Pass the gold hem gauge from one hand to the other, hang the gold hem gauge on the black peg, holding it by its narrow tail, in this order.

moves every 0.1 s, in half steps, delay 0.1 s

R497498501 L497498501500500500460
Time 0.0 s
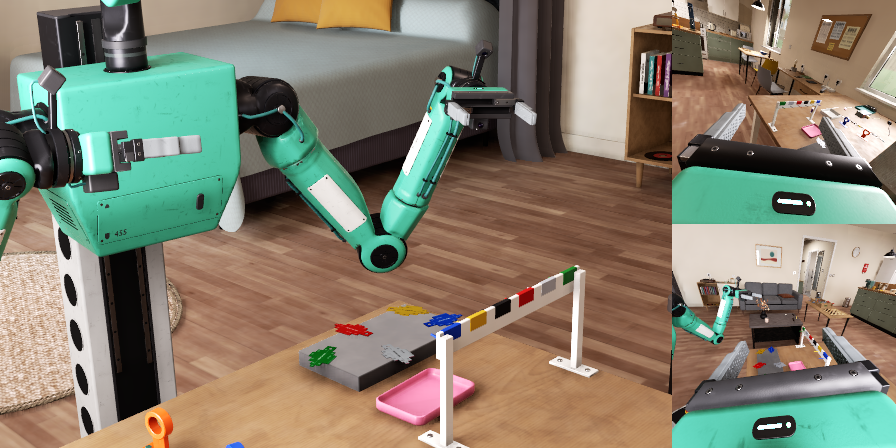C519 R450575554587507549549476416110e359648557 L567597673521506402403492479110e516676743

L492502497502504497460
L484510491506510492460
L477518484512518486478
L470524479515524481500
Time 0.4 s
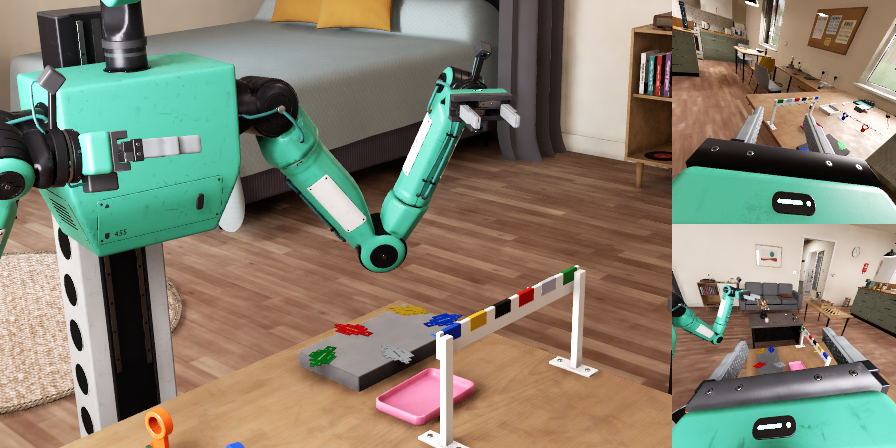C519 R450574554587507549549476416110e359647557 L565599671515510402401499485056e516676744

L467528477516528480500
L464530478516528480500
L464530478516528480500
L466528479516528480500
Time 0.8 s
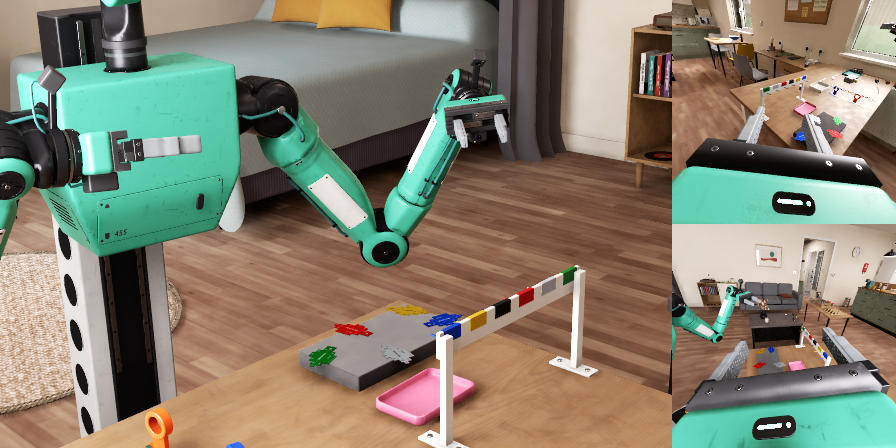C519 R450574554587507549549476416110e359647557 L559605667499519402401512503056e518674745

L467530477516528480500
L467530477516528480500
L466530479516528480500
L468530480518530478500
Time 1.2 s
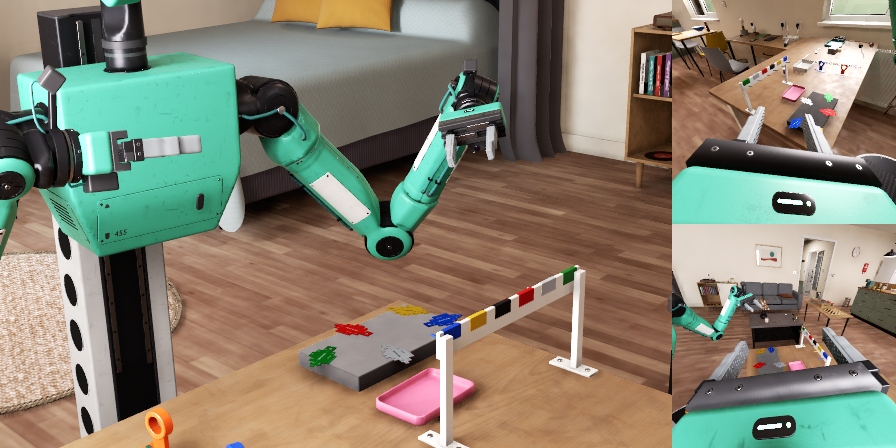C519 R450574554587507549549476416110e359647557 L552612662484533407406525525056e521671747

L469530481518528478500
L469530481516528480500
L466530482516528480500
L468530480516528480500e528476495
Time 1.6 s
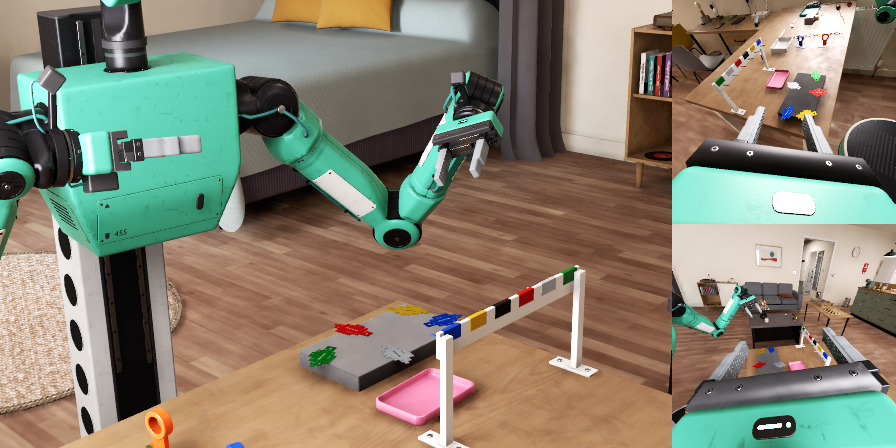C519 R450574554587507549549476416110e359647557 L546618657471547417418534547056e526666749

L469530481516528480500
L471530482516528480500
L470530484518528478500
L471528482516528477500e535458502
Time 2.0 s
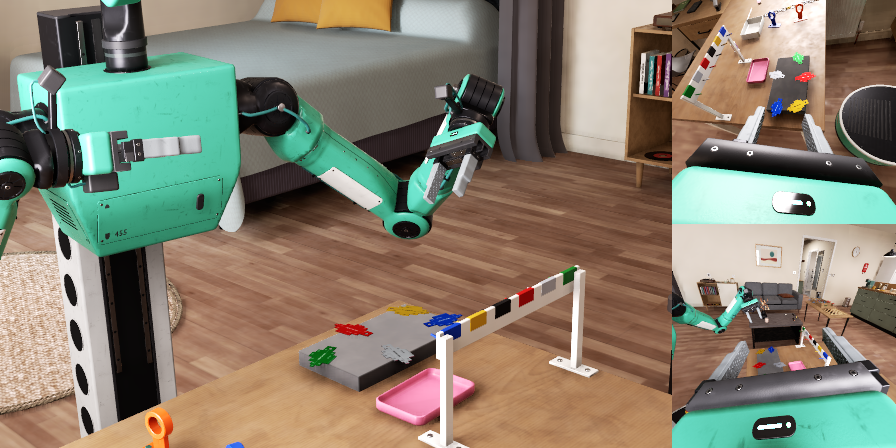C519 R450575554587507549549476416110e359648557 L540625653464562430436538566056e531661748

L471528482515528479500e540440516
L471530482516528480500e541438511
L473530483516528480500
L473528483516528480500
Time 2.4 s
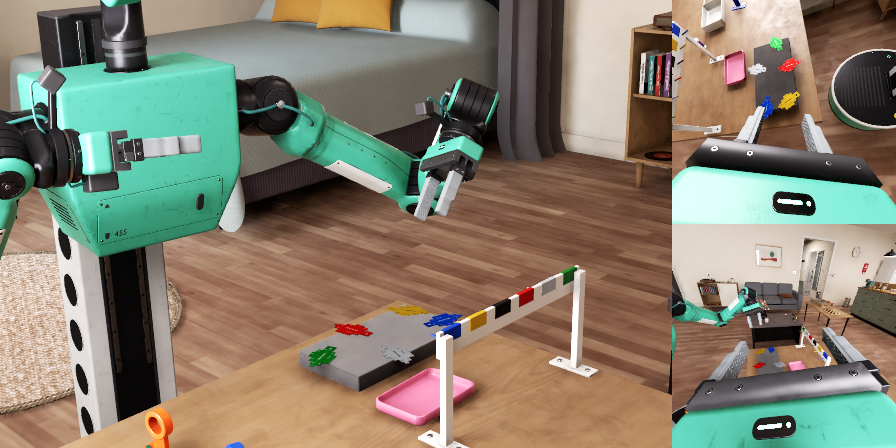C519 R450574554587507549549476416110e358647557 L534633648462577448460537584056e541647749

L474528482516528480500e537458472
L473528483516528480500e537452472
L474528485515526479500e530468460
L475528483515526479500e527474453
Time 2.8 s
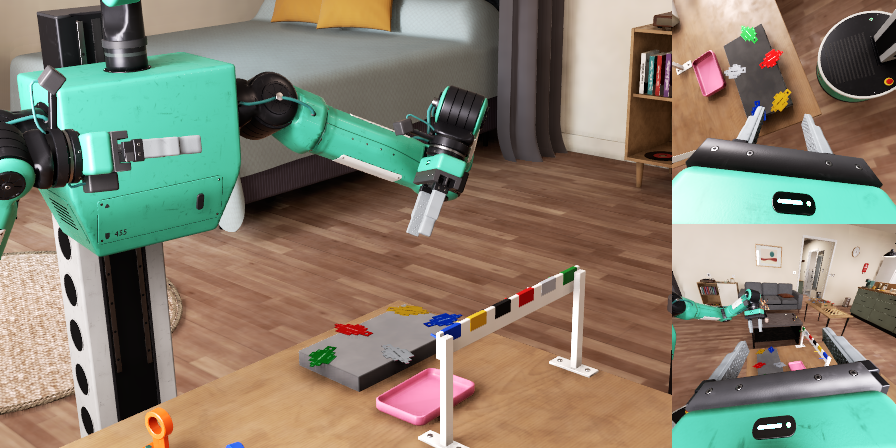C519 R450574554587507549549476416110e359647557 L529639644466588466483530594056e548639743

L475526483516528480500e528468449
L475526483516528480500e528462449
L475526483515528479500e524470444
L477528484515528479500e519476438
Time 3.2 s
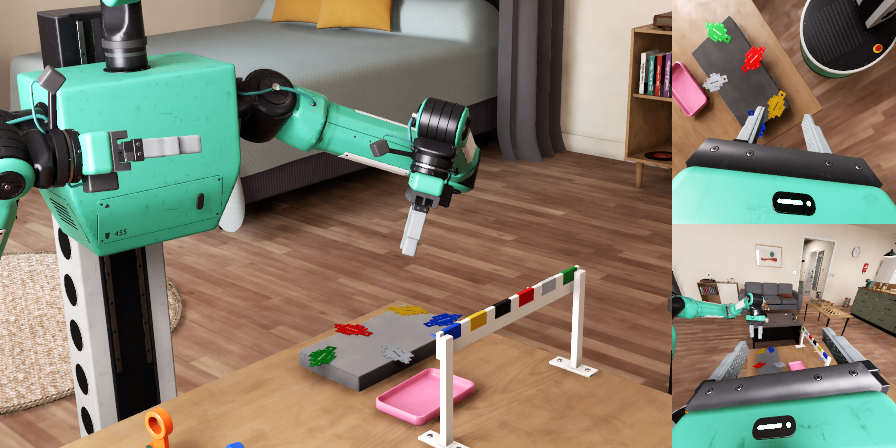C519 R450575554587507549549476416110e358647557 L524645641473594481503520598056e553634735

L476526481516528480500e518474435
L476526481516528480500e517470434
L480522484515524481500e513472439
L484518489511520484500e510476451
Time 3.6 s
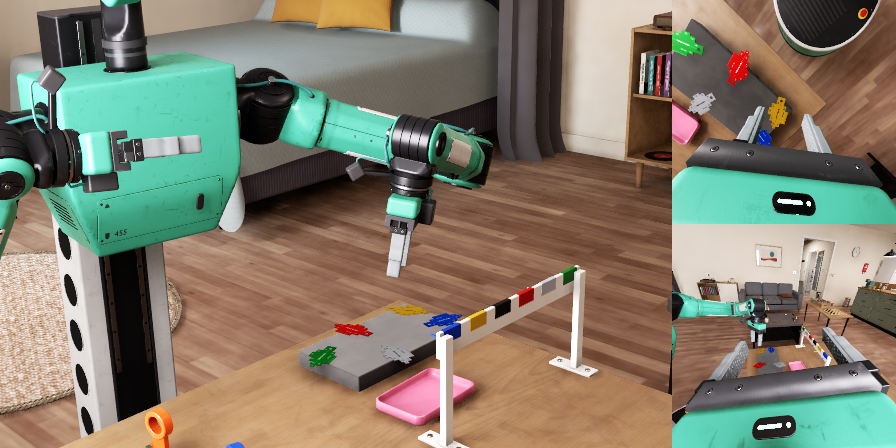C519 R450575554587507549549476416110e358647557 L520650636486599497525506597056e557628722

L488510492507514490500e507482469
L494504498
hold
hold
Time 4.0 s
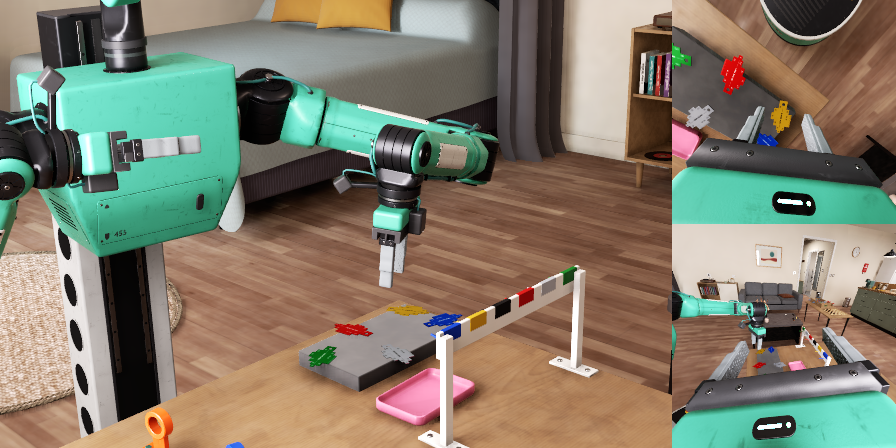C519 R449575554587507549549476416110e358647557 L518653635492600503533500594056e558624715

hold
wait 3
L498498503
hold
hold
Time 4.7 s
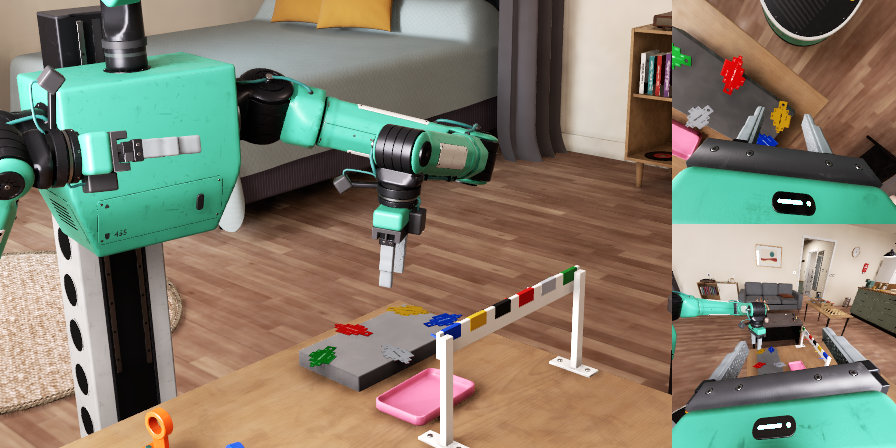C519 R450575554587507549549476416110e358647557 L518653635492600503533500594056e558624716

L499500502500500500466
L497518501e502494504
L496536502e501492506
L496546502e498502506
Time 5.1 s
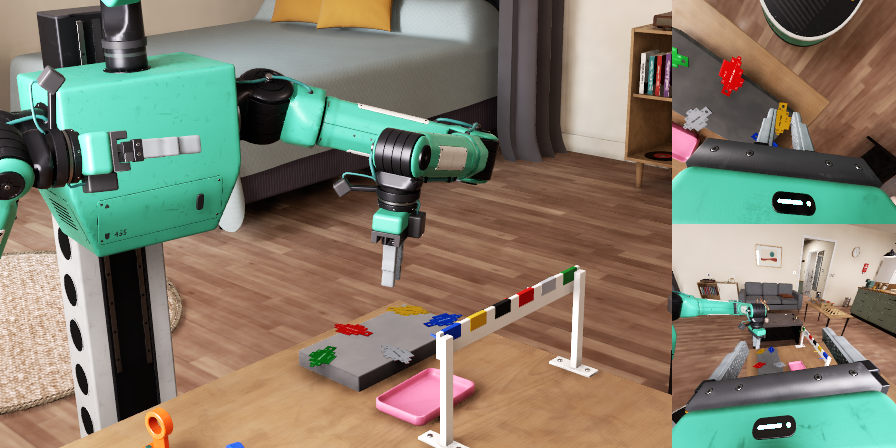C519 R450575554587507549549476416110e358647557 L518655635492600503533500594022e558624716

L496546499e497512505
L496538499
L496526502
L496518502
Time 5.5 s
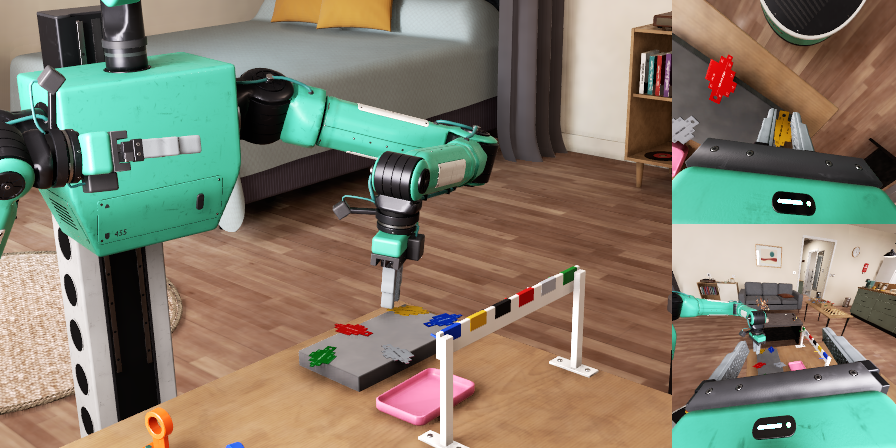C519 R450575554587507549549476416110e358647557 L517665635491600503533500594022e558625718

L499512502
hold
L502504501500498500490
L503504499500494500500
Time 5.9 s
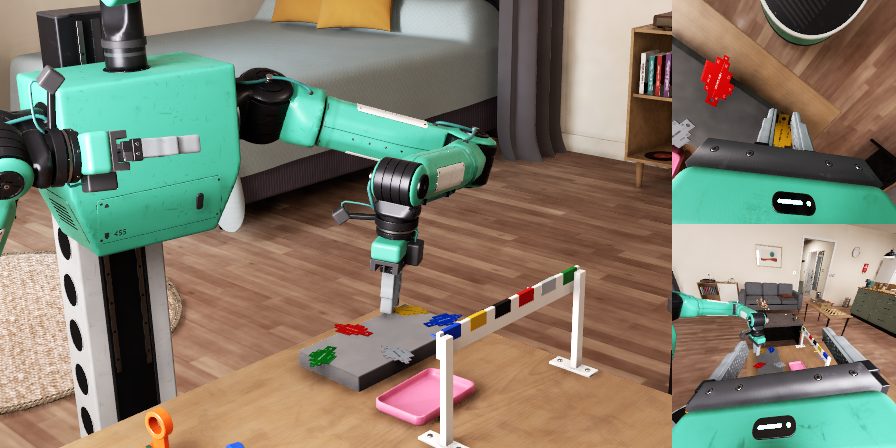C519 R449574554587507549549476416110e358647557 L517666635492600503533500594022e558626718

L504504498500490500500
L505504493501480498500
L504504491500470500500
L504504488502466501500
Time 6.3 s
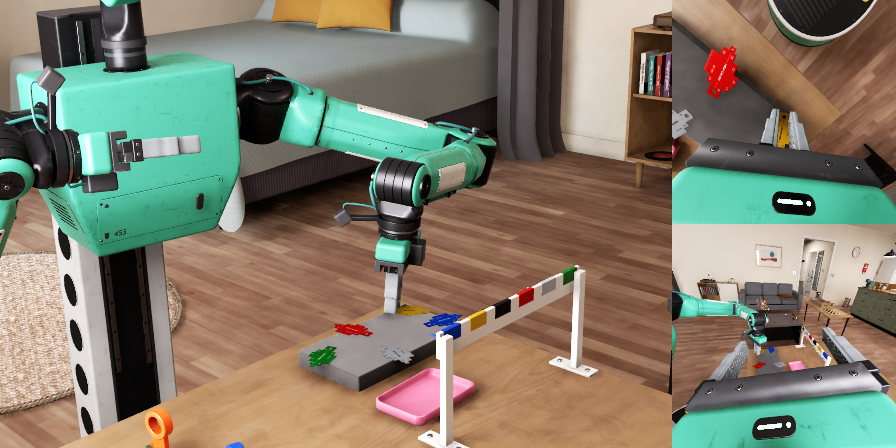C519 R449575554587507549549476416110e358647557 L518666633492600501519500598015e558626718

L504504491502464501500
L503504492500464500500
L501504496500464500500
L499504497501466503500
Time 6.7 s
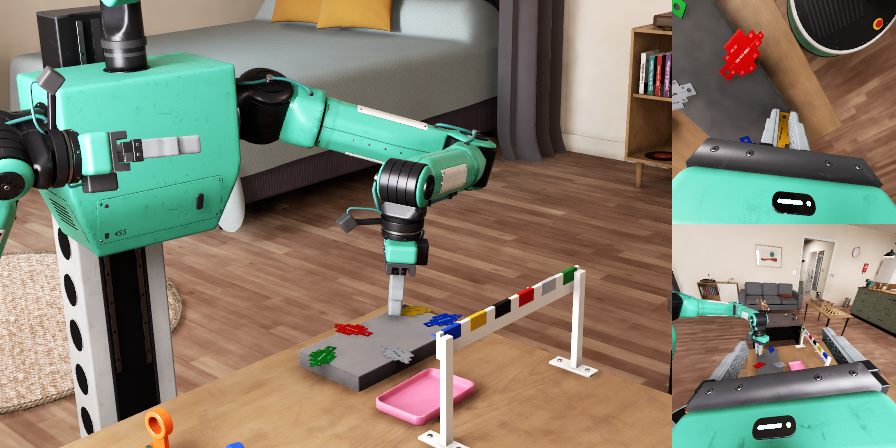C519 R449575554587507549549476416110e358647557 L519666631491600499494501600015e557627718

L501504498500466507500
L501504498499466512500
L501504498498468513500
L501502498497468515500
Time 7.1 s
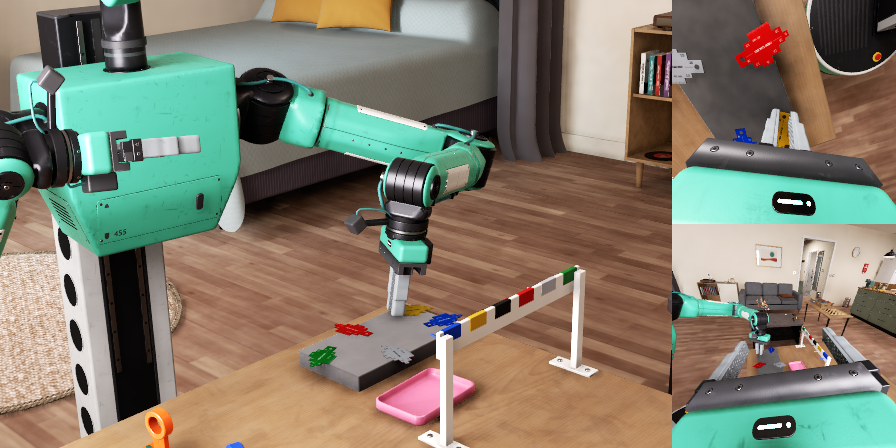C519 R449574554587507549549476416110e358647557 L519666631485599495471500596014e557627720

L501502498495468514500
L501504498496472512500
L501504498496478509500
L500502500498486506500
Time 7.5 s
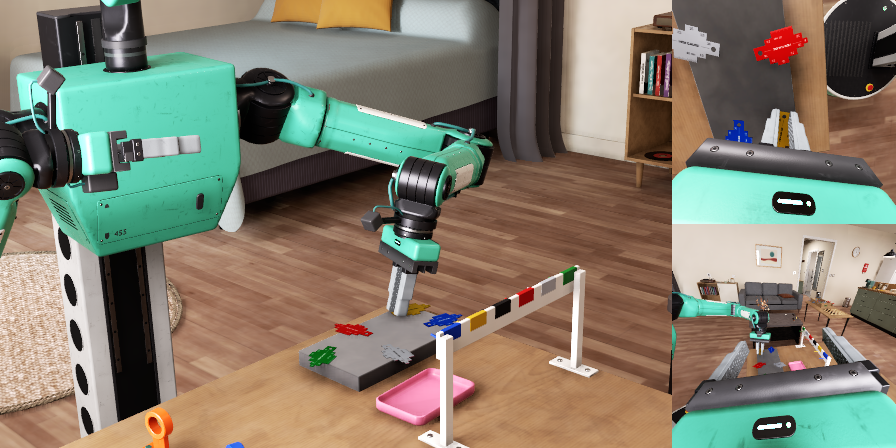C519 R449574554587507549549476416110e358647557 L520665630479597489454500589014e557628724

L499502502501494503509
L497500501
L497498501
L497490501
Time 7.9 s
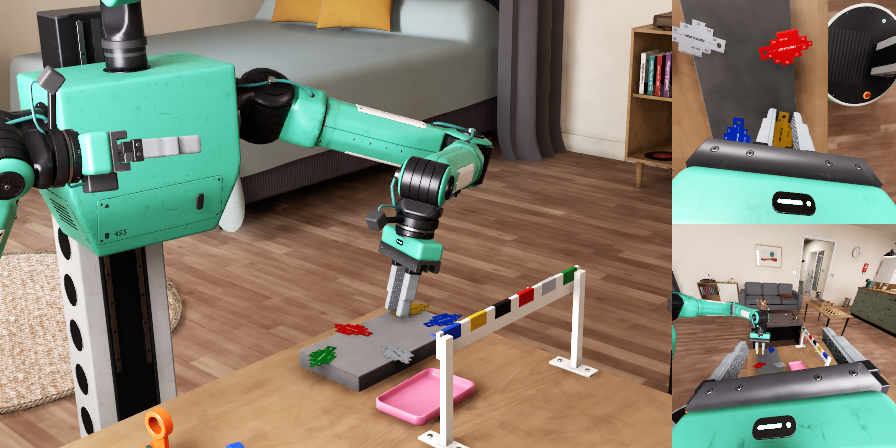C519 R450575554587507549549476416110e358647557 L520665630478597488451500587023e557628725

L499484502499500502500
L512484508493500510500
L525490517489500519500
L533494523486500524500
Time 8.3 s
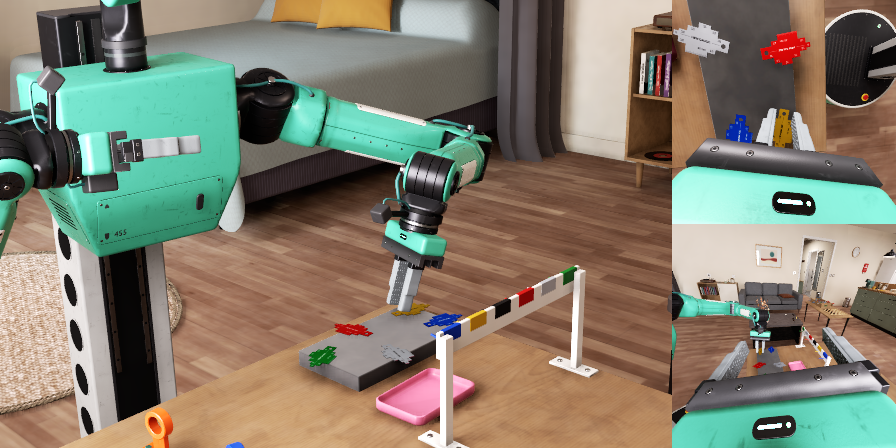C519 R449575554587507549549476416110e358647557 L521663631473595485451500587023e557627727

L533494523485500526500
L534494521485500526500
L531494519487500523500
L520496514493500514500
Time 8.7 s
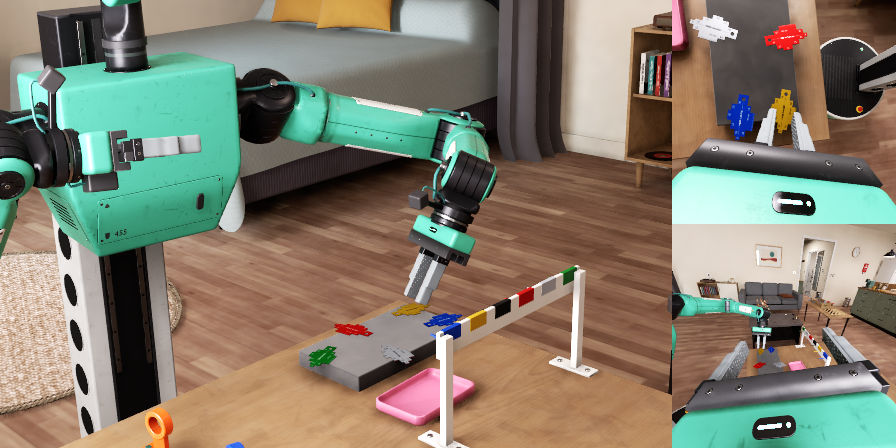C519 R450574554587507549549476416110e358647557 L529662636455585474451500587023e555622743

hold
hold
L497498501
hold
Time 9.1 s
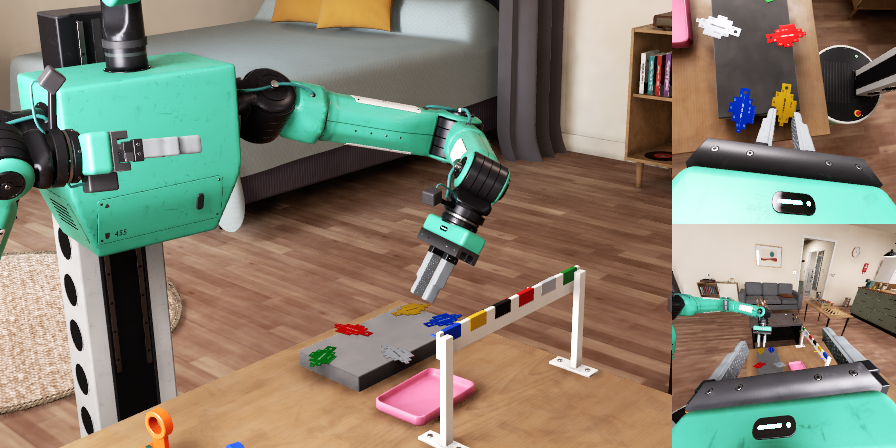C519 R450575554587507549549476416110e358647557 L530662636453584474451500587023e554622744

hold
L498506503500498500500
L498514503
L496518502500498500500
L496514499
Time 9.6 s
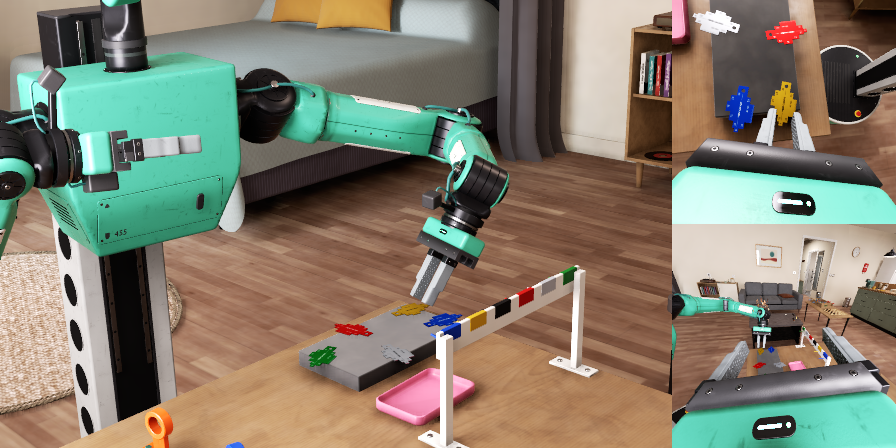C519 R450574554587507549549476416110e359647557 L530664637453584473450500587023e554622745

L496508499
hold
hold
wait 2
L499498502500500500486
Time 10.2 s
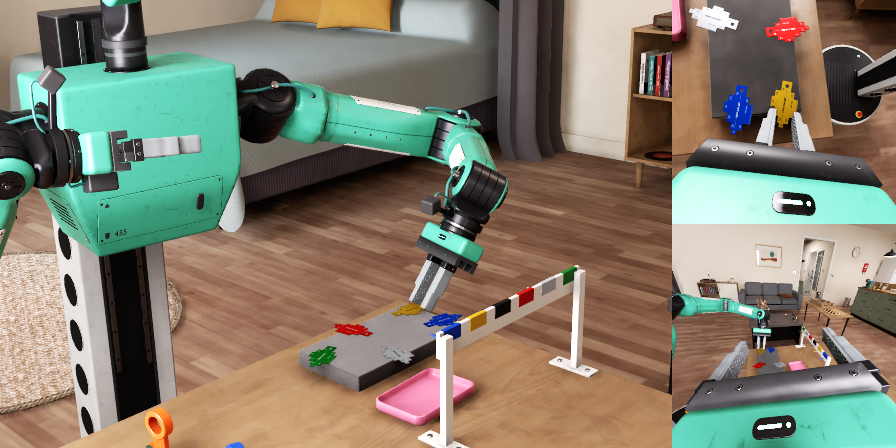C519 R450574554587507549549476416110e358647557 L530666636453584473450500587023e554623744

hold
hold
hold
L499498502500500500494
L499498502500500500504
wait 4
R508506510504502501460 L498486499
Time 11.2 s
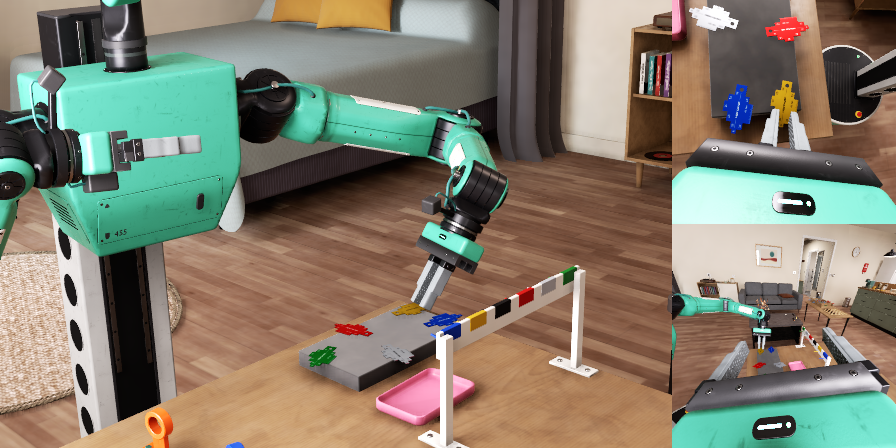C519 R450574554587507549549476416110e358647557 L530666636453584473450500587015e554623745

R519516518510502502460 L498470499
R531524526514504505460 L497450501
R537528531517504507460 L497434498499500502500
R539530535518504505460 L489414485499500509500
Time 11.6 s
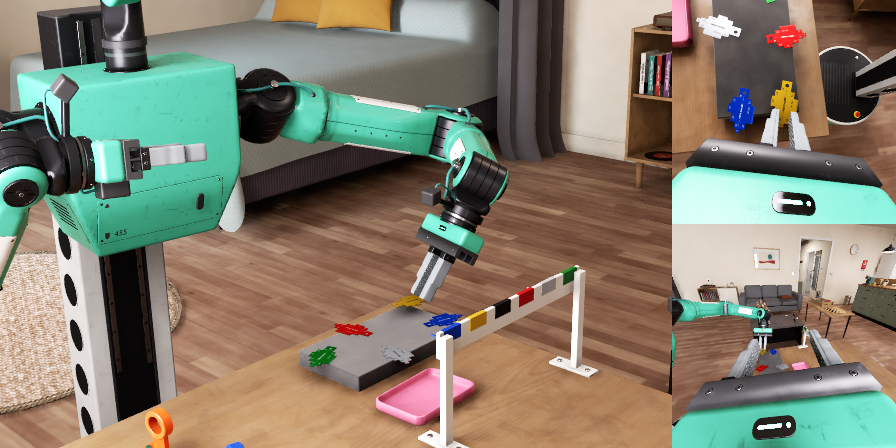C519 R455578558588506548548484414056e360651559 L530658636453584473450500586015e555620744

R539532535518504505469 L477404467497498518500
R539532532520506506500 L466408447497498529500
R539532532520506506500 L458418434495498535500
R539532532518506505500 L454424429494498540500e506526424
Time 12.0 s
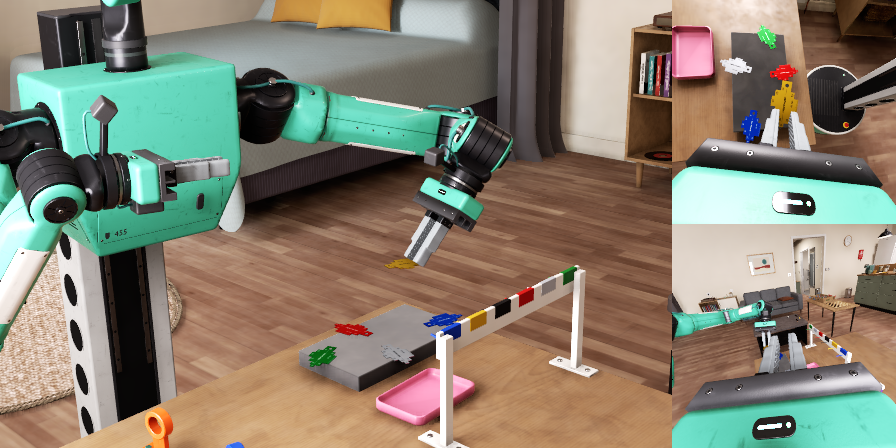C519 R463585564589503546546496411014e361656562 L526642630443577471449495586015e556622737

R539532535518504505500 L455424428494498540500e504524425
R538530533520504506500 L454426429494498540500e500522422
R538530533520504506500 L454424429494496540500e494528421
R539530535518506505500 L455424428494496540500e492526424
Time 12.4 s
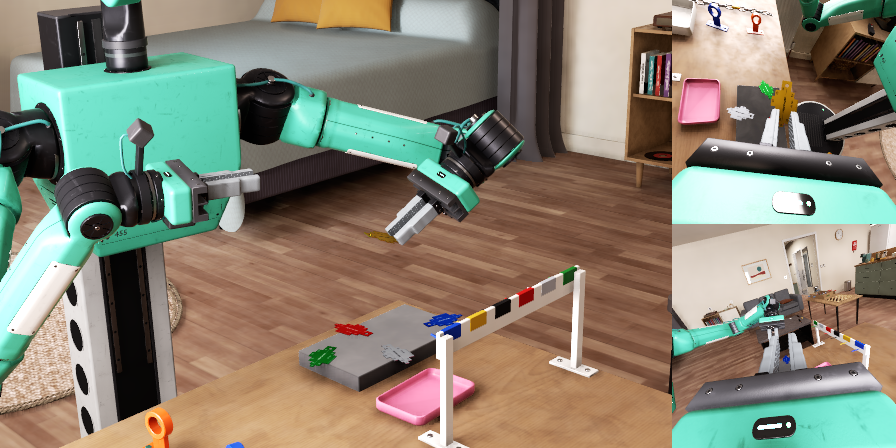C519 R473592571590501543542513410014e364662567 L516624613422554468452482586015e557628717

R540532533518506505500 L457424429494496540500
R539532532520504506500e523524526 L459422430494496540500
R539530532519504508500e526522525 L459422430494496540500
R543526532515504506500 L459422430494496540500
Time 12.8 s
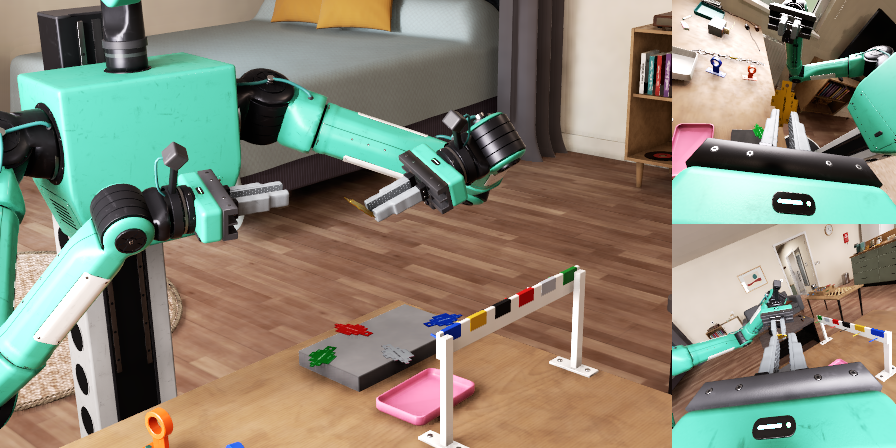C519 R480599577592500540539525411014e367666571 L508611600412532465456474586015e555631705

R547518530512504504500 L460424431494496540500
R552504526508502503500 L467434443496498534500
R554492523504502501500 L475448456496498527500
R546488518 L484470477497498515500
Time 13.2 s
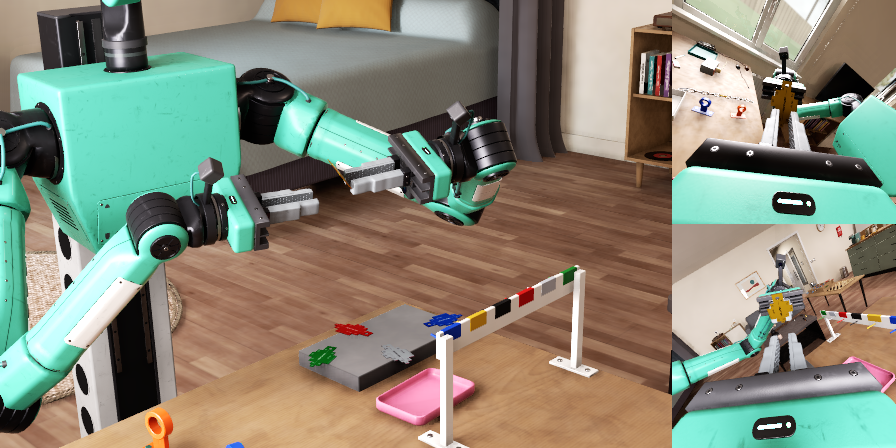C519 R491603583593499538536535413014e375668574 L501595586407506463463465586015e551635689

R536490515500500500500
R519492508
hold
hold
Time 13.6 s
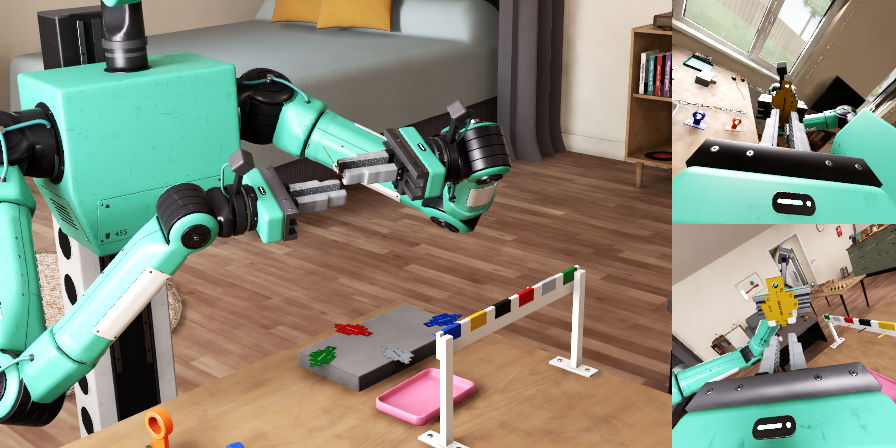C519 R499601586593499538535536414014e382666575 L499592583407499462465464586015e549636686

hold
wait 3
L497498501
R496496502
hold
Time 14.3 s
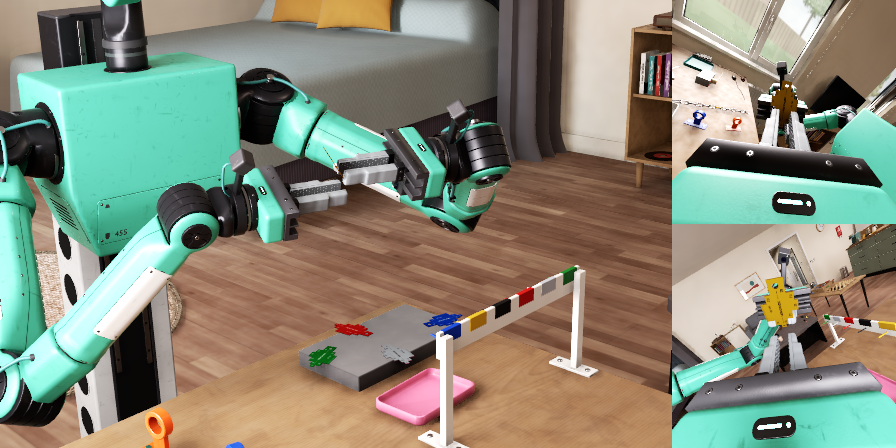C519 R499601586593499537535536414014e382666575 L499592583407499462465464586015e549636686

hold
hold
R512492501501498503500
R526486501
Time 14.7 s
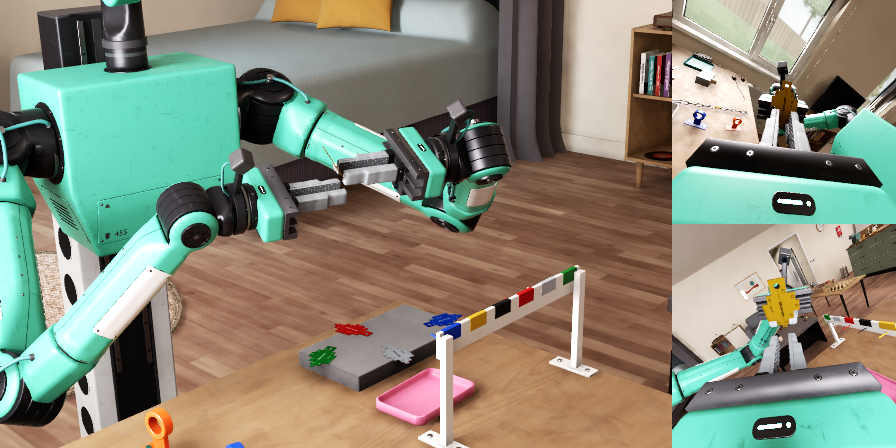C519 R500601586593500538535536414014e383666574 L499592583407499462465464586015e549636686

R523484499501498503500
R508488498
R497490498
R496492499
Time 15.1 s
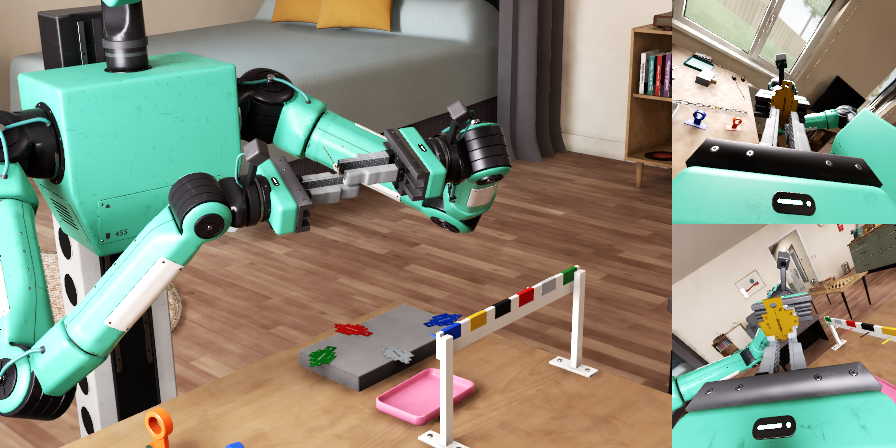C519 R503598585592501539536537414014e386663573 L499592583407499462465464586015e549636686

R497494498
hold
R497498501
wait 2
R497498501
R498500499
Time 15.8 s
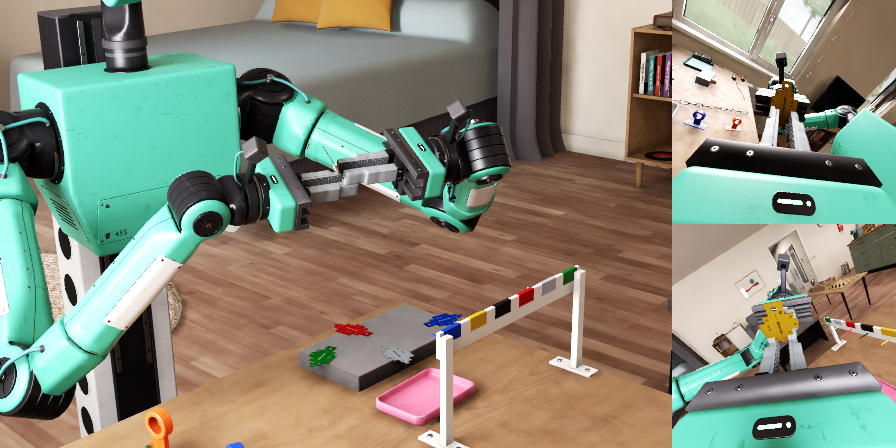C519 R503598585592501539536537414014e387663572 L499592583407499462465464586015e549636686

hold
hold
R497498501500500500486
hold
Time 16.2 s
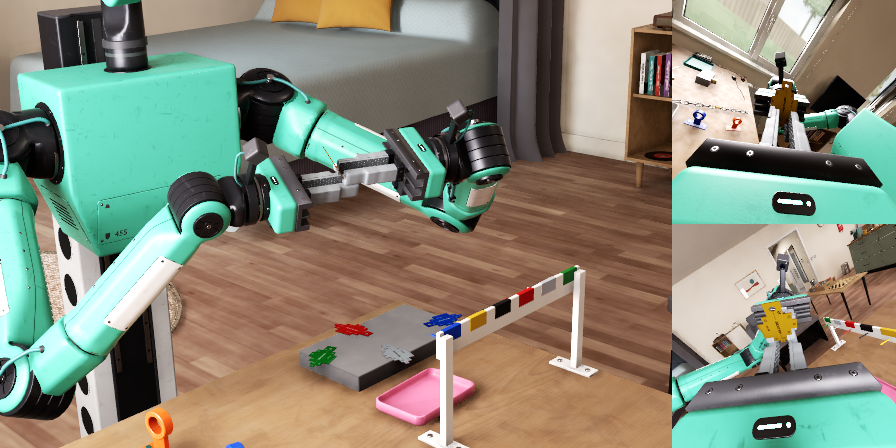C519 R503598585592501539536537414005e387663572 L499592583407499462465464586015e549636686

hold
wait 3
L497498501500500500515
hold
hold
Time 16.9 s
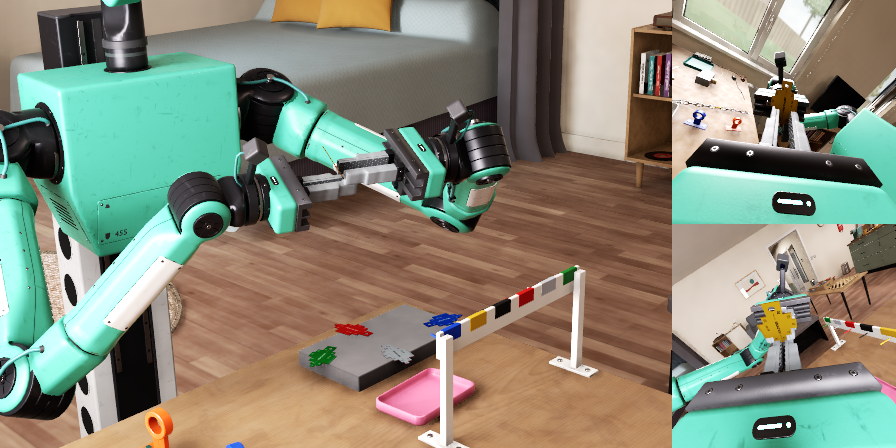C519 R503598585592501539536537414005e387663572 L499592583407499462465464586021e549636686

hold
L508496506
L525494510
R502504501499502504500 L542490517
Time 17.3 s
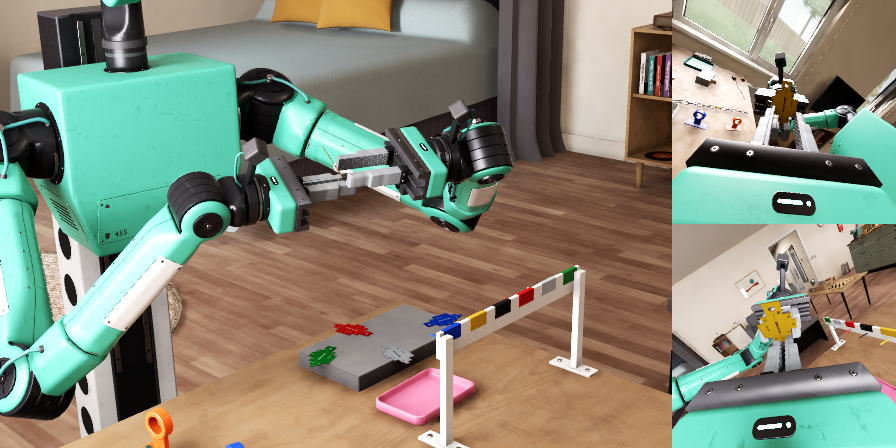C519 R503598585592501539536537414005e387663572 L501592583407499462465464586030e549636686

R510514500498508510500 L550486520
R517526497496512519500 L558480525
R522538496493518527500 L573476531
R525544493493520531500 L584474537
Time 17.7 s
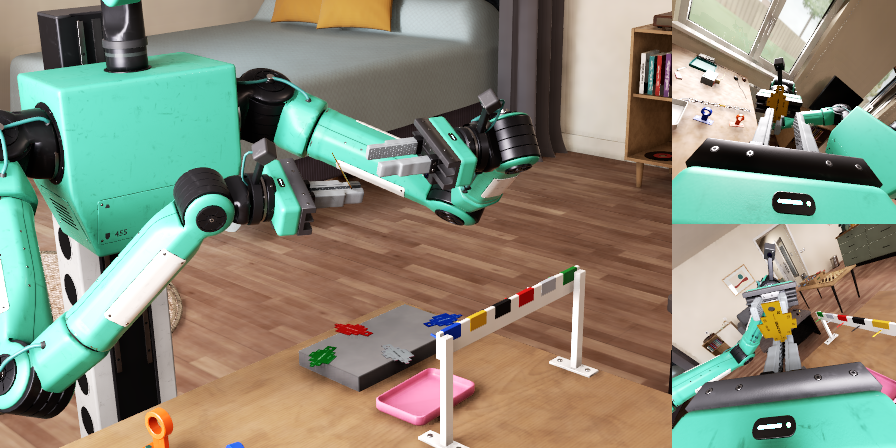C519 R506602584594511533527539412005e387661571 L512589588407499462465464586030e551634690

R525546495492520533500 L586474538
R523546494492520533500 L586472538
R523544494492522533500 L586472538
R522544493493522531500 L578474535
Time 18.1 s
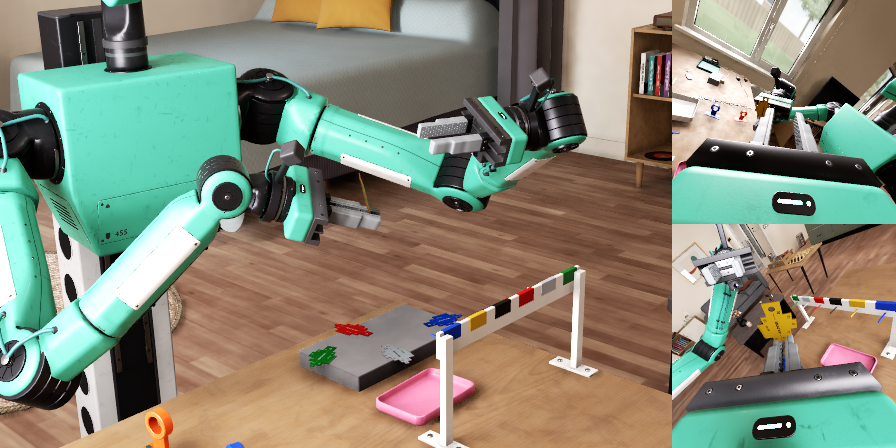C519 R512613582592537515501536407005e392654568 L533583597407499462465464586030e555628695

R522544493493520531500 L563478529
R522546493493522531500 L541484519
R523546492493524531500
R526550491489526529500
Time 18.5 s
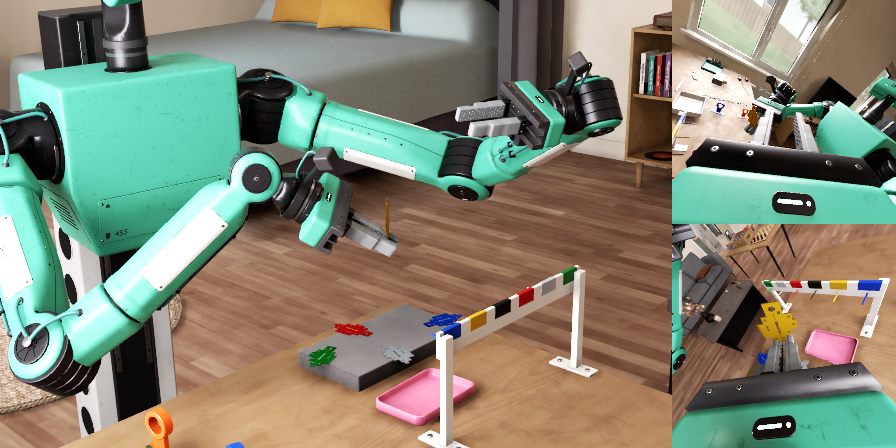C519 R518623581582557499478529407005e400648567 L543580601407499462465464586030e556624695

R530554492488528524500 L496498499
R535558492487530518500
R538560490485532514500
R538562490483534510500e540482516
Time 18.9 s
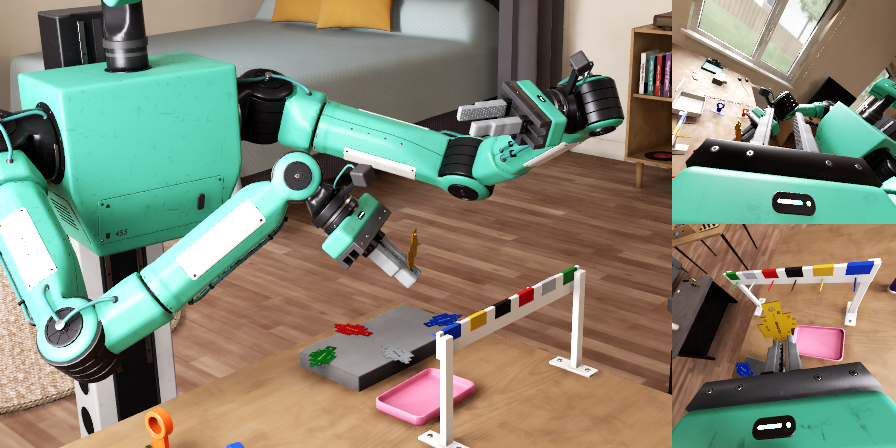C519 R525636579570568477455516412005e409645571 L543580601407499462465464586030e556624695

R540562491483534507500e538466505
R540562489482534505500e542454502
R541564487482534505500e548454511
R541560482486526503500e547452513
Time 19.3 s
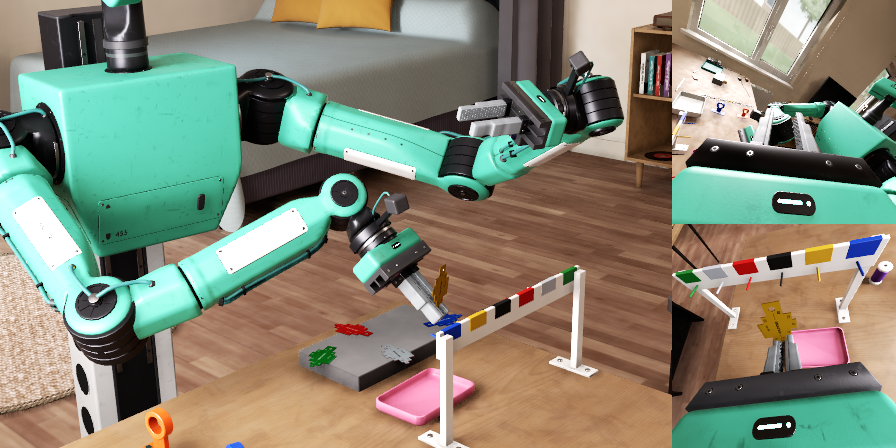C519 R533648576559567455436505423005e416640572 L543580601407499462465464586030e556624695

R539550476492514502500e537452506
R525530474497506501500e524460500
R510512485
hold
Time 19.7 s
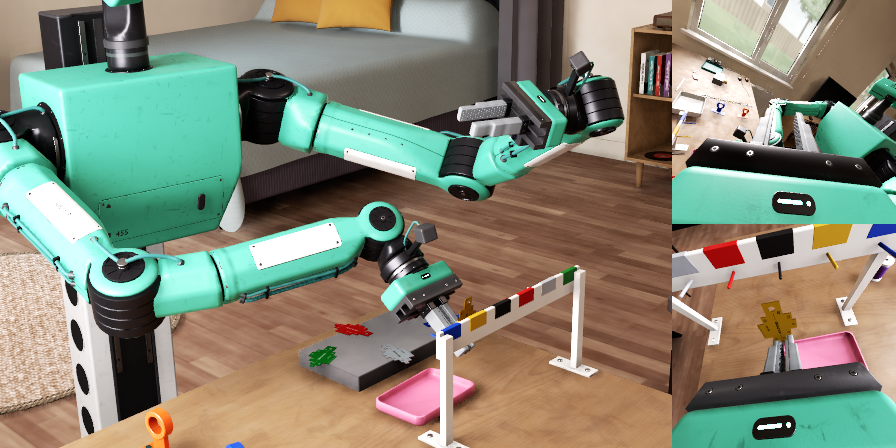C519 R541657571553564445428500430005e423629573 L543580601407499462465464586030e556624695

hold
hold
hold
R503498485e505482496
R511496471500502500500e512462494
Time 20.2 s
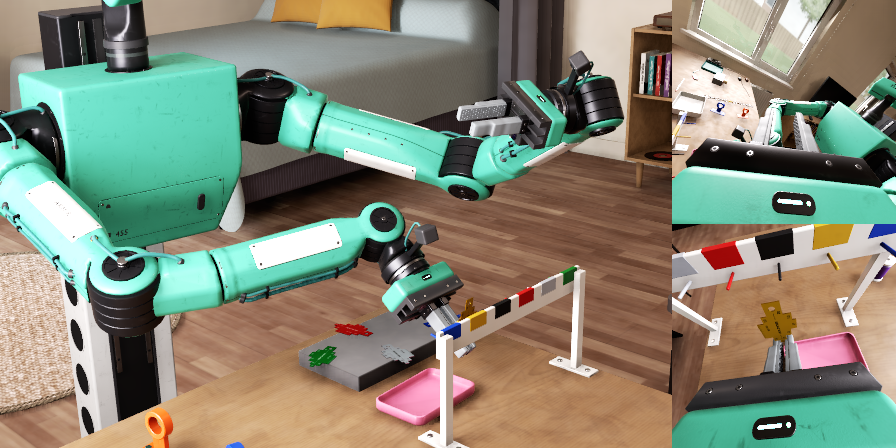C519 R541657571554565446429500430005e423630573 L543580601407499462465464586030e556624695

R510494468e512462494
R506494480500502500500e508476498
R501494488e504490501
Re503496502
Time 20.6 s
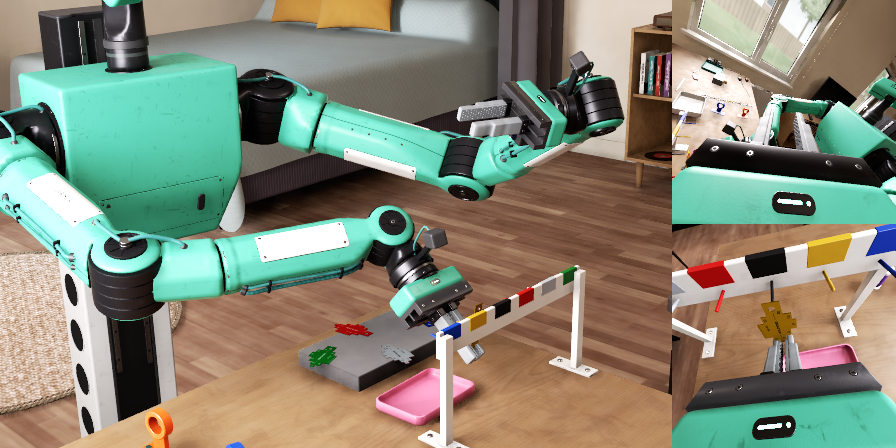C519 R543657566552565445428500431005e425623571 L543580601407499462465464586030e556624695

hold
hold
hold
R499498497e504492501
R502498494e507484500
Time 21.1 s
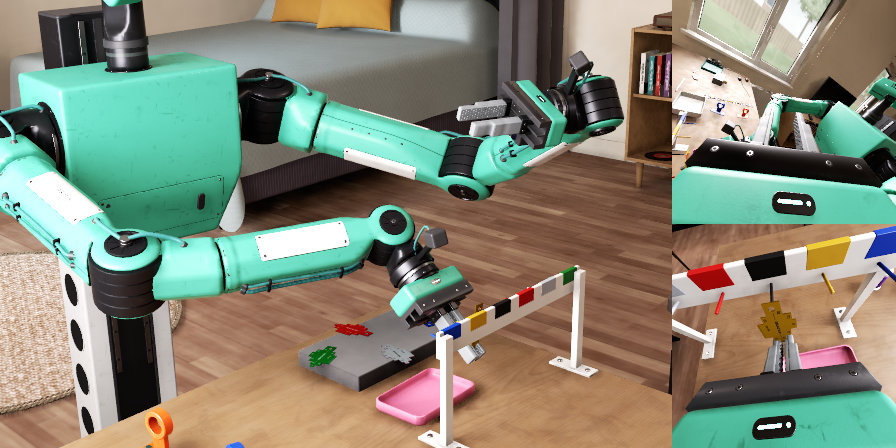C519 R543657565553565445428500431005e425622571 L543580601407499462465464586030e556624695

Re506482499
R499498497
R501498496
R505500493
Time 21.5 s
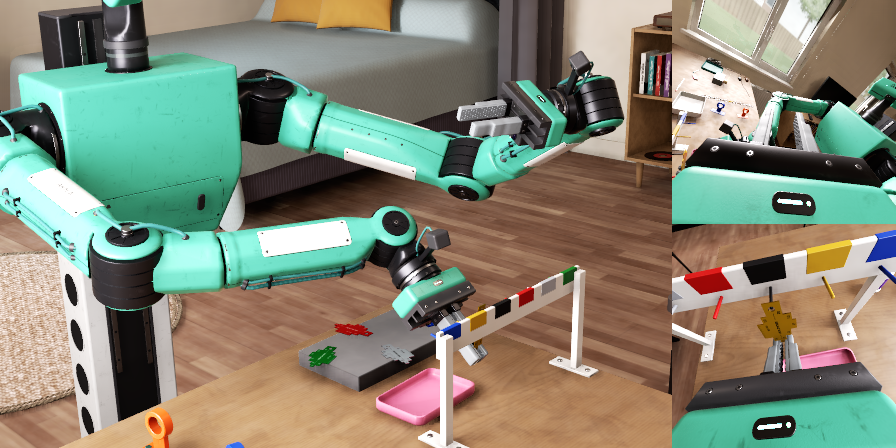C519 R544657564552565445428500431005e425619571 L543580601407499462465464586030e556624695

R507500490
R509500487
R509500487
R508500488
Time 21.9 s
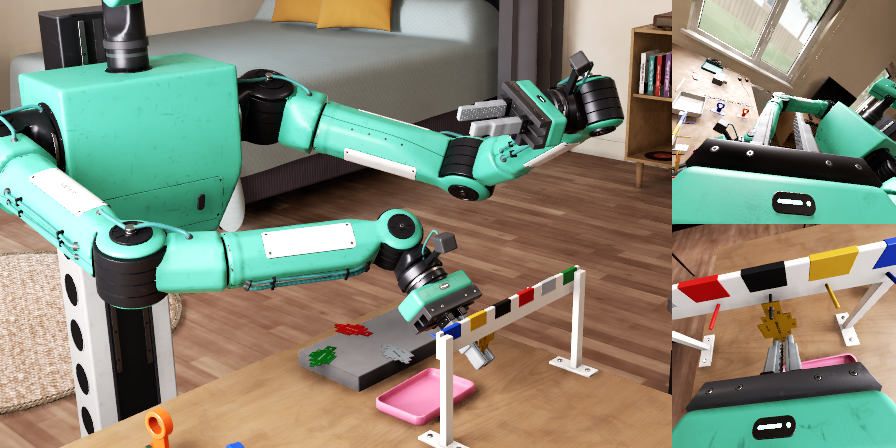C519 R546657562552565445428500431005e426619572 L543580601407499462465464586030e556624695

R505500493
R501500498
hold
R497498501
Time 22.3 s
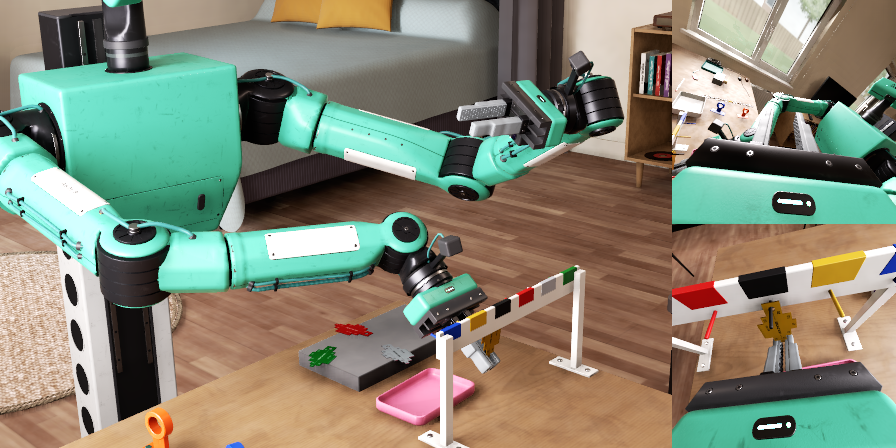C519 R548658560553565445428500431005e427619573 L543580601407499462465464586030e556624695

hold
hold
hold
R497498501500500500539
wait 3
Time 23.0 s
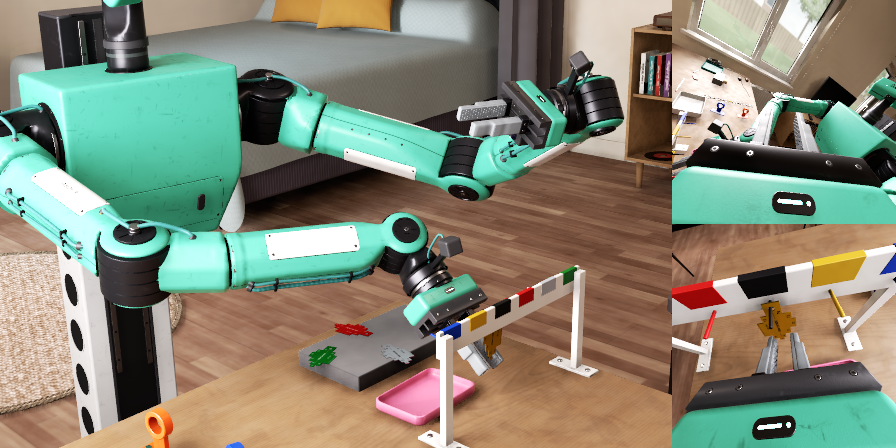C519 R548658560552565445428500431030e427619573 L543580601407499462465464586030e556624695

hold
hold
R493496507e501488498
R484498516e497476491
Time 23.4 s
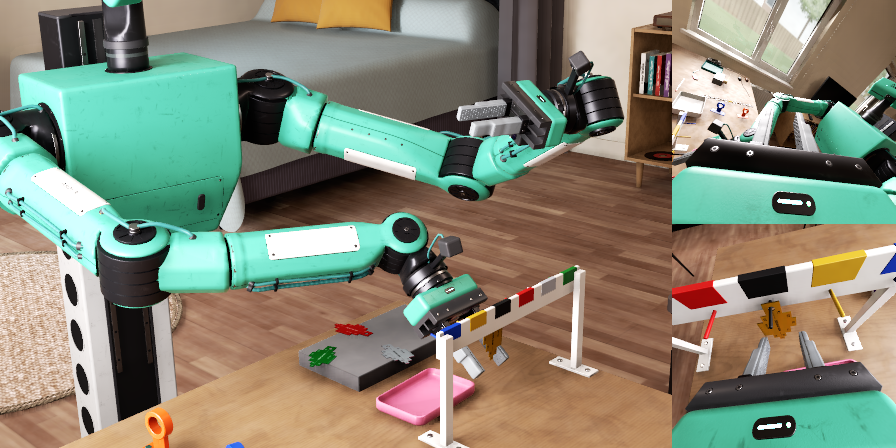C519 R547658560552565445428500431044e427618572 L543580601407499462465464586030e556624695

R472496527e487476484
R458492539
R450480548
R446468553
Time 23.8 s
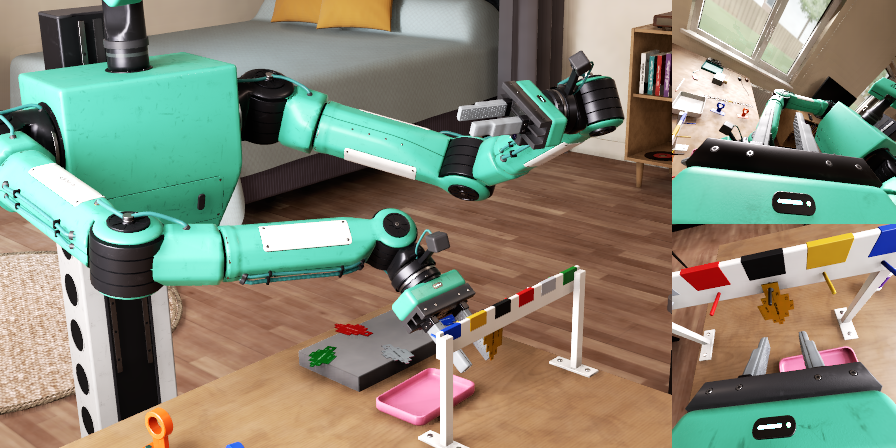C519 R541657567553564445428500431044e424615568 L543580601407499462465464586030e556624695

R453460547
R461462539
R474472523
R488486511
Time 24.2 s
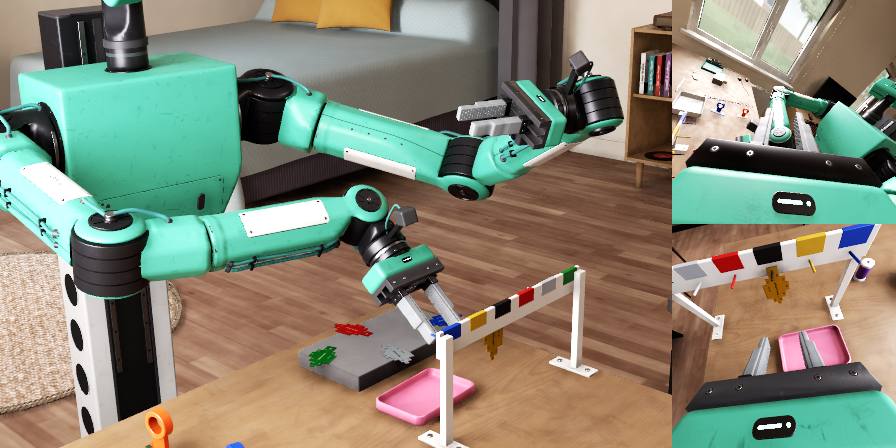C519 R532650576553564445428500431044e421612565 L543580601407499462465464586030e556624695

hold
hold
hold
hold
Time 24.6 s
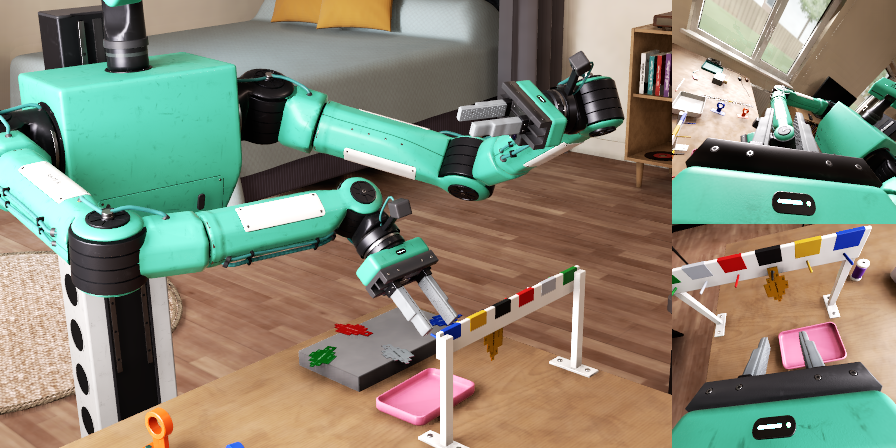C519 R532649577552565445428500431044e421612565 L543580601407499462465464586030e556624695

hold
hold
hold
hold
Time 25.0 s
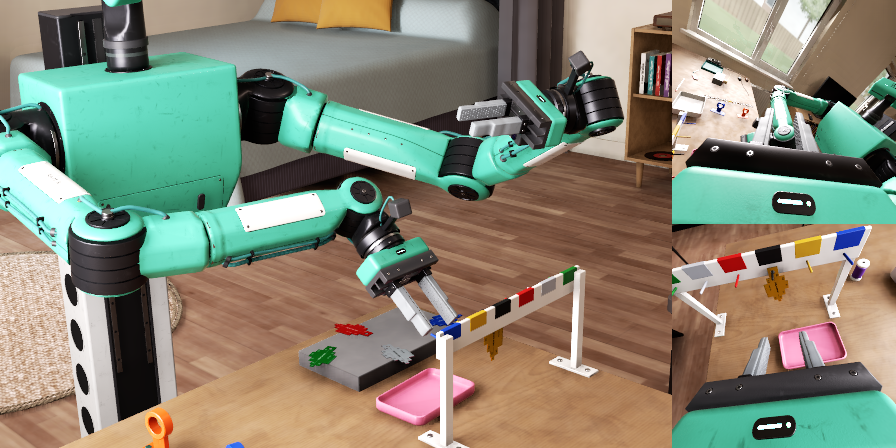C519 R532649577552565445428500431044e421612565 L543580601407499462465464586030e556624695

hold
hold
hold
hold
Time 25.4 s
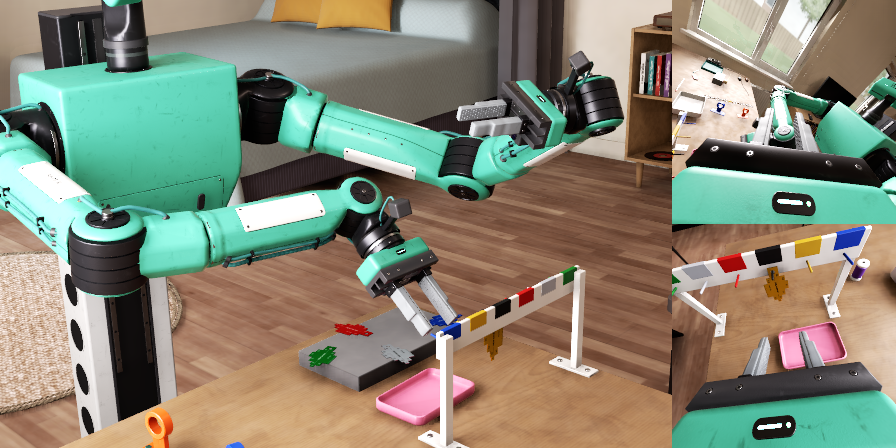C519 R532649577552565445428500431044e421612565 L543580601407499462465464586030e556624695

done
